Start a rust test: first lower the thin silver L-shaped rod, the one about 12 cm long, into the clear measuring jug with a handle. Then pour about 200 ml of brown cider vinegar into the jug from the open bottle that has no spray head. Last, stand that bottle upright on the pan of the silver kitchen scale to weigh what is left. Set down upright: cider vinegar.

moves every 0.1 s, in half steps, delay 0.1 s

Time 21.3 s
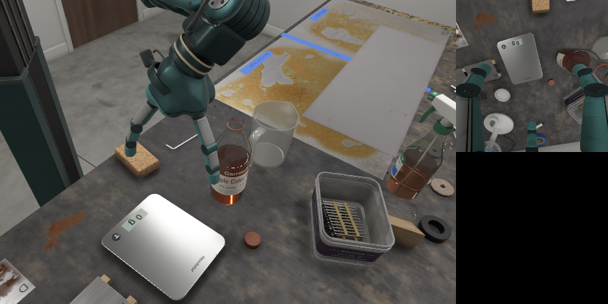C545 R488600351500600500598500519148t500416653i573542653m427542653e463543405

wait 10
R500504500
R500518500e500518500
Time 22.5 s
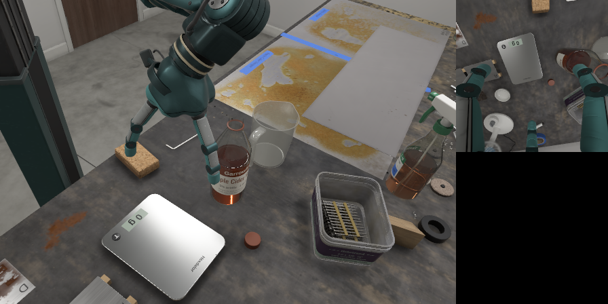C545 R488600351500600500598500519148t500416653i573542653m427542653e463543405

R500534500e500538500
R500546502e500548500
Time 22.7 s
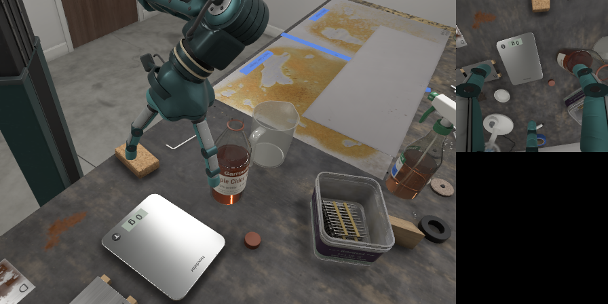C545 R488603351500600500598500519148t500416653i573542653m427542653e463544405

R500550500e500542500
R500548500e500538500
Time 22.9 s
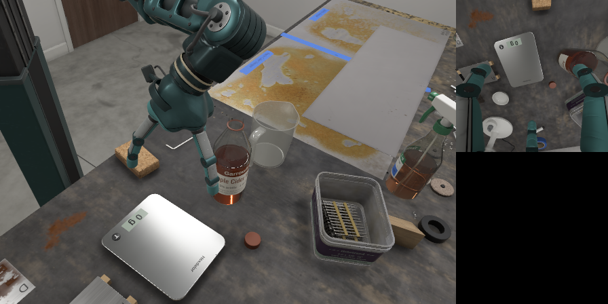C545 R488607351500600500598500519148t500416653i573542653m427542653e463550405

R500542500e500538500
R500540500e500540500
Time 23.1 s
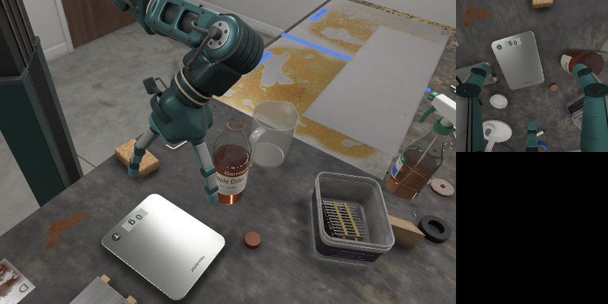C545 R488614351500600500598500519148t500416653i573542653m427542653e463554405

R500534500e500542500
R500522500e500536500
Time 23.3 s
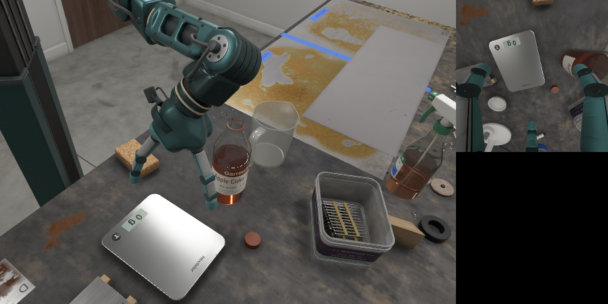C545 R488618351500600500598500519148t500416653i573542653m427542653e463558405

hold
hold
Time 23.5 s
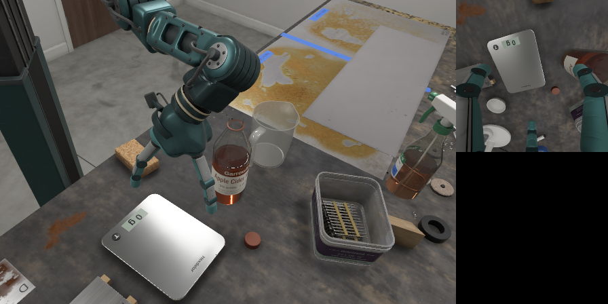C545 R488620351500600500598500519148t500416653i573542653m427542653e463563405

hold
hold
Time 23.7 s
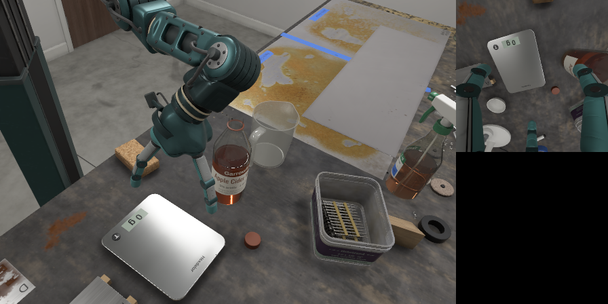C545 R488620351500600500598500519148t500416653i573542653m427542653e463563405

hold
R501502492492504503500t500504500i496498500m504498500
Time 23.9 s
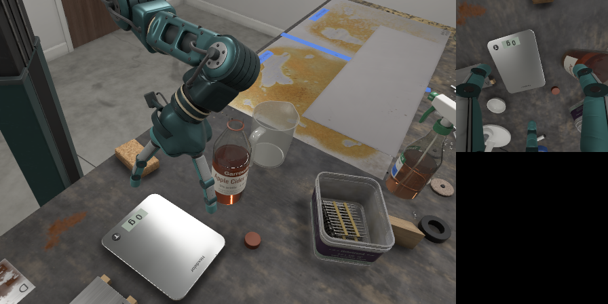C545 R488620351500600500598500519148t500416653i573542653m427542653e463563405

R504502483482508504500t500510500i492495500m508495500
R505502475470510503500t500512500i490494500m510494500
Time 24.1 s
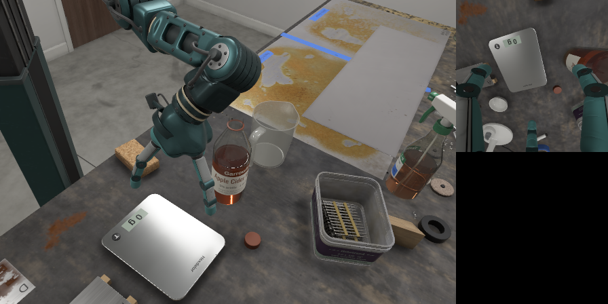C545 R488620350499600496599502517146t500418653i570541653m430541653e463562405

R505504471458512505500t500510500i491495500m509495500
R503502473452514501500t500507500i491495500m509495500
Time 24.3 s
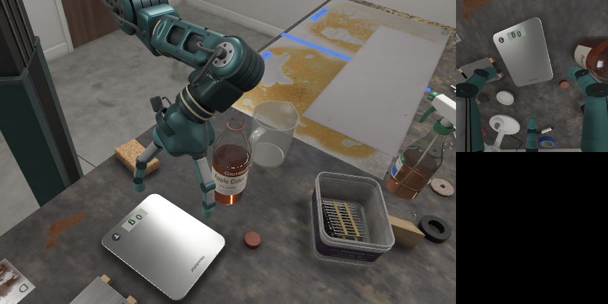C545 R489620346497599483599505512130t500427653i564537653m436537653e464565406

R501498478449516498500t500505500i491495500m509495500
R498492484449518494500t500505500i491495500m509495500
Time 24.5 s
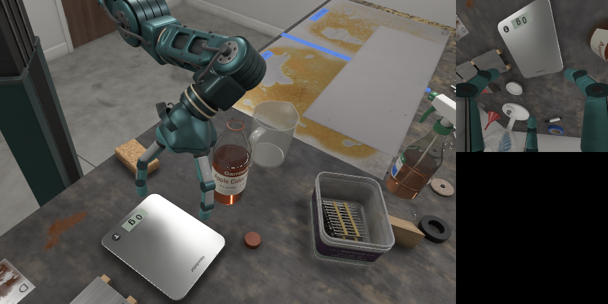C545 R489620343496594465600506505120t500431653i559534653m441534653e464573410

R497488488449518492500t500506500i491495500m509495500
R496484498450518490500t500507500i490494500m510494500
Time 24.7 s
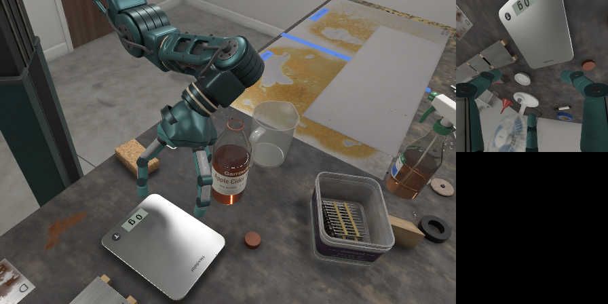C545 R489619341496585448600504497109t500434653i553531653m447531653e463581414

R495482507452518485500t500508500i490494500m510494500
R493480513454518483500t500508500i490494500m510494500
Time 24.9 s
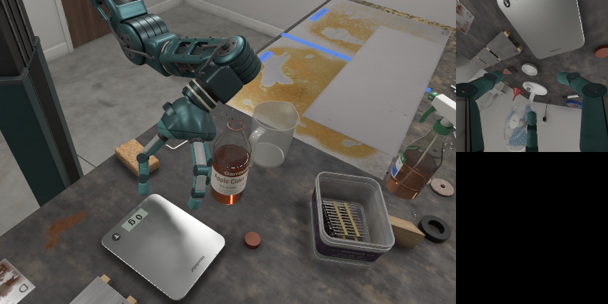C545 R489616340495574433600498490097t500439653i547527653m453527653e462589419

R492478519454516481500t500508500i490494496m510494496
R489478525455516477500t500508500i490494491m510494491
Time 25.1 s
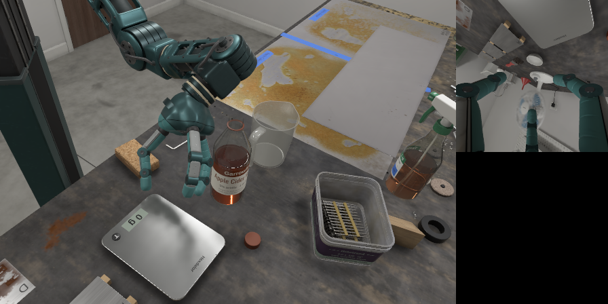C545 R488613341495561421598488485085t500444653i542524653m458524653e460595424

R486480532457516475500t500508500i490494487m510494487
R484482538460514470500t500510497i490494487m510494487
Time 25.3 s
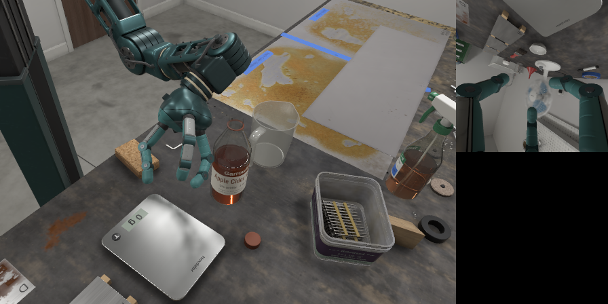C545 R486611344495548412595476482070t500449653i534520647m466520647e458601429

R483484542462512468500t500512492i490494492m510494492
R481488546466512464500t500512488i491495496m509495496
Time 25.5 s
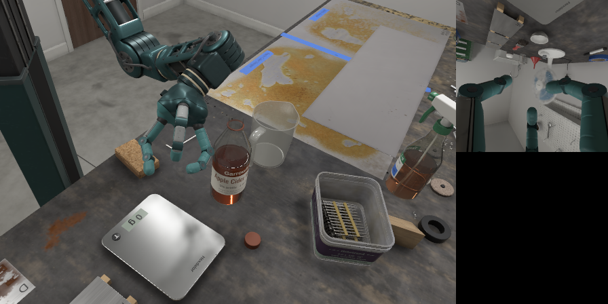C545 R484608349496535406591462482056t500455651i528516639m472516639e455607434

R481492548467510459500t500512487i491495499m509495499
R482498550471510457500t500511491i495497500
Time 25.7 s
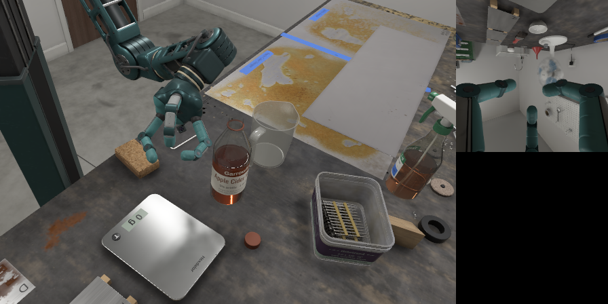C545 R482607354496523403583447484043t500463643i523513637m477513637e451612439

R484504552477510454500t500509495i495497500m505497500
R486510550483508454500t500506499i495497500m504497500
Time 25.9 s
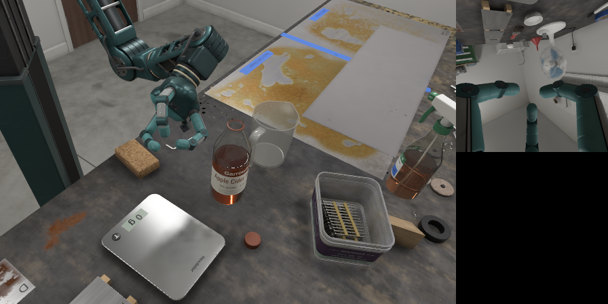C545 R480606359496513401573432488032t500470637i519511637m481511637e447616444

R486516550486508451500t500505500
R490520550490508449500t500504500i498499500
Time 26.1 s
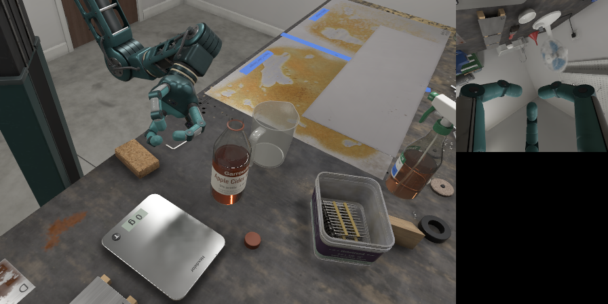C545 R479607364495509401562423490027t500473637i517510637m483510637e443619448

R493526547496508448500t500507500
R497532545500508450500
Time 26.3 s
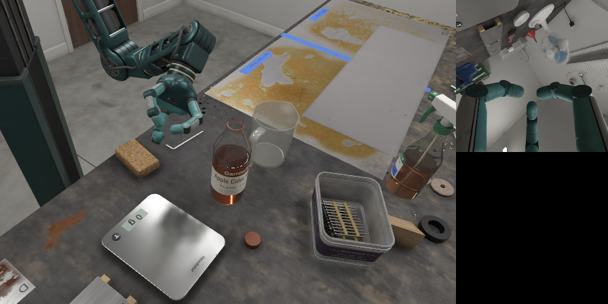C545 R478610371493507400541409491022t500477637i515509637m485509637e439622452

R499536546504510449500t500505500
R501538546508512449500t500502498i496498497m504498497
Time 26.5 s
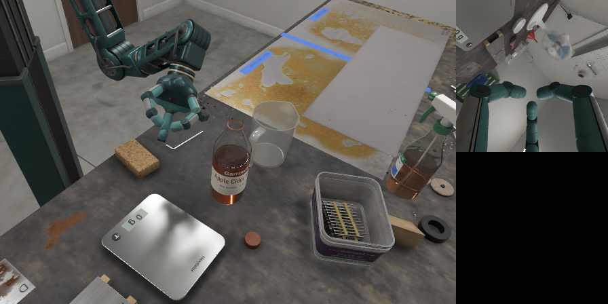C545 R477614376492509401523403489019t500481637i515509637m485509637e435624455

R505540546512512450500t500501500i500500499m501500500
R507542545517514454500
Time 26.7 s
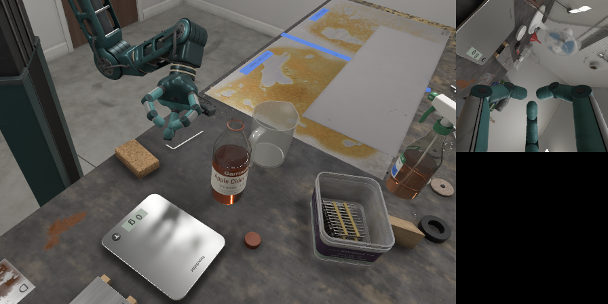C545 R477619381489515402503401485016t500482636i514508636m486508635e432625458

R507544547519516454500i502501501m498501501
R508544549519520456500
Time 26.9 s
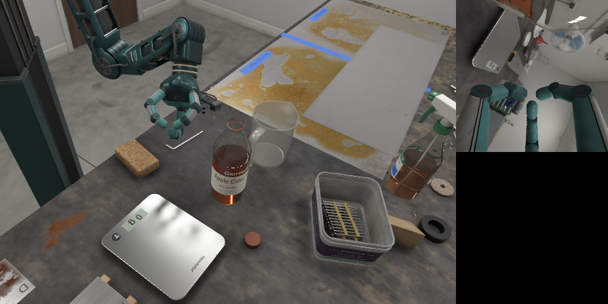C545 R478622385488521403489403480017t500482636i514508635m486508636e430626459

R510542551521522457500
R512540553524524459500
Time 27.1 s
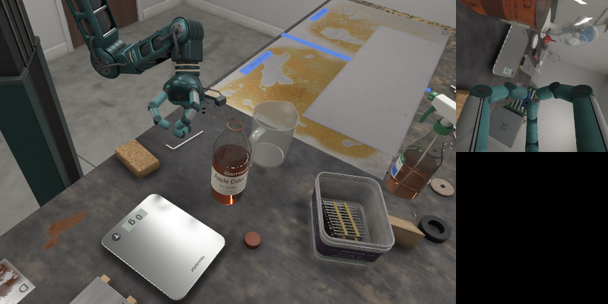C545 R479629392485533407466410473018t500482637i515509636m485509636e429626461

R512538553526526461500
R512534555526528465500
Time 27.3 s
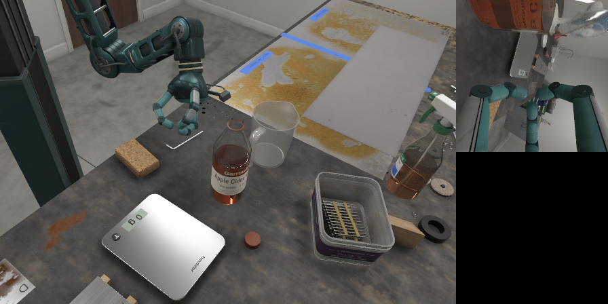C545 R481633398482544412450419469018t500482637i515509636m485509636e428627461

R513532557524530467500
R515528557524532467500
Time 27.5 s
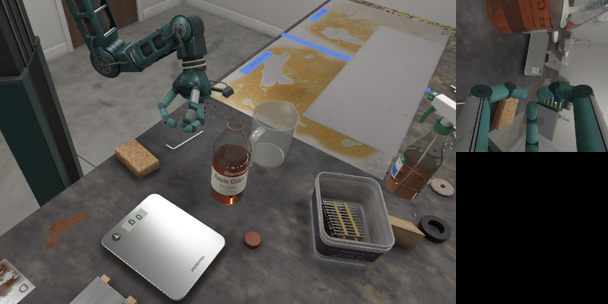C545 R482637405479555419437429468018t500482637i515509636m485509636e428627462

R515524557527534469500
R516520556525536469500
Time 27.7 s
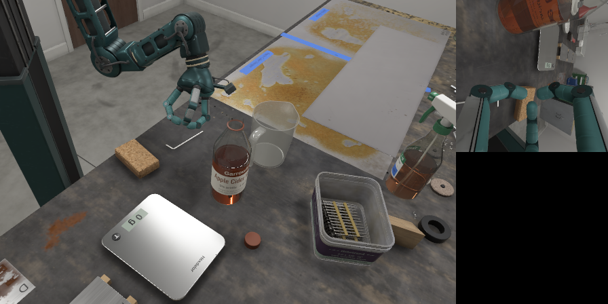C545 R483641411477565428425441470018t500482637i515509636m485509636e428627463

R518516556525538471500
R520512556525538471500
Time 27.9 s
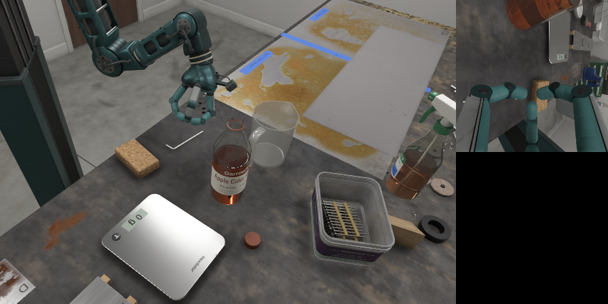C545 R485643418476574438415453476018t500482637i515509636m485509636e429626463

R520508554523538473500
R520504550521538475500
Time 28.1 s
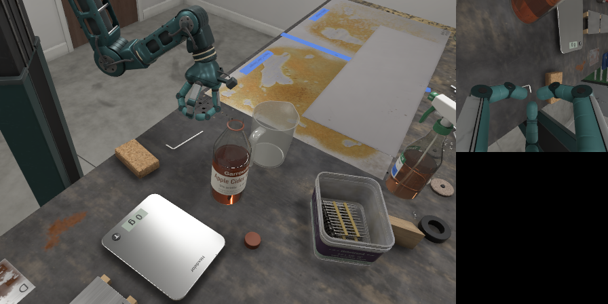C545 R487645424476582449408464485018t500482637i515509636m485509636e430626463

R521500544518536478500
R518498534514528482500
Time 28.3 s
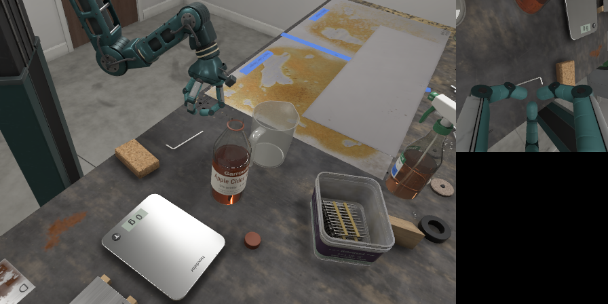C545 R489645429477587456405471493018t500482637i515509636m485509636e431626464

R511500523511518489500
R505500511505508493500
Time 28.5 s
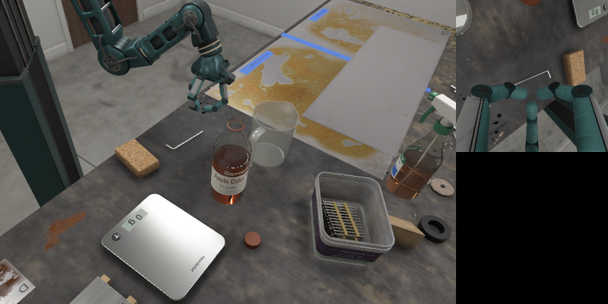C545 R491645433478591464403478503018t500482637i515509636m485509636e433625464

hold
hold
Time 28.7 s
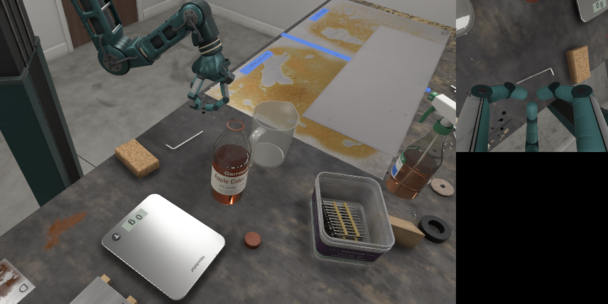C545 R492645435480592467402481506018t500482637i515509636m485509636e433625464

R500518498
R500540498
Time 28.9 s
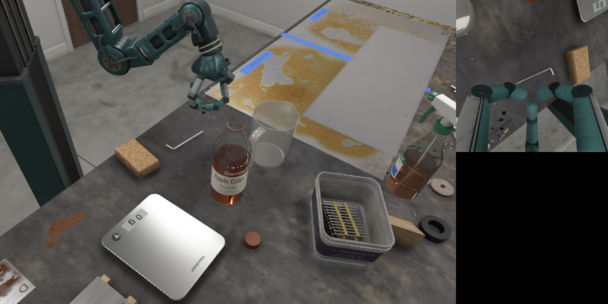C545 R492645435480592467402481506018t500482637i515509636m485509636e433625464

R500558500500502500500
R502568500
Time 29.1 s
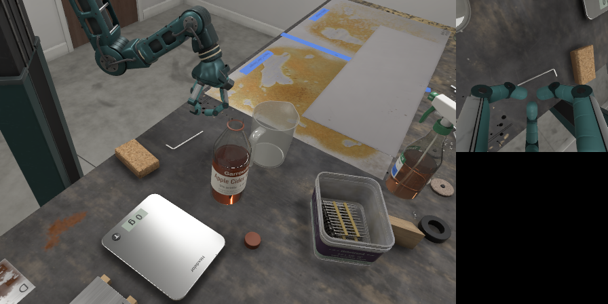C545 R492649434480592467402480506018t500482637i515509636m485509636e430626464

R502564500
R500552500
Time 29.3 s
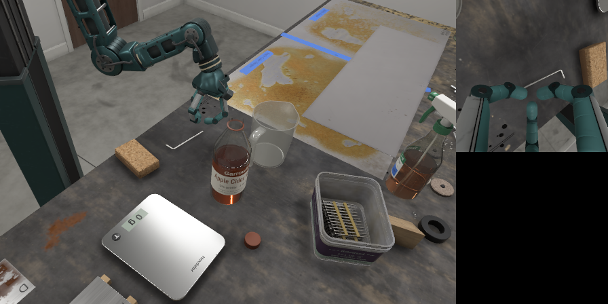C545 R492658434479592467402480507018t500482637i515509636m485509636e428627465

R500542502500500500500
R500532500
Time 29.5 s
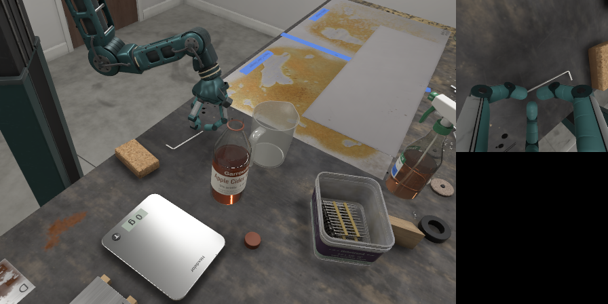C545 R492663434479592467402480507018t500482637i515509636m485509636e425627465

R500518500
hold
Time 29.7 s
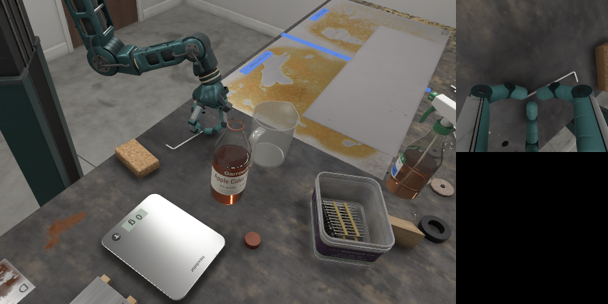C545 R492666434479592467402480507018t500482637i515509636m485509636e425627465

hold
R500502500t500503500i498499500m502499500
R500504500t500505500i496498500m504498500
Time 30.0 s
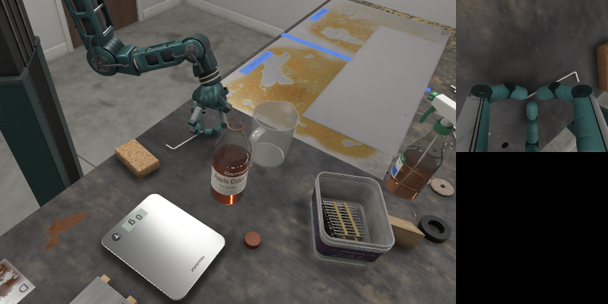C545 R492667434479592467402480507018t500483637i515509636m485509636e424627466

Rt500505500
R500504500t500504500i496498500m504498500
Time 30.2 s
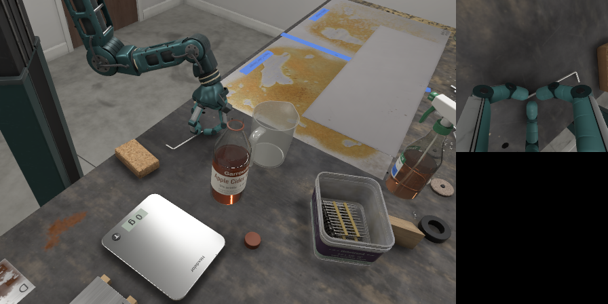C545 R493667434479592467402480507016t500484636i514508636m486508636e424628466

Rt500504500i496498500m504498500
Rt500504501i496498501
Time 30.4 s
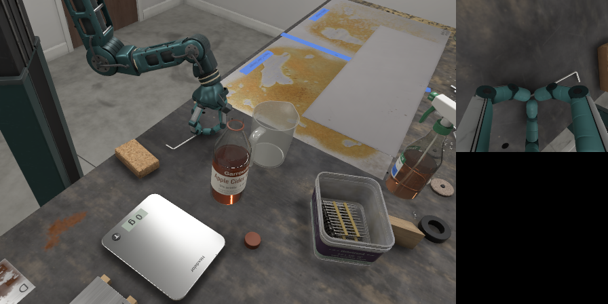C545 R493667434479592467402480507008t500488636i511507636m489506636e424628466

Rt500499500i496498500m499500500
Rt500498500i496498500m499501500
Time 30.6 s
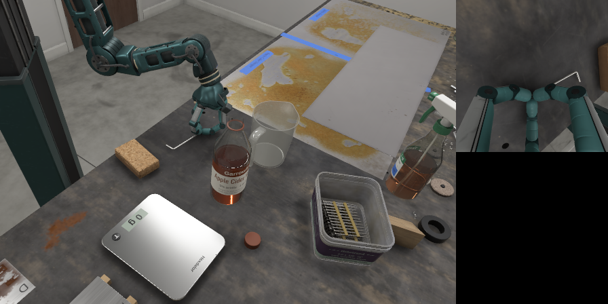C545 R493667435479592467402481507004t500490636i509505636m490506636e424627466

Ri495497500
Rt500503499i498499498m503498499
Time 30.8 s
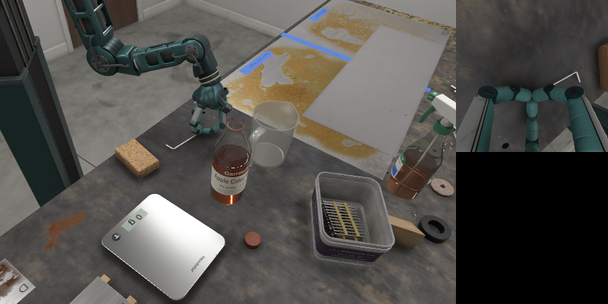C545 R493667434479592467402480507004t500489636i507504636m490506636e424628466

R498498500t500508496i493496493m509495494
R500482500t500512492i489493488m514492489
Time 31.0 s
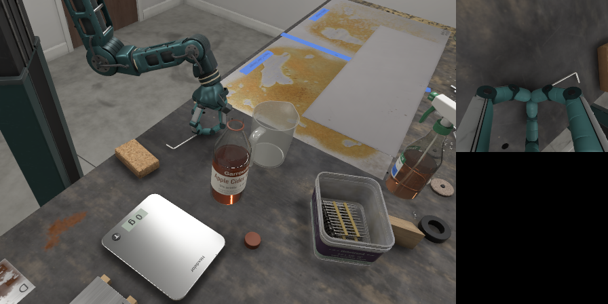C545 R493667434479592467402480507004t500489636i506504637m489506636e424628466

R502460500t500509494i492495493m511494492
R500444500
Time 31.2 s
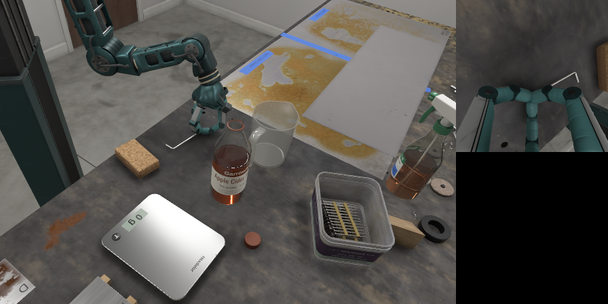C545 R492666434479592467402480507001t500491636i505503635m491505636e425627465

R500436500
R508430497506502497500
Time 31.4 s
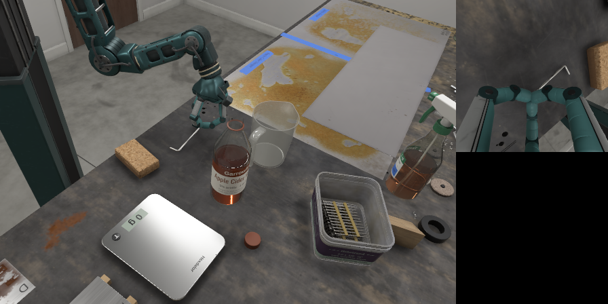C545 R492660434479592467402480507000t500491636i505503635m491505636e426627465

R519428494511502493500
R537422486521500486500
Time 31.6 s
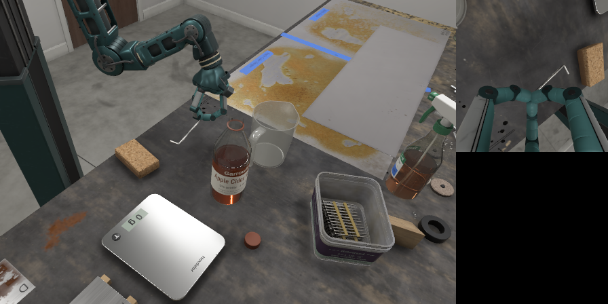C545 R493652434480593469402481507000t500491636i505503635m491505636e430626464

R552416478530498480500
R557410473532494478500t500509494i490494492m511494491
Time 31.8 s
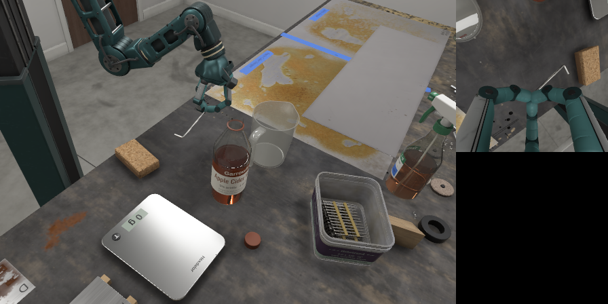C545 R497644433485596476401486506000t500491636i505503635m491505636e436624461

R557408473528488477500t500508495i492495493m510494492
R558406475524482477500
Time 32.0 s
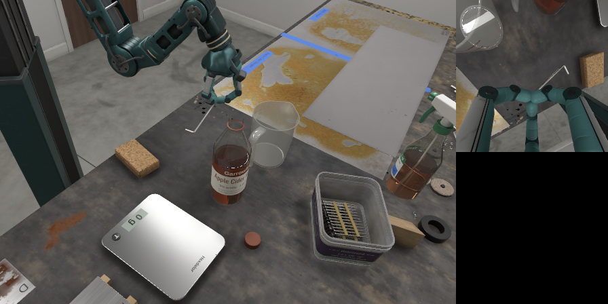C545 R504634431494599487400494503000t500491636i505503635m491505636e444620455

R558406477522476479500
R562410479522472483500
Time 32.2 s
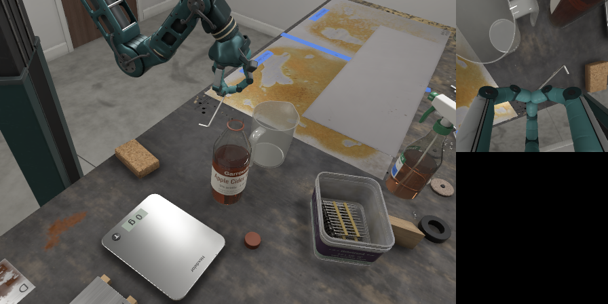C545 R510624428503600497400503496000t500491636i505503635m491505636e451615449

R566416478524468485500
R568428480527468489500t500509494i491495492m511494491
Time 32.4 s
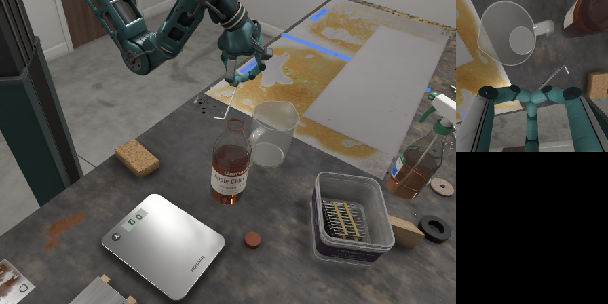C545 R515616427508600503401509488000t500491636i505503635m491505636e457608441

R567446486529470493500t500510493i490494491m512493490
R562466493530474497500t500509494i491495492m511494491
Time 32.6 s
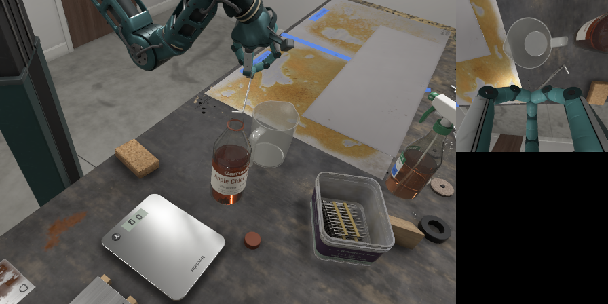C545 R525605424512598517405516475000t500491636i505503635m491505636e463600434

R556484498530480499500t500510493i490494491m512493490
R548500501530486501500t500511492i488493490m513492488
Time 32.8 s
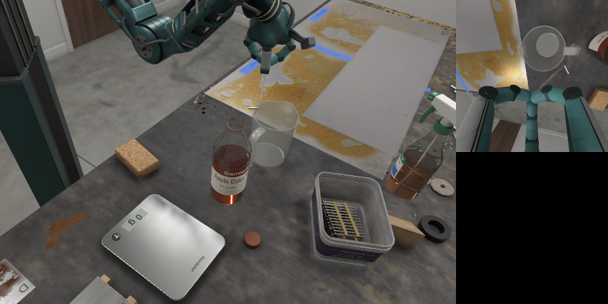C545 R532601424510595529408520467000t500491636i505503635m491505636e467592429

R541512503528490503500i488493489
R531518505523492503500
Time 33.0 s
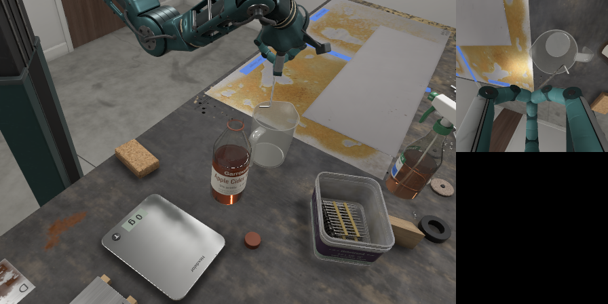C545 R537600424507591541410523464000t500491636i505503635m491505636e470586426

R521518504516496502500
R510510503510500501500t500510493i490494491m512493489
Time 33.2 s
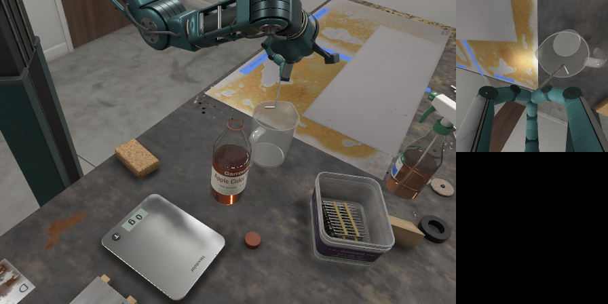C545 R541602425504587549411525463000t500491636i505503635m491505636e472581425

Rt500508494i492495493m510494491
hold
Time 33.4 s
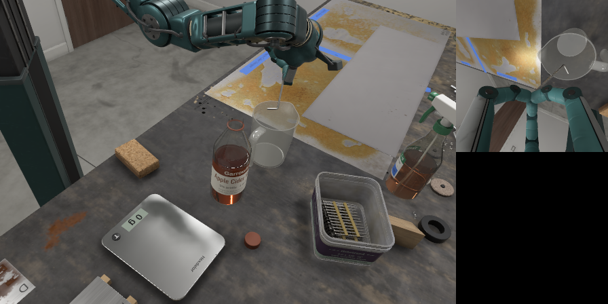C545 R542603425503585553411526464000t500491636i505503635m491505636e473579424

hold
R498518500502500500500
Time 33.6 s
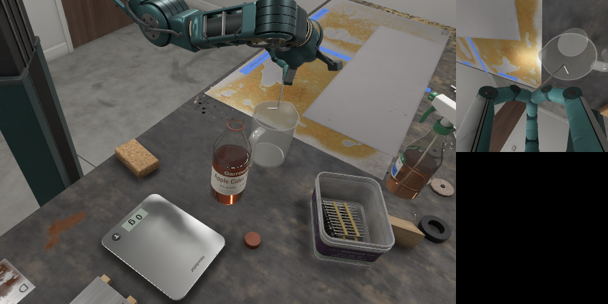C545 R542603425504585553411527464000t500491636i505503635m491505636e472579424

R498538500506500499500
R500554500510500499500
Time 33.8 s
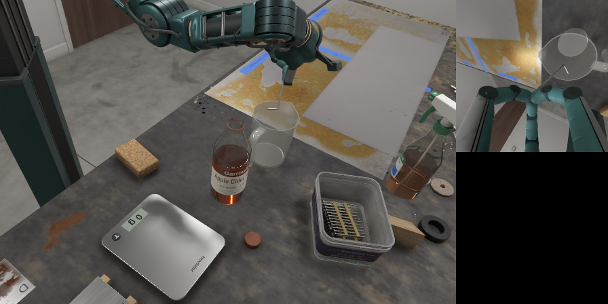C545 R542605425504584554411527464000t500491636i505503635m491505636e472580424

R500560500512500499500
R498558500510500499500
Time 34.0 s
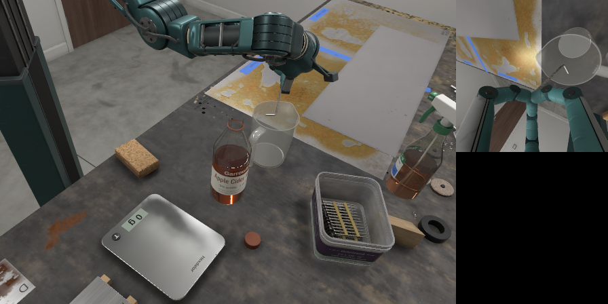C545 R542609425504583556411528465000t500491636i505503635m491505636e471582424

R498550500
R500544500502500500500
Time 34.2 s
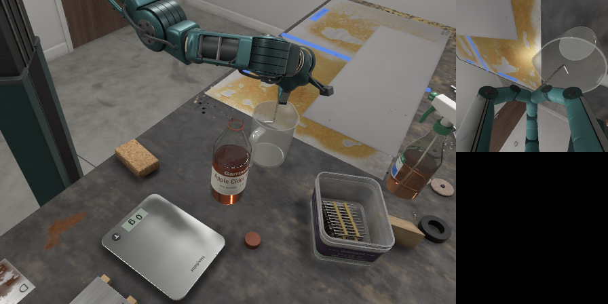C545 R542615426504580560411530466000t500491636i505503635m491505636e470582424

R500544500
R500544500
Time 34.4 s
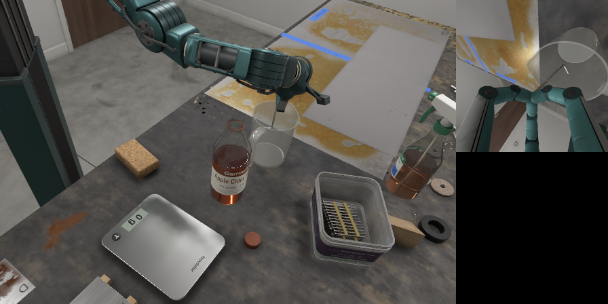C545 R542622426504579561411530467000t500491636i505503635m491505636e470583423

R500544500
R500540500
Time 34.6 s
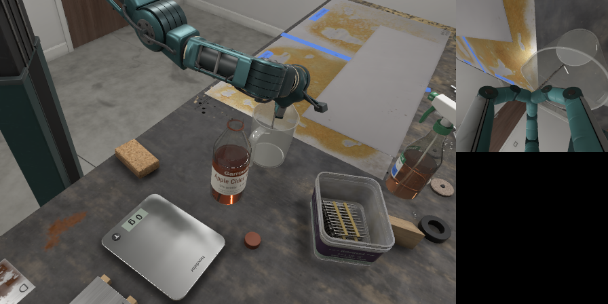C545 R542627426504579561411531467000t500491636i505503635m491505636e470582423

R500530500
R500516500
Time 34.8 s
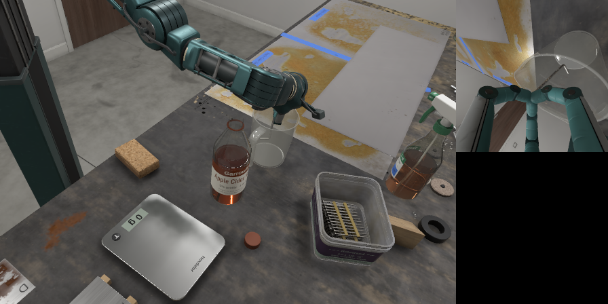C545 R542632426504579561411531467000t500491636i505503635m491505636e471581423

hold
hold
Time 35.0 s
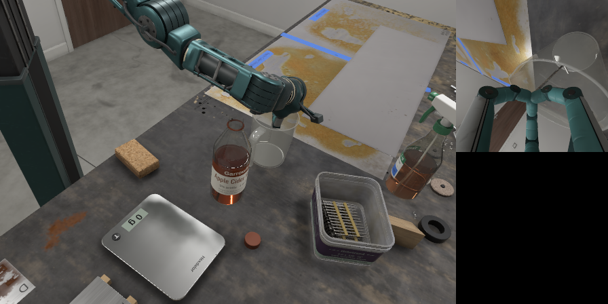C545 R542634426504579561411531467000t500491636i505503635m491505636e471580423

R500500500t500506496i494496495m508496494
Rt500502499i498499499m503498498
Rt500499500i501500500m499500500
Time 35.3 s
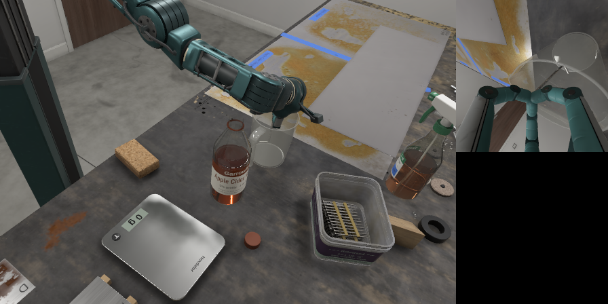C545 R542634426504579561411531467000t500491636i505503635m491505636e471580423

Rt500498500i501501500m499501500
Rt500498500i503501500m498501500
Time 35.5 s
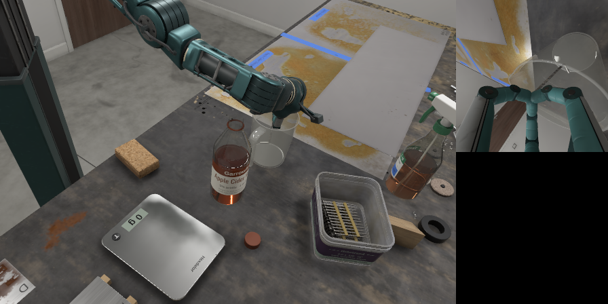C545 R542634426504579561411531467001t500490636i506503635m491505637e471580423

Rt500496500i505503501m497502500
Ri505503501
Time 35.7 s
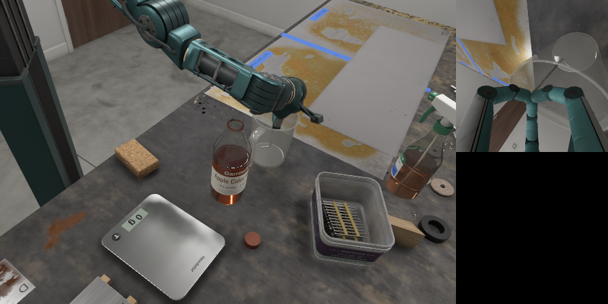C545 R542634426504579561411531467003t500489636i506504635m490506636e471580423

hold
R500498500
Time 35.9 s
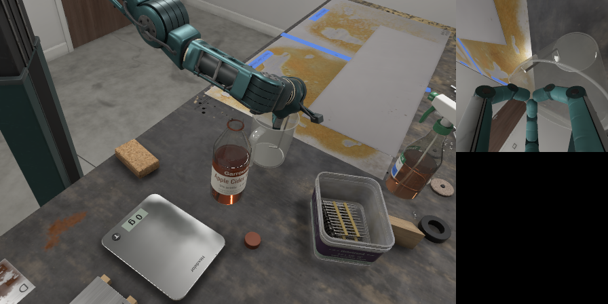C545 R542634426504579561411531467009t500487636i510506636m488507636e471580423

R500478500i501501500
R500454500
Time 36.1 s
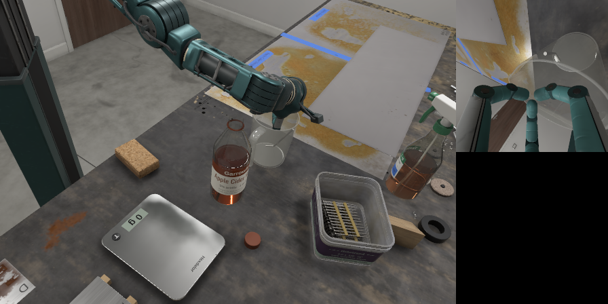C545 R542633426504579561411531467011t500486636i511507636m488507637e471580423

R500428502
R500414502
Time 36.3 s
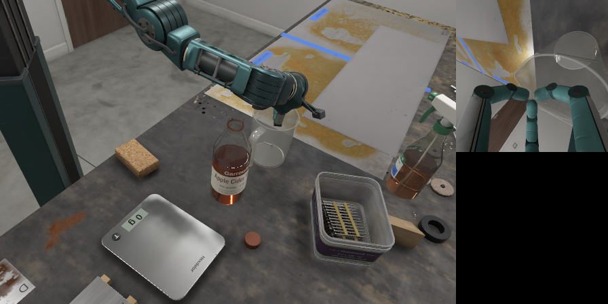C545 R542629425504579561411531467011t500486636i512507636m488507637e470582423

R500418502
R500432500
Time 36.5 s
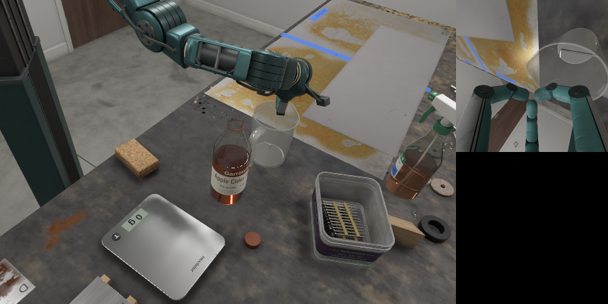C545 R542619426504579561411530467012t500486636i512507636m488507637e470582423

R500462500
hold
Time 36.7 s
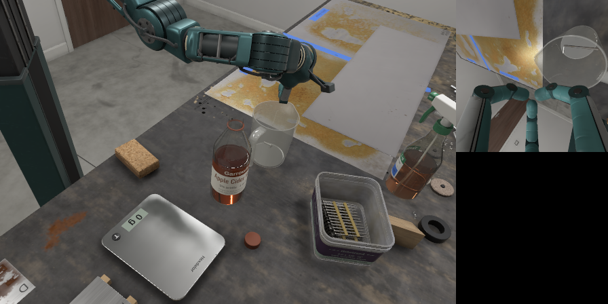C545 R542611426505579561411531467012t500486636i512507636m488507637e471581423

hold
R500500500
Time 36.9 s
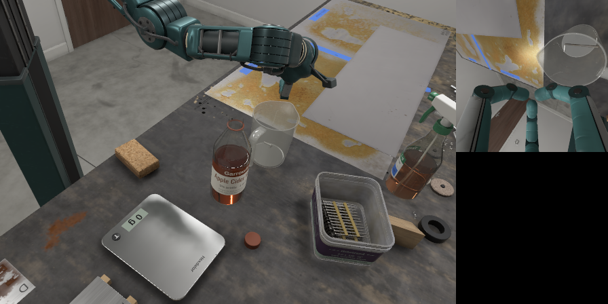C545 R542610426504579561411530467012t500486636i512507636m488507637e471581423

Rt500497500i503502500m498501500
R498500500495496493500t500492500i508504500m493504500
R496502500490490485500t500486501i512507500m488507500
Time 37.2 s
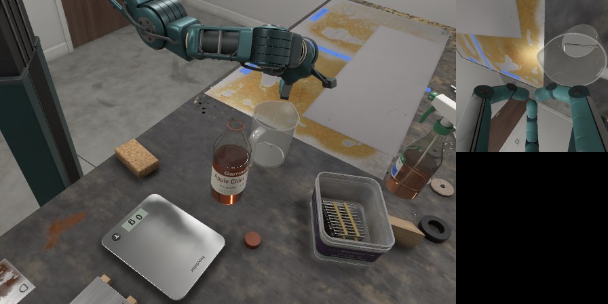C545 R542610426504579561411530467013t500485636i512507636m487507637e471581423

R494506501485484478500t500484502i515509503m485509502
R490508501481478472500t500485507i516509510m484509510
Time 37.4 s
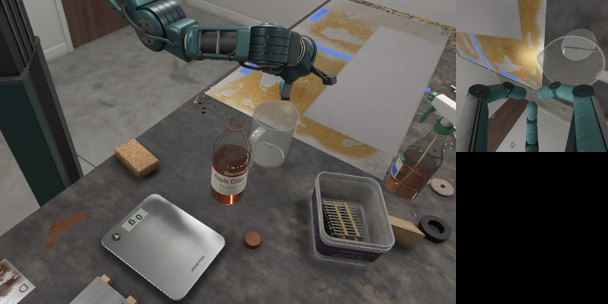C545 R542610425507581558414534462026t500478637i518510636m482510637e470583423

R488510499478476466500t500485514i516509515m484509515
R483512496478476464500t500484512i513508511m485509512
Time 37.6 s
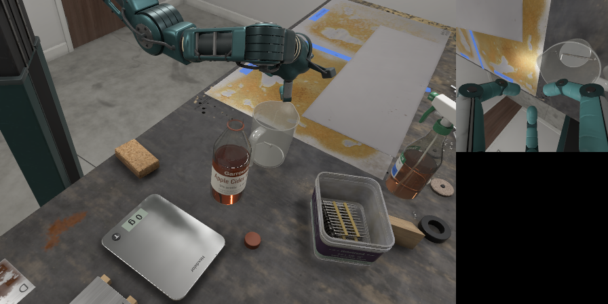C545 R541611425511584553421540453047t500468639i528516640m472516640e469586424

R477514493478478462500t500483508i516509507m484509507
R473516491477478460500t500481503i516509503m484509502
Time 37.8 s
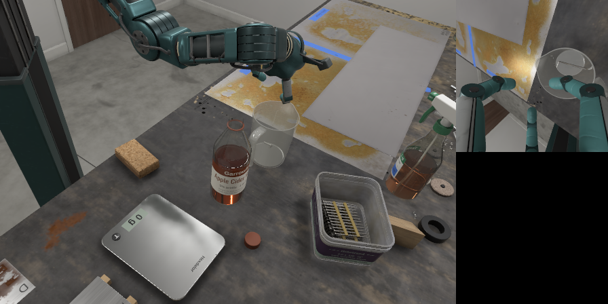C545 R539613425519586547432546442070t500458649i538522650m462522650e466590425

R469518489477480460500t500481501i517510502m484509501
R464520488477482460500t500480500i517510500m484509500
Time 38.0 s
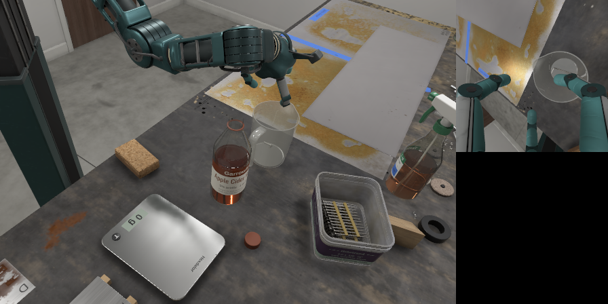C545 R537614424526587542441549435085t500450652i544525652m455526652e462596426

R456522487479484460500t500481500i516509500m484509500
R450522488479486458500t500481499i516509499m484509499
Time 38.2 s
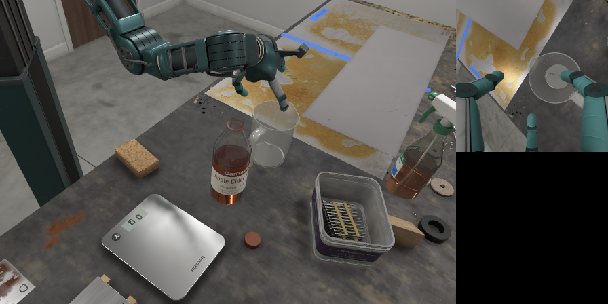C545 R533616422540585535458551425115t500434653i557533653m443533653e456602428

R444520486477488458500t500488500
R440520487477492458500
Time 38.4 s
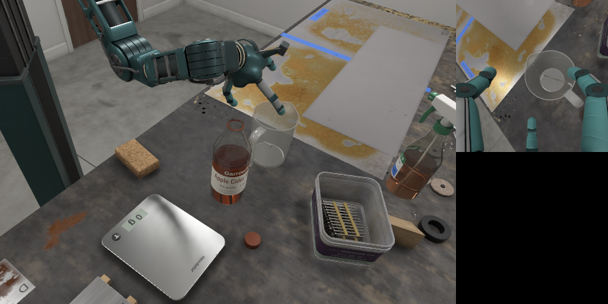C545 R528619420551580531470551419139t500422653i567539653m433539653e449608430

R436518487479496456500t500498500m498501500
R434516487479498456500
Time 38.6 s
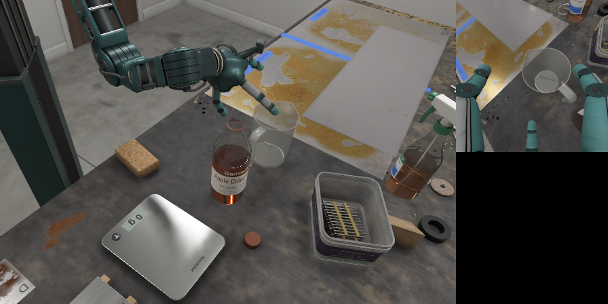C545 R522621418563573526481547414148t500416653i573542652m428542652e441614433

R434514485479502456500
R435512481479506456500
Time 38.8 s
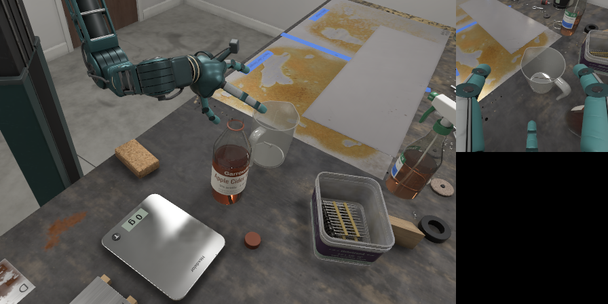C545 R515622417575563521489543410148t500415652i573542652m427542652e433619437

R439512475479512456500t500501500
R444516468477516458500
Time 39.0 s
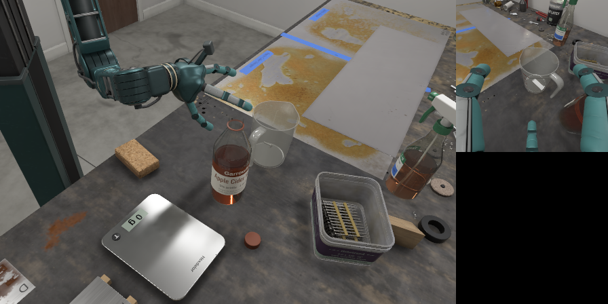C545 R508623415585551515494537407148t500415652i573542652m427542652e425623442

R449522456475518461500
R455528443476522465500
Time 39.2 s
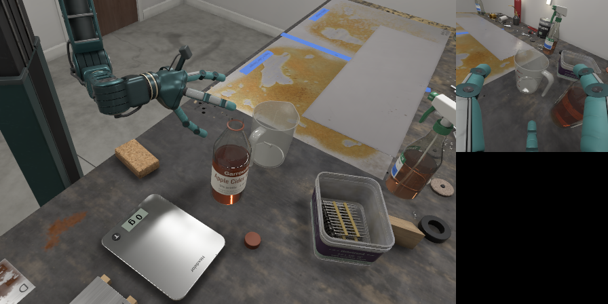C545 R503624412591540508494532405148t500416652i573542652m427542652e418626448

R462540430474526469500
R467552421473526473500
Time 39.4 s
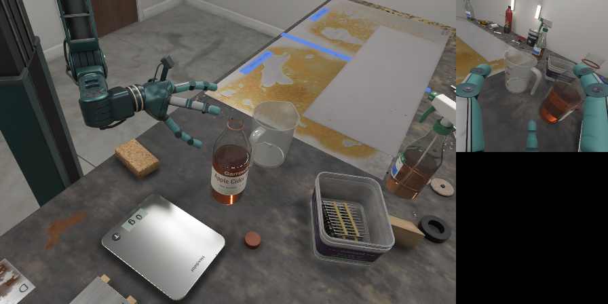C545 R496627404597523495490522403148t500416652i573542652m427542652e415627451

R477558422471522479500
R486560427474518487500
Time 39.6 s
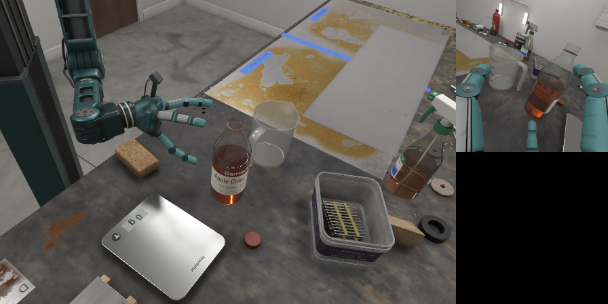C545 R493632395598511484482514403148t500416652i573542652m427542652e414627451

R492548447481514492500
R496534466486508498500
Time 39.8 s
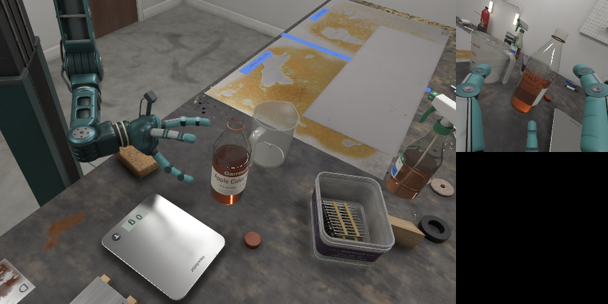C545 R491639387597503476476506403148t500416652i573542652m427542652e414626446

R500518484492504501500
hold
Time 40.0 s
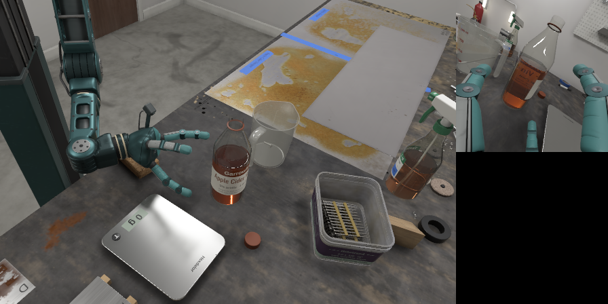C545 R490642383596500473473502404148t500416652i573542652m427542652e415625443

hold
hold
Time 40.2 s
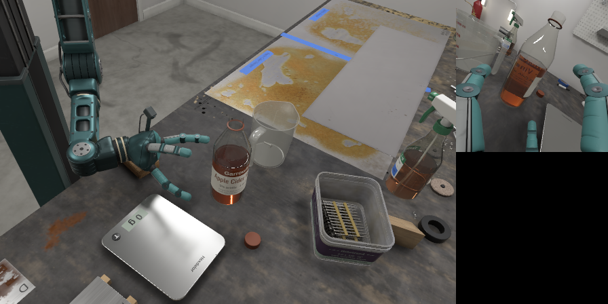C545 R490643382596500472472500404148t500416652i573542652m427542652e415625443

R517500494
R537502486
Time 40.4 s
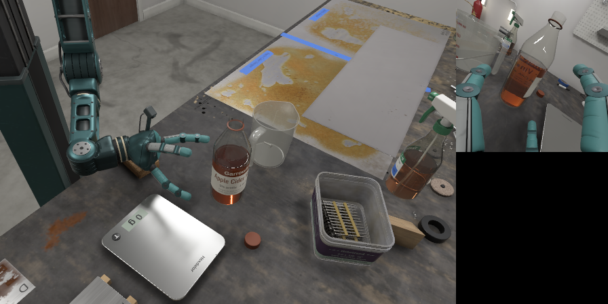C545 R490643382596500472472500404148t500416652i573542652m427542652e415625443

R552502480
R558502479
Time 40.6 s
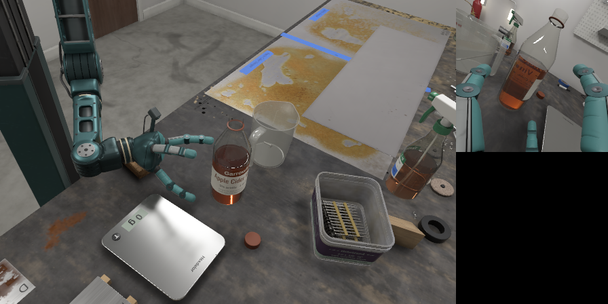C545 R494643381596500472472500404148t500416652i573542652m427542652e417624440

R558500481
R553500484
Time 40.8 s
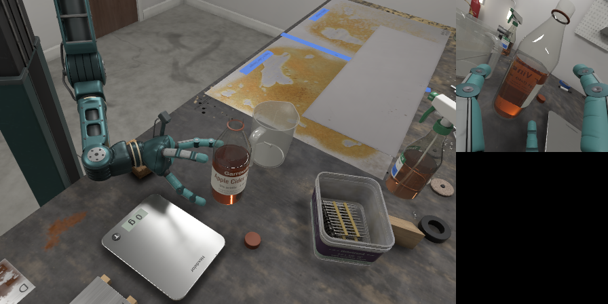C545 R501644378596500472472500404148t500416652i573542652m427542652e420622436

R543500487
R533500490
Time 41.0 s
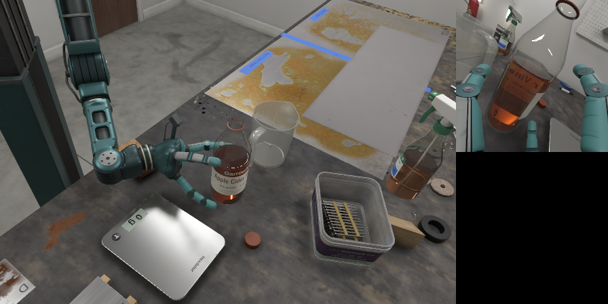C545 R506644377596500472472500404148t500416652i573542652m427542652e423620433

R519498494
hold
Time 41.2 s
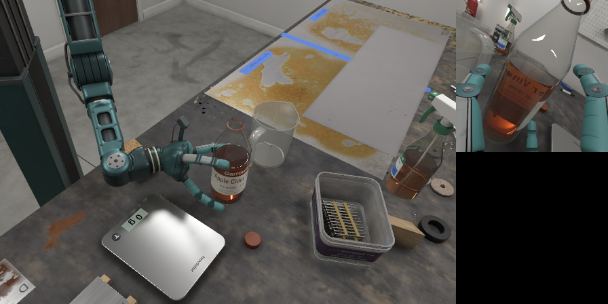C545 R511644375596500472472500404148t500416652i573542652m427542652e426618430

hold
hold
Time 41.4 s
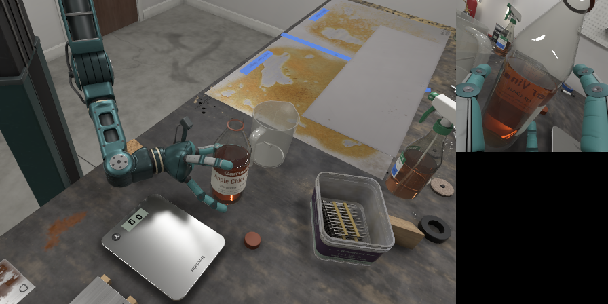C545 R512643375596500472472500404148t500416652i573542652m427542652e426618430

hold
Rt500503500i497498500m503498500
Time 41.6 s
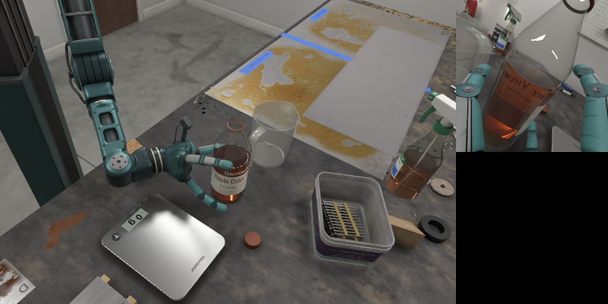C545 R512643375596500472472500404148t500416652i573542652m427542652e426618430

Rt500509500i492495500m508496500
Rt500512500i489494500m511494500
Rt500511500i489494500m510494500
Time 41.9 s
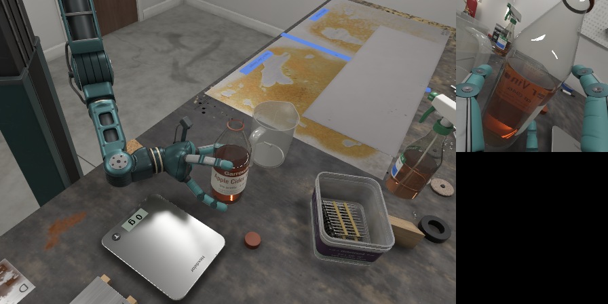C545 R512643375596500472472500404143t500420653i569540652m431540653e426618430

Rt500507500i489494500m510494500
Rt500505500i489494500m510494500
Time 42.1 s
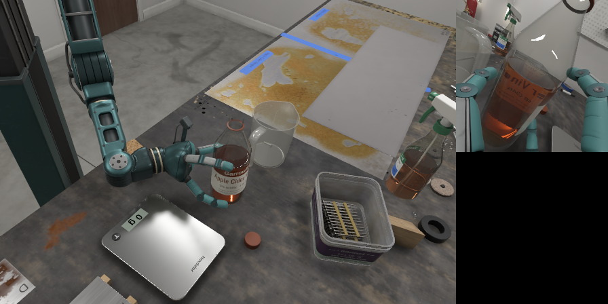C545 R512643375596500472472500404127t500428653i562536652m438536653e426618430

Rt500505500i489494500m510494500
Rt500506500i489494500m510494500
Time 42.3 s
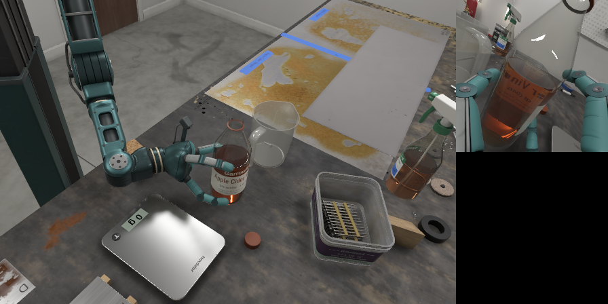C545 R512643375596500472472500404115t500431653i556532652m444533653e426618430

Rt500494500i489494500m510494500
Ri490494500m510494500
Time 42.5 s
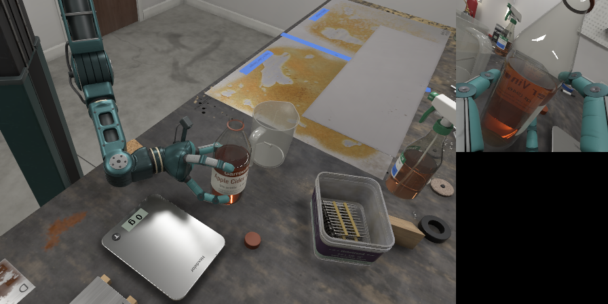C545 R512643375596500472472500404105t500433653i549528652m450529653e426618430

Rt500504500i496498500m503498500
Rt500517500i489494499m510494499
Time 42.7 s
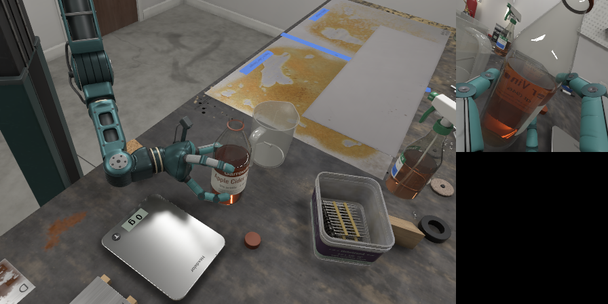C545 R511643375596500472472500404101t500428653i545526652m455526653e426618430

Rt500524500i482490497m517490497
Rt500521500i481489497m518490497
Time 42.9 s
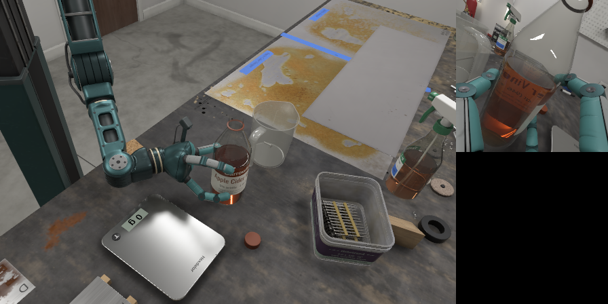C545 R512643375596500472472500404096t500432652i544525652m456525653e426618430

hold
hold
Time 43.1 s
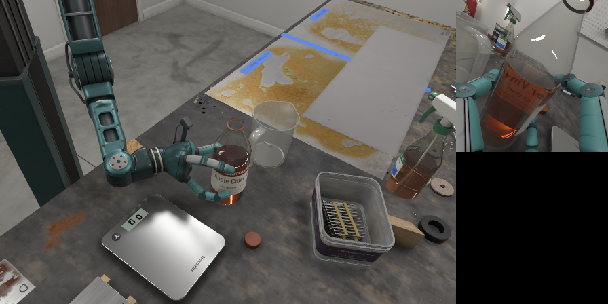C545 R512643375596500472472500404092t500434652i542524653m458524652e426618430

hold
hold
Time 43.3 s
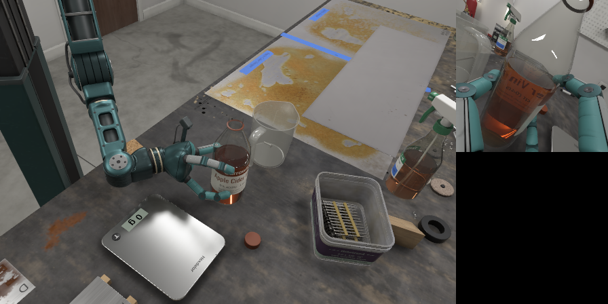C545 R511643375596500472472500404090t500434652i541523653m459523652e426618430

hold
R500484502498500500500
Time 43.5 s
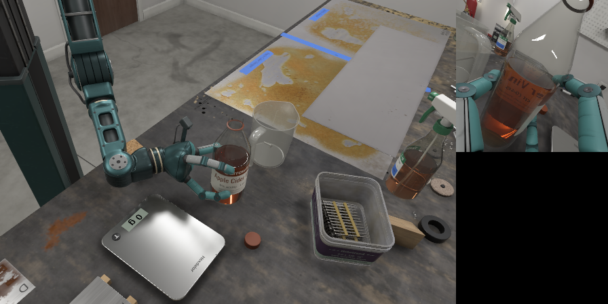C545 R511643375596500472472500404089t500434652i540523653m460523652e426618430

R502468502494502503500
R504464502485504506500
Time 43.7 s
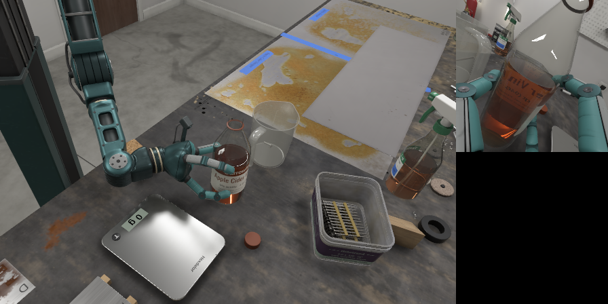C545 R511643375596501472472500404087t500434652i539523653m461522652e426618430

R504468504479506510500i487492496m510494497
R505474506475506513500
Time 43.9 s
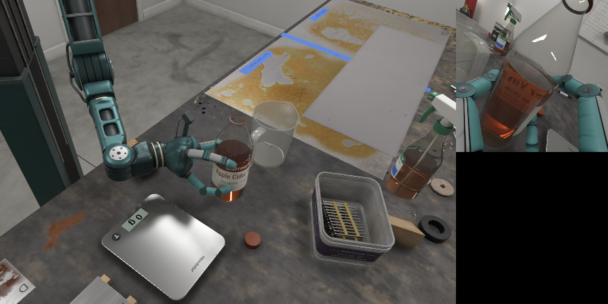C545 R512639375596502471471494404086t500434652i539522653m463522652e425620433

R506476503472506515500
R506478503470508516500
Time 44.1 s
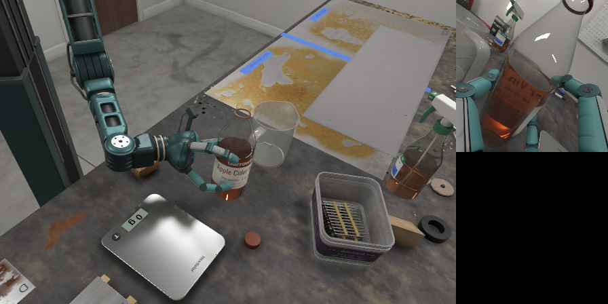C545 R513637376595504468469483406085t500433652i538522652m463521652e424621436

R506480503469508514500i489492497m508495498
R504482504471506513500i489492498m507495499
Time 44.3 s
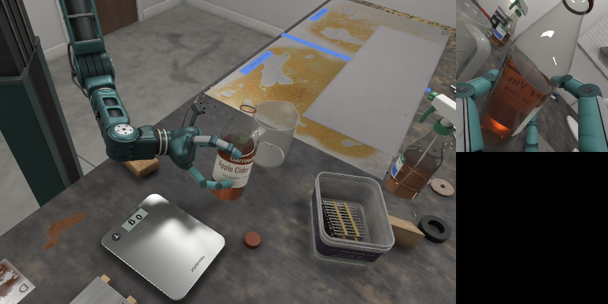C545 R514635376593506465468470410085t500433652i538522652m464521651e424622439

R504482504472506515500i489492498m507495499
R505482506470506516500i489492498m507495499
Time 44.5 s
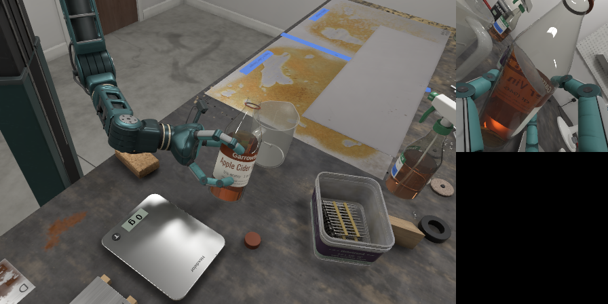C545 R514634376592507462468458415085t500433652i538522652m464521651e423623441

R504482504469504514500i489491497m507495498
R504482504469504514500i489491497m507494498
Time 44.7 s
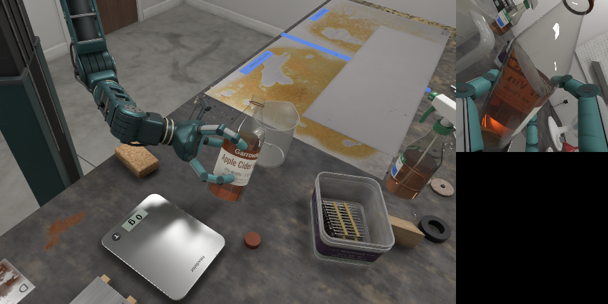C545 R515633376591508460469450419085t500433652i538522652m464521652e423624443

R504482504469506514500i490491497m506494498
R505482506469506514500i490490497m506494498
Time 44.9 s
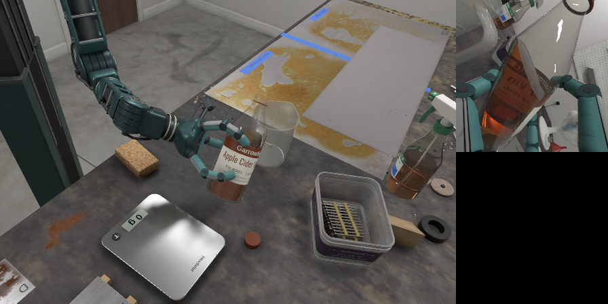C545 R515631377590508458471439427085t500433652i538522652m464521652e424624444

R505482506469504514500i490490498m505494499
R507482505467504514500i491490497m505494499
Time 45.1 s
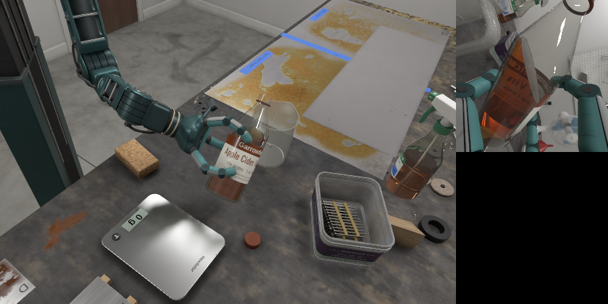C545 R516629377588507454473427438085t500432652i538522652m465520651e424625446

R506482503467504512500i491490497m504494499
R504482504469502512500i491489498m504494499
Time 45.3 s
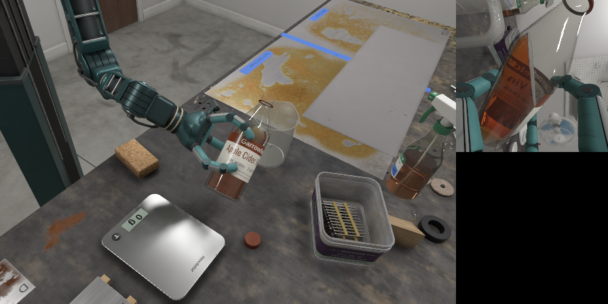C545 R517628377587506452476418448084t500432652i537522652m465520651e424625448

R504482504469502514500i492489498m504494499
R504478504467504514500i492489498m504494499
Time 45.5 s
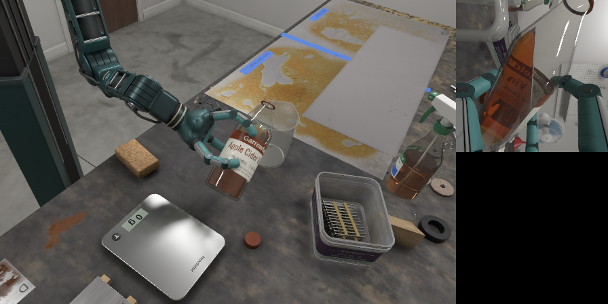C545 R518626377587504451480411458084t500432652i537522652m465520651e424625449

R505474506467504514500i492488497m503494499
R502468504470502516500i492488497m503494499
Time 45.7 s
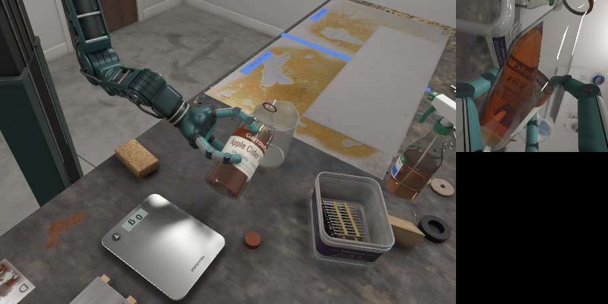C545 R518624378586502449484406470084t500432652i538522652m465520651e424625450

R500460504472500515500t500527500i483490496m513493497
R500460502475500513500
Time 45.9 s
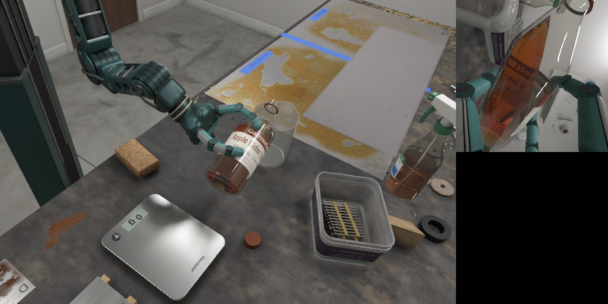C545 R519621378586501448490402481084t500432652i537522652m465520651e425625450

R500468502481500512500
R498482502489500507500
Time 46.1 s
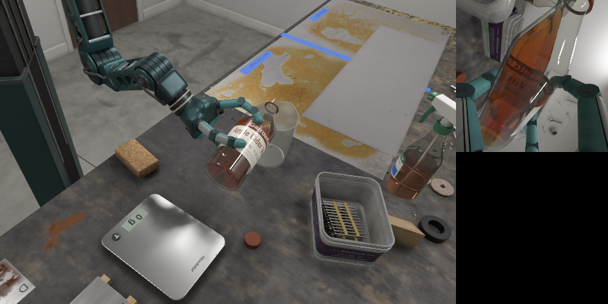C545 R519618378586500448494401489084t500432652i537521652m466520651e426625450

hold
R498496502
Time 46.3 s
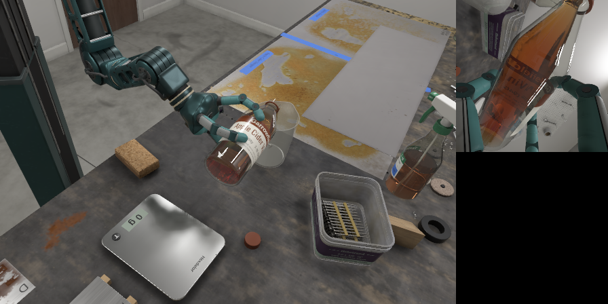C545 R519615378586500448498400496083t500432652i537521652m467519651e427625450

hold
hold
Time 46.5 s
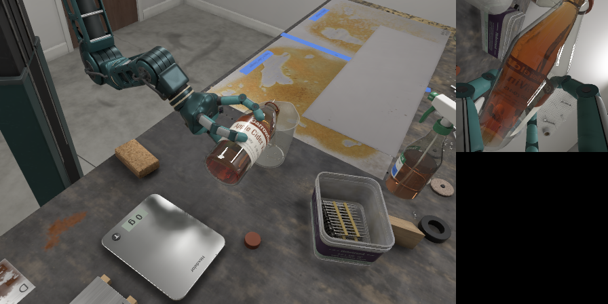C545 R519615378586500448498400496082t500432652i536521652m467519651e427625450

hold
hold
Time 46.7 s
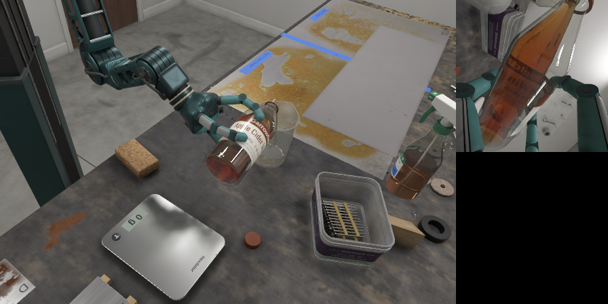C545 R519615378586500448498400496082t500432652i536521652m467519651e427625450

hold
hold
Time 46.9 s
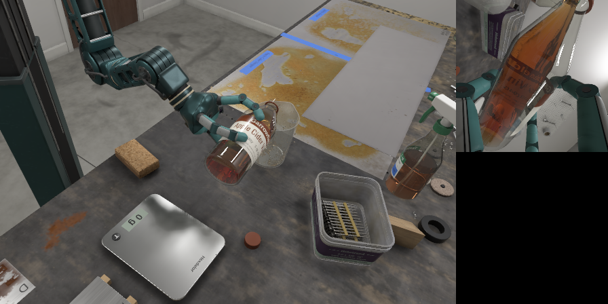C545 R519615378586500448498400496082t500432652i536521652m467519651e427625450

hold
hold
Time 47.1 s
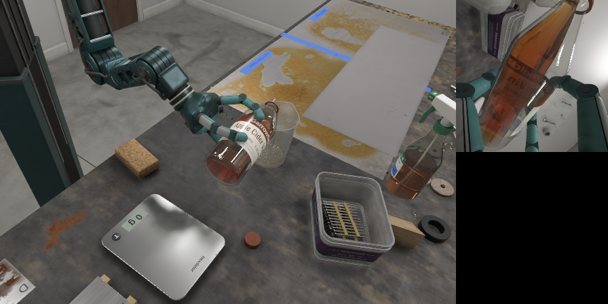C545 R519615378586500448498400496082t500432652i536521652m467519651e427625450

hold
hold
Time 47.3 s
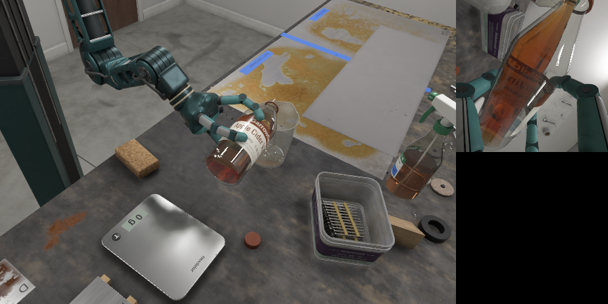C545 R519615378586500448498400496082t500432652i536521652m467519651e427625450

hold
hold
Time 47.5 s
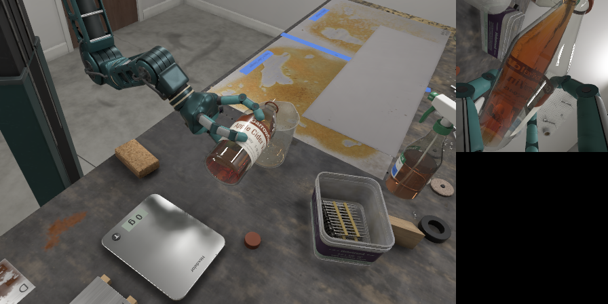C545 R519615378586500448498400496082t500432652i536521652m467519651e427625450

hold
hold
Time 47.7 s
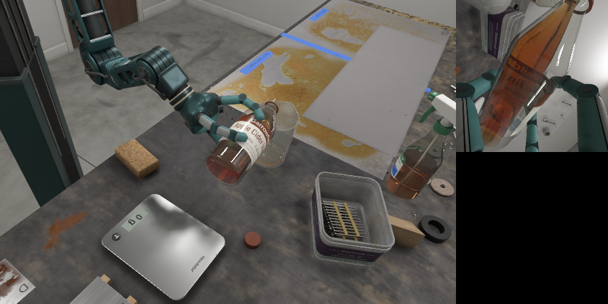C545 R519615378586500448498400496082t500432652i536521652m467519651e427625450

hold
hold
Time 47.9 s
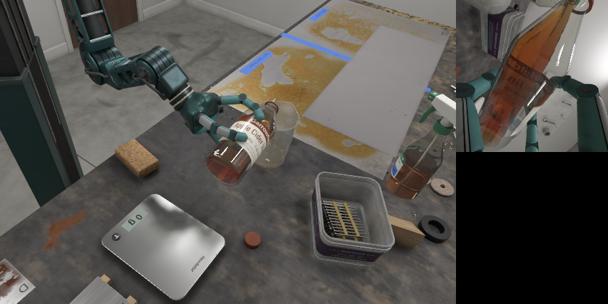C545 R519615378586500448498400496082t500432652i536521652m467519651e427625450

hold
hold
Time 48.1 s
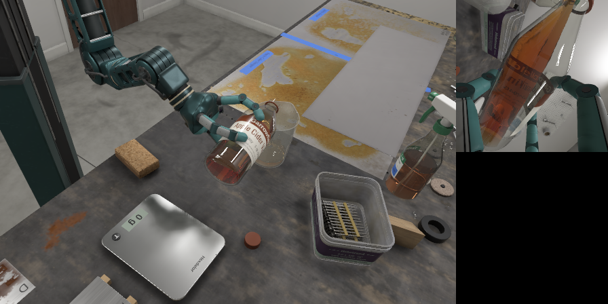C545 R519615378586500448498400496082t500432652i536521652m467519651e427625450

hold
hold
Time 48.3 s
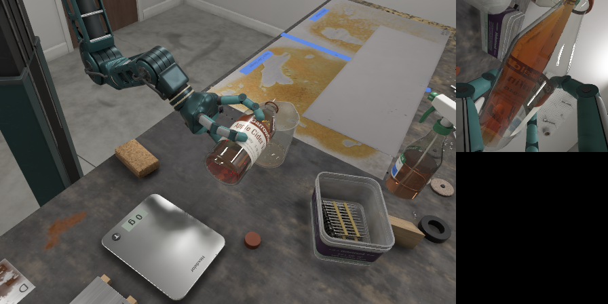C545 R519615378586500448498400496082t500432652i536521652m467519651e427625450

hold
hold
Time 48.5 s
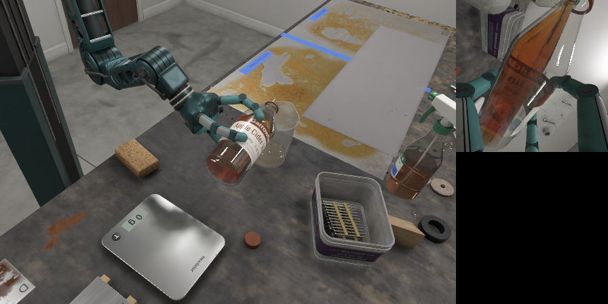C545 R519615378586500448498400496082t500432652i536521652m467519651e427625450

hold
hold
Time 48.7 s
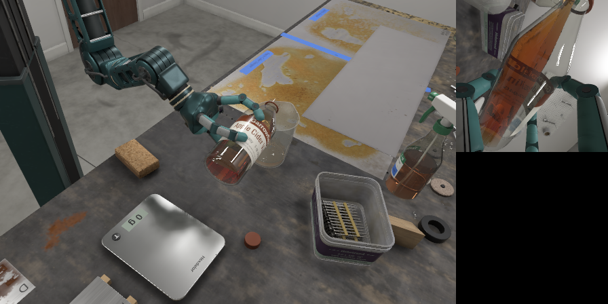C545 R519615378586500448498400496082t500432652i536521652m467519651e427625450

hold
hold
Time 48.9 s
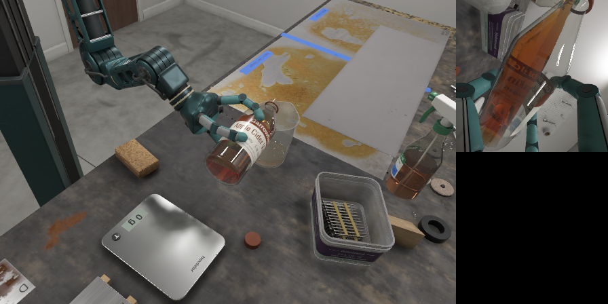C545 R519615378586500448498400496082t500432652i536521652m467519651e427625450

hold
hold
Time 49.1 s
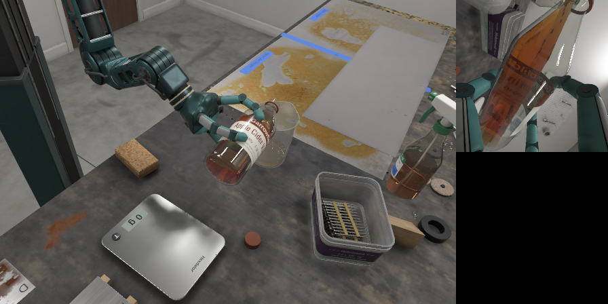C545 R519615378586500448498400496082t500432652i536521652m467519651e427625450

hold
hold
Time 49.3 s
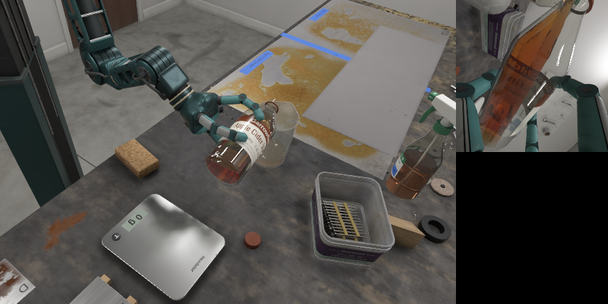C545 R519615378586500448498400496082t500432652i536521652m467519651e427625450

R500494502498500500500
R500490502494500503500
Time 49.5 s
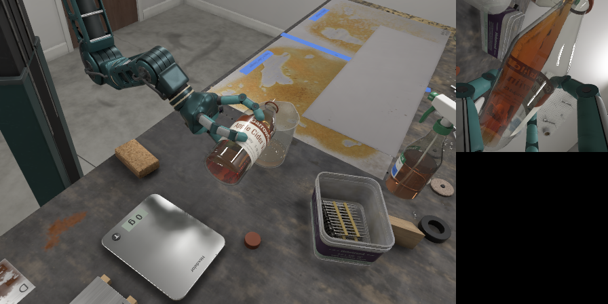C545 R519615378586500448498400496082t500432652i536521652m467519651e427625450

R500486502493500505500
R498488502494500505500
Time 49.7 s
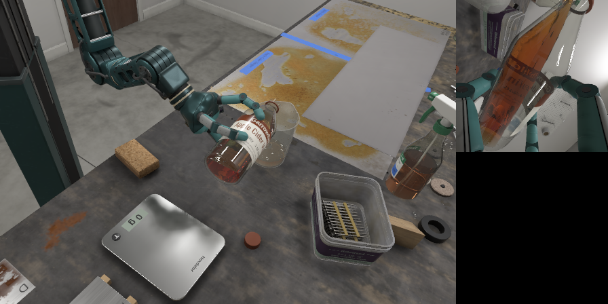C545 R519614379586500448498400497082t500432652i536521652m467519651e427625450

R498492502
hold
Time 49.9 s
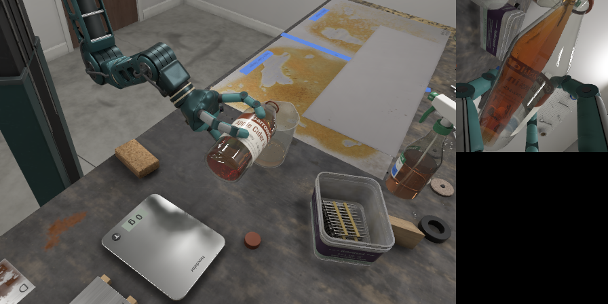C545 R519613379586501448501400500082t500432652i536521652m467519651e427625450

hold
hold
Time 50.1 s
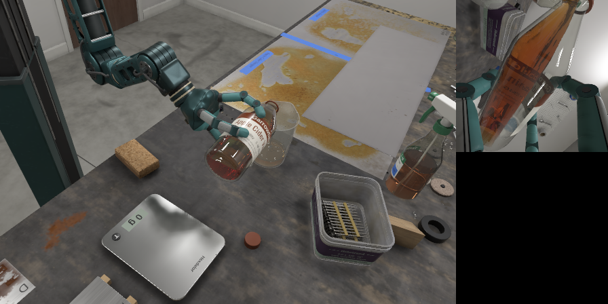C545 R519613379586501448501400500082t500432652i536521652m467519651e428625450

hold
hold
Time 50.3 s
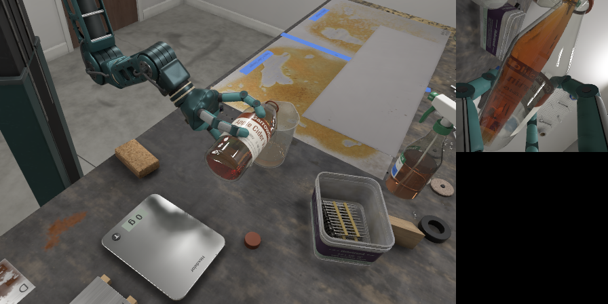C545 R519613379586501448501400500082t500432652i536521652m467519651e428625450

hold
hold
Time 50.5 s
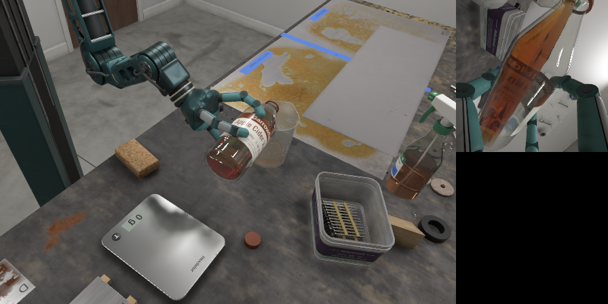C545 R519613379586501448501400500082t500432652i536521652m467519651e428625450

hold
hold
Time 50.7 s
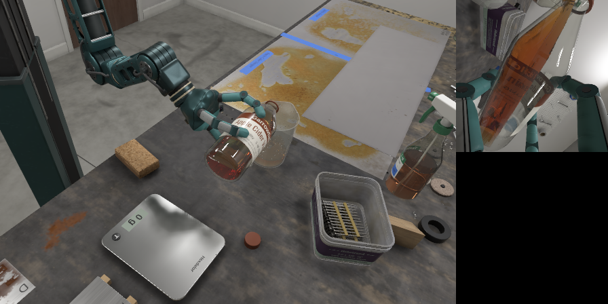C545 R519613379586501448501400500082t500432652i536521652m467519651e428625450

hold
R500498500500500498500
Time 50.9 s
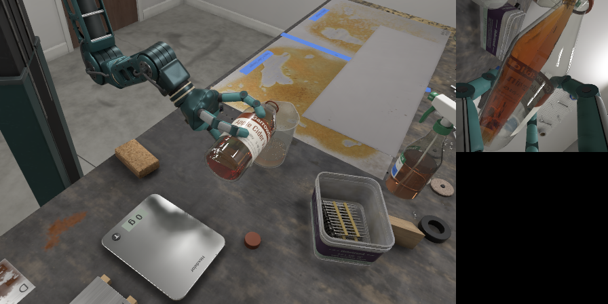C545 R519613379586501448501400500082t500432652i536521652m467519651e428625450

R498510500507500493500
R496524498517500490500
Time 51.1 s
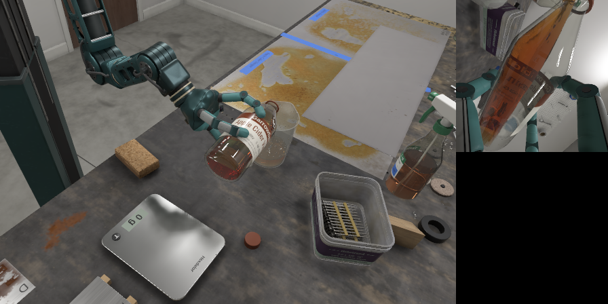C545 R519613379586500448500400500082t500432652i536521652m467519651e427625450

R496534496524500485500
R496538496528500483500
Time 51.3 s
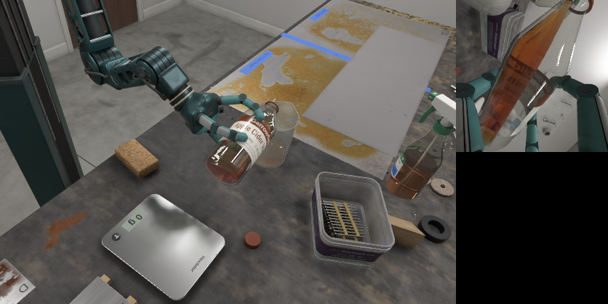C545 R519616378586500448496400494082t500432652i536521652m467519651e426625450

R491532493530500482500
R487522489528500483500
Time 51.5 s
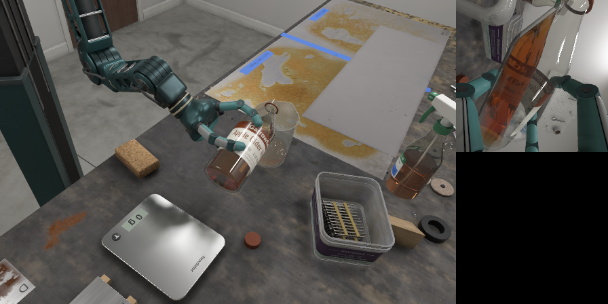C545 R519619378586500448491401486082t500432652i536521652m467519651e425625450

R482512482528500481500
R477506478528500481500
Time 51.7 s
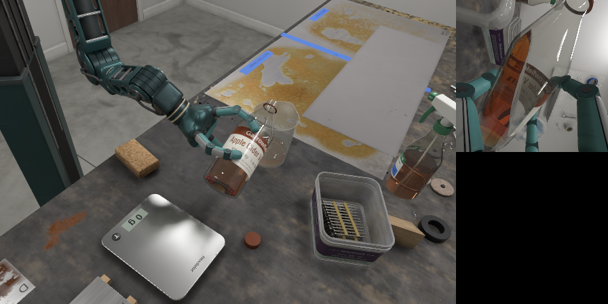C545 R518623377585500448485405475082t500432652i536521652m467519651e424626450

R477502476528500481500
R477502476528500481500
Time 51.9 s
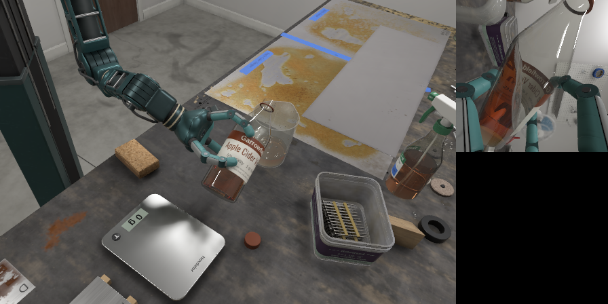C545 R515624374585499448476411462082t500432652i536521652m467519651e423625449

R475500477528502481500
R473500473528502483500
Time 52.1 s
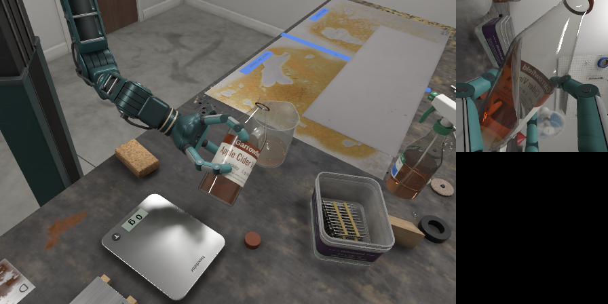C545 R513625371585499448469418452082t500432652i536521652m467519651e423625447

R468502469528502483500
R466504466528502481500
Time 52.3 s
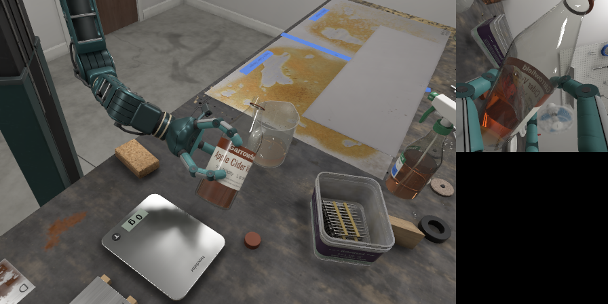C545 R510625368585499447464426443082t500432652i536521652m467519651e422625445

R464504464528502481500
R463504462528502481500
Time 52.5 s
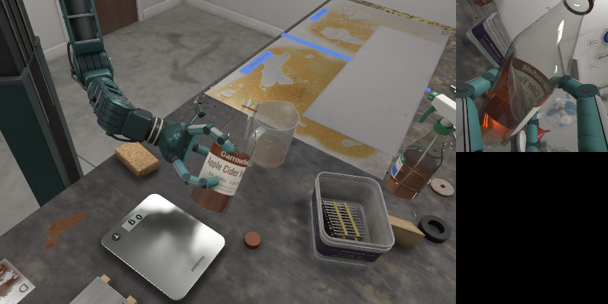C545 R506626364584499446458436436082t500432652i536521652m467519651e421624443

R463504462528502481500
R463504462528502481500
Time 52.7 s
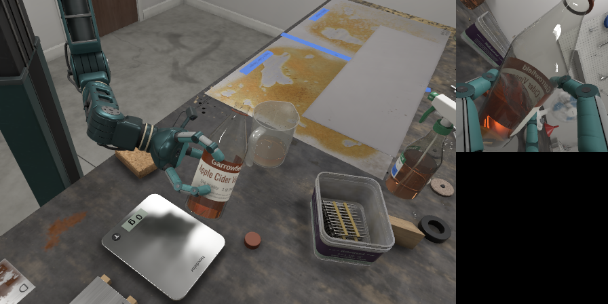C545 R503626361584499446454444431082t500432652i536521652m467519651e420623440

R459502458528502481500
R455504455530504480500
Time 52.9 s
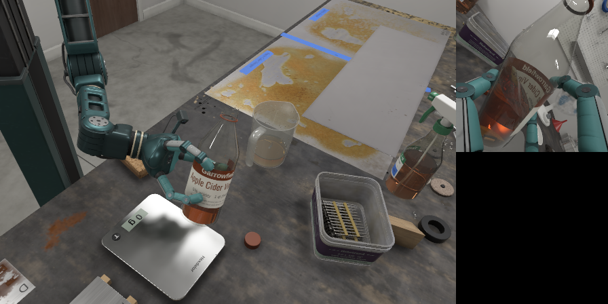C545 R498627355583498445449458425082t500432652i536521652m467519651e419622437

R450504449530504480500
R448506446528504481500
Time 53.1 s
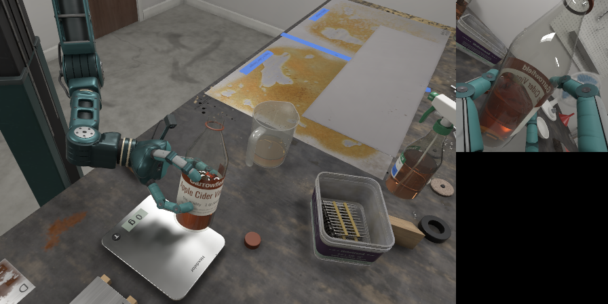C545 R493628350582499443446471421082t500432652i536521652m467519651e418621433

R450512449526504483500
R457520457524502485500
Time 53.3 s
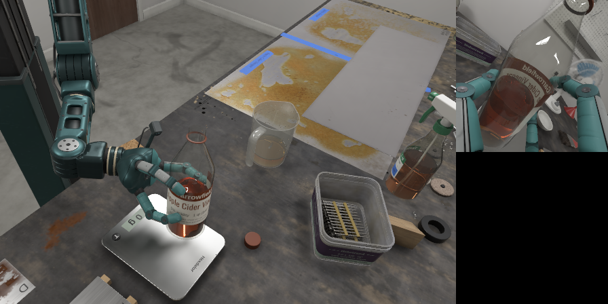C545 R487629344582499442443484420081t500432652i536521652m467519651e417618427

R473526471517502490500
R486528485507502495500
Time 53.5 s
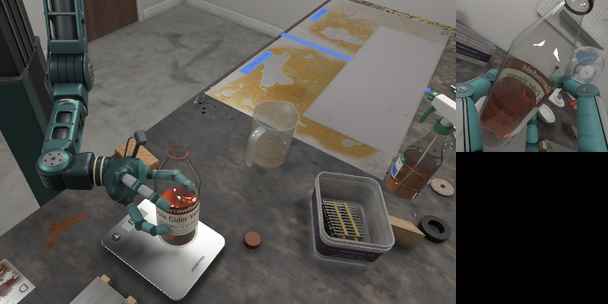C545 R482632339581500442442495419081t500432652i536521652m467519651e416615422

R494530497504500498500
R498526500
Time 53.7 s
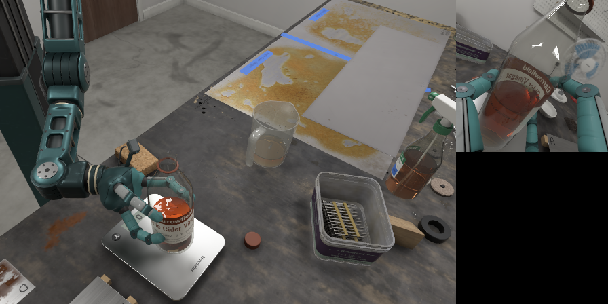C545 R481635337581500441441499419081t500432652i536521652m467519651e415613419

R500514500
R500504500
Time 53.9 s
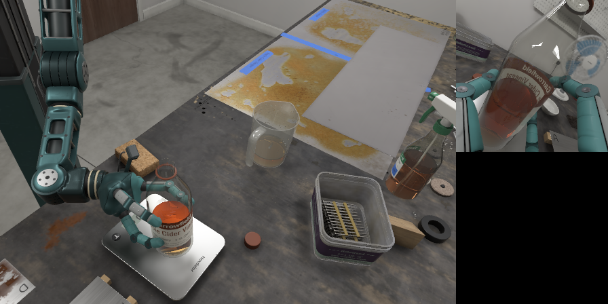C545 R481638337581500441441500419081t500432652i536521652m467519651e415611416

hold
hold
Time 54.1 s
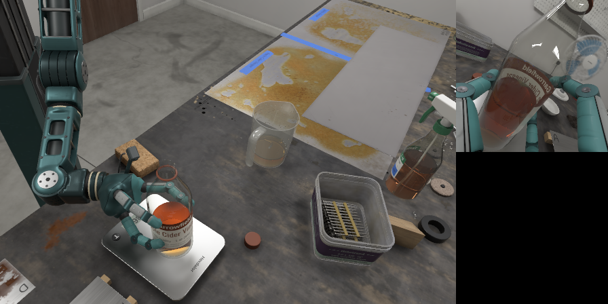C545 R481638336581500441441499419081t500432652i536521652m467519651e416610415

R500498500500500500500
hold
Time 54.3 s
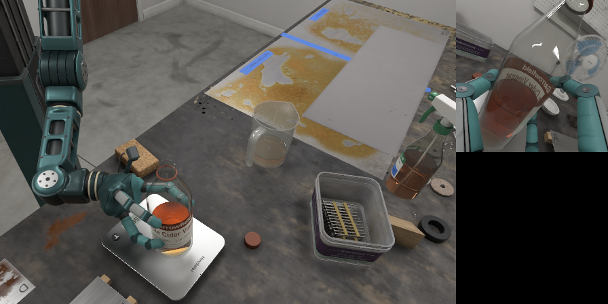C545 R481638337581500441441499419081t500432652i536521652m467519651e416611416

hold
hold
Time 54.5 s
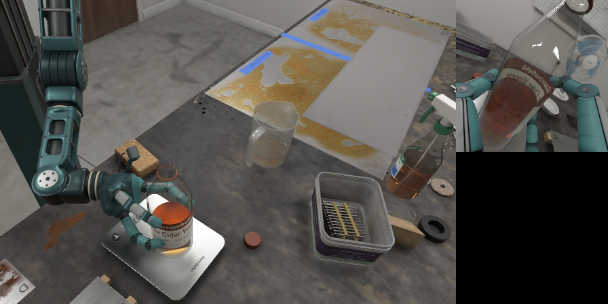C545 R481638336581500441441499419081t500432652i536521652m467519651e416611416

R500498500500500500500
hold
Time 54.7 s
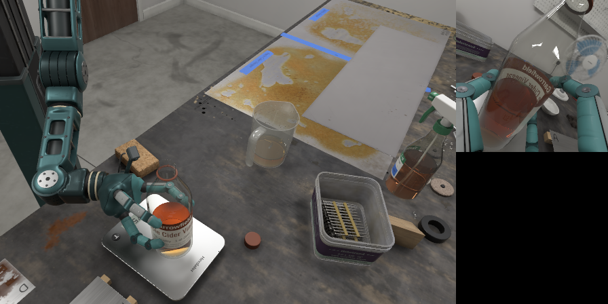C545 R481638336581500441441499419081t500432652i536521652m467519651e415611416

hold
hold
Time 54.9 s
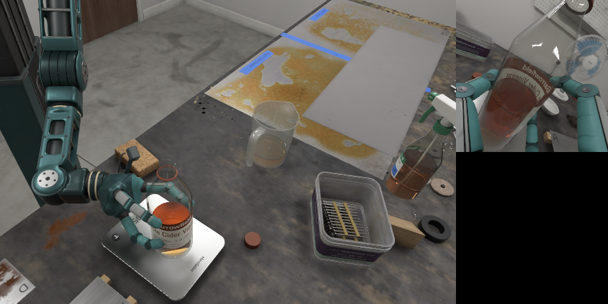C545 R481638336581500441441499419081t500432652i536521652m467519651e416611416

Rt500525500i486492496m510494497
Rt500512501i493496499m505497499
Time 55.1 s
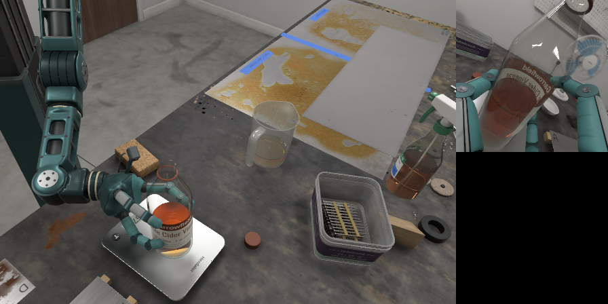C545 R481638336581500441441499419081t500432652i536521652m467519651e416611416

Rt500499500i500500501m500500501
Ri501501501m499501501
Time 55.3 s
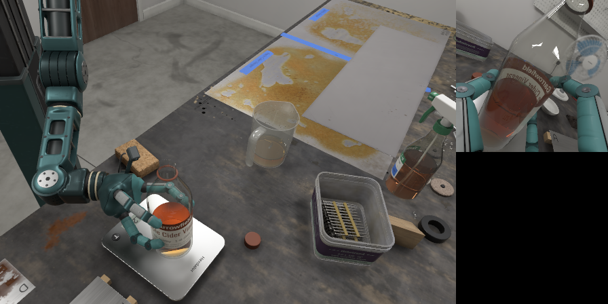C545 R481638336581500441441499419082t500432652i536521652m467519651e416611416

Rt500499500i501501500m499501500
R498500502t500500501i502501500m498501500
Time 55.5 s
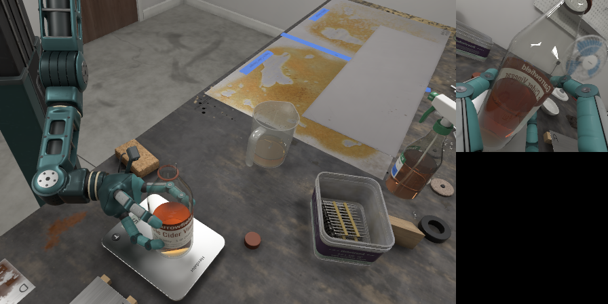C545 R481638336581500441441499419084t500430651i537521653m466519652e416611416

Rt500499500i503502500m497502500
Rt500498501i515508500m484509501
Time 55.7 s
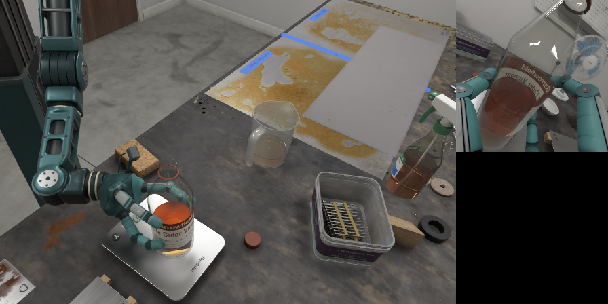C545 R481638336581500441441499419087t500427651i538522653m466520652e416611416

Rt500494500i525514498m472516499
Rt500490501i525514499m473515500
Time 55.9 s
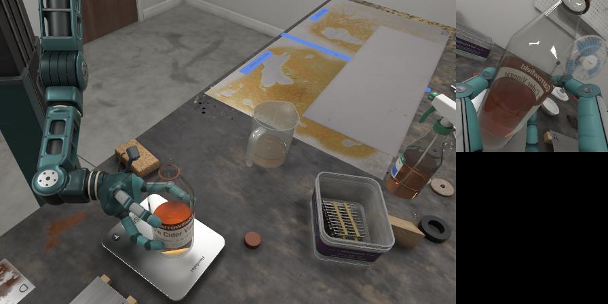C545 R481638337581500441441499419094t500426651i541524653m462522653e415611416

R500500498t500490500i520511499m479512499
Rt500494501i514508500m485509500
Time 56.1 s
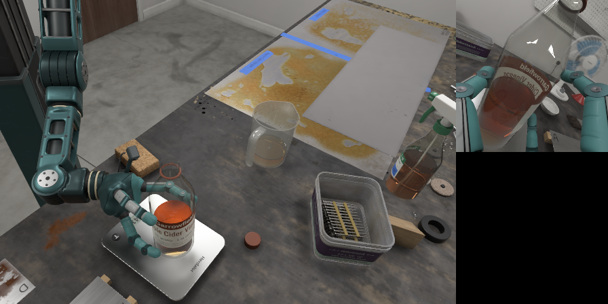C545 R480638337581500441441499419126t500420652i559534652m442533653e415611416

hold
hold
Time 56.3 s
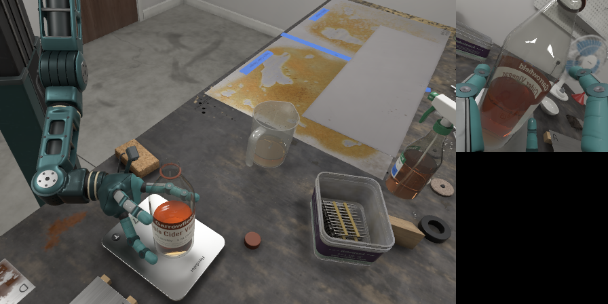C545 R480638336581500441441499419142t500415652i567539652m434538653e415611416

Rt500502500
hold
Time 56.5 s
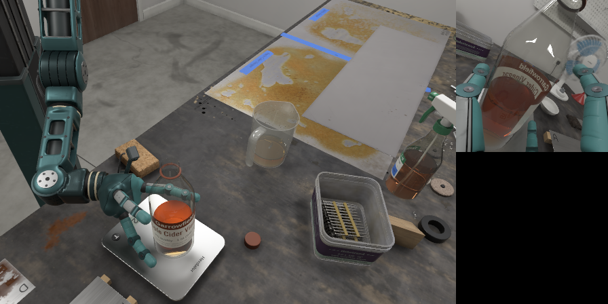C545 R480638336581500441441499419148t500414652i573542652m427542653e415611416

hold
R491502507
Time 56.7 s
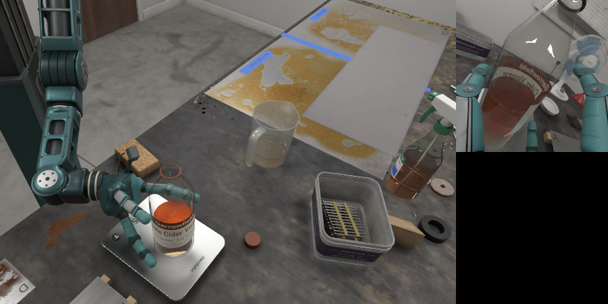C545 R480638336581500441441499419148t500415652i573542652m427542653e415611416

R478504519502500500500
R459500531
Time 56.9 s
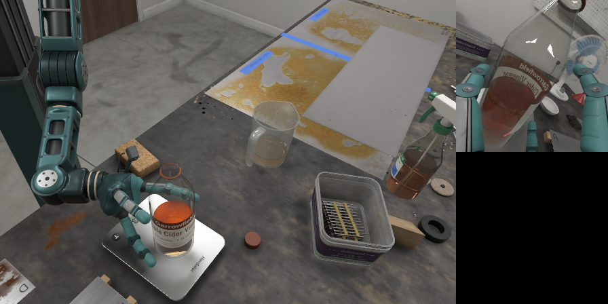C545 R480638337581500441441499419148t500416652i573542652m427542653e415611417

R444492543
R439486547
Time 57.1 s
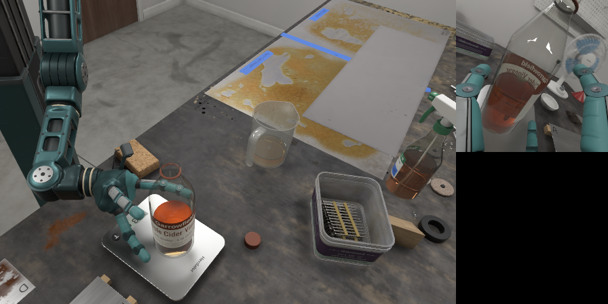C545 R476639340581501441441500419148t500416652i573542652m427542653e413615421

R441480545
R452480536
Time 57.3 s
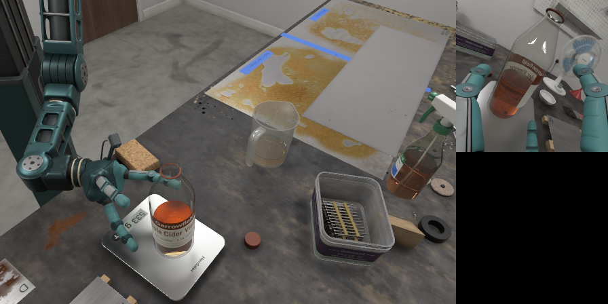C545 R470638344581501441441500419148t500416652i573542652m427542653e410619429

R467486526
R481492514
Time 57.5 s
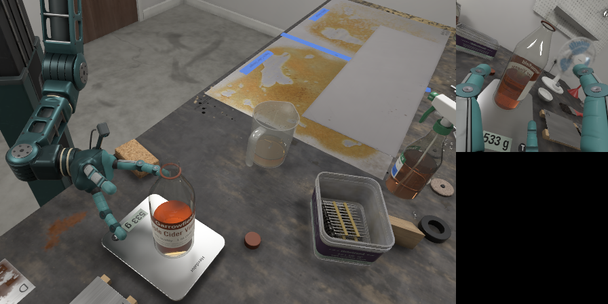C545 R463635349581501441441500419148t500416652i573542652m427542653e408622434

R493496505
hold
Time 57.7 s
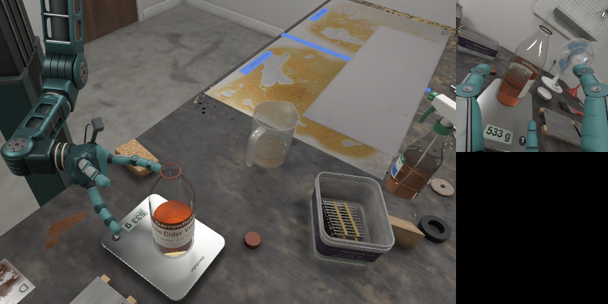C545 R461634351581501441441500419148t500416652i573542652m427542653e407623436

hold
hold
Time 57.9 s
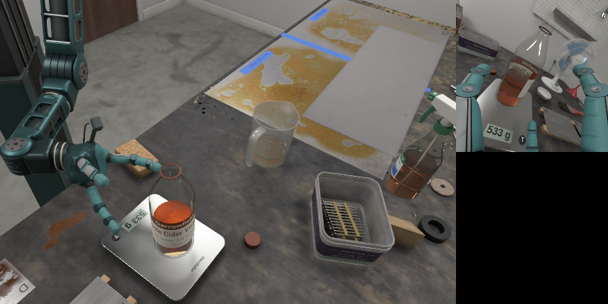C545 R460634351581501441441500419148t500416652i573542652m427542653e407623436

hold
hold
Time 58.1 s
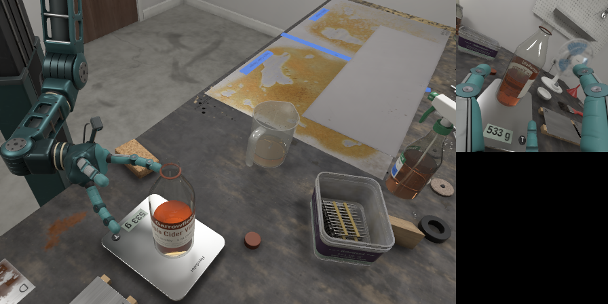C545 R460634351581500441441500419148t500416652i573542652m427542653e407623436

hold
hold
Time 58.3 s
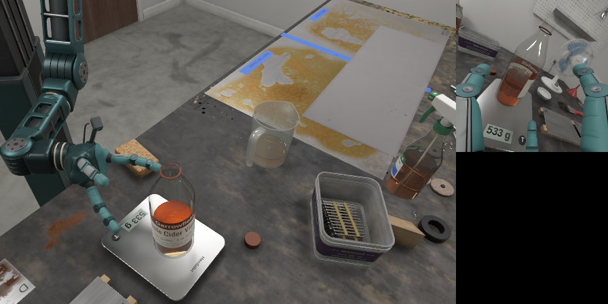C545 R460634351581500441441500419148t500416652i573542652m427542653e407623436

hold
hold
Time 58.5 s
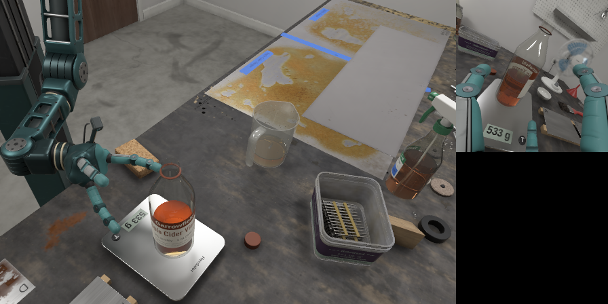C545 R460634351581500441441500419148t500416652i573542652m427542653e407623436

hold
hold
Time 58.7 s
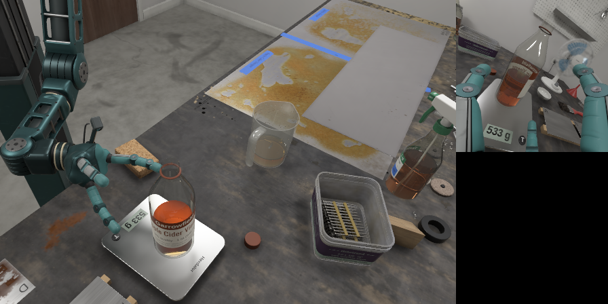C545 R460634351581500441441500419148t500416652i573542652m427542653e407623436

hold
hold
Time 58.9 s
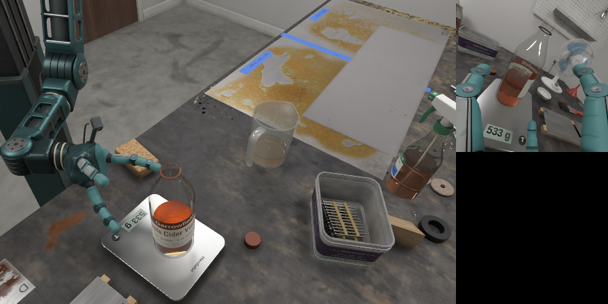C545 R460634351581500441441500419148t500416652i573542652m427542653e407623436

hold
hold
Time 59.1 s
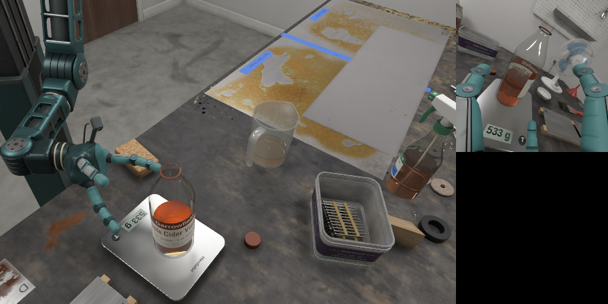C545 R460634351581500441441500419148t500416652i573542652m427542653e407623436

done
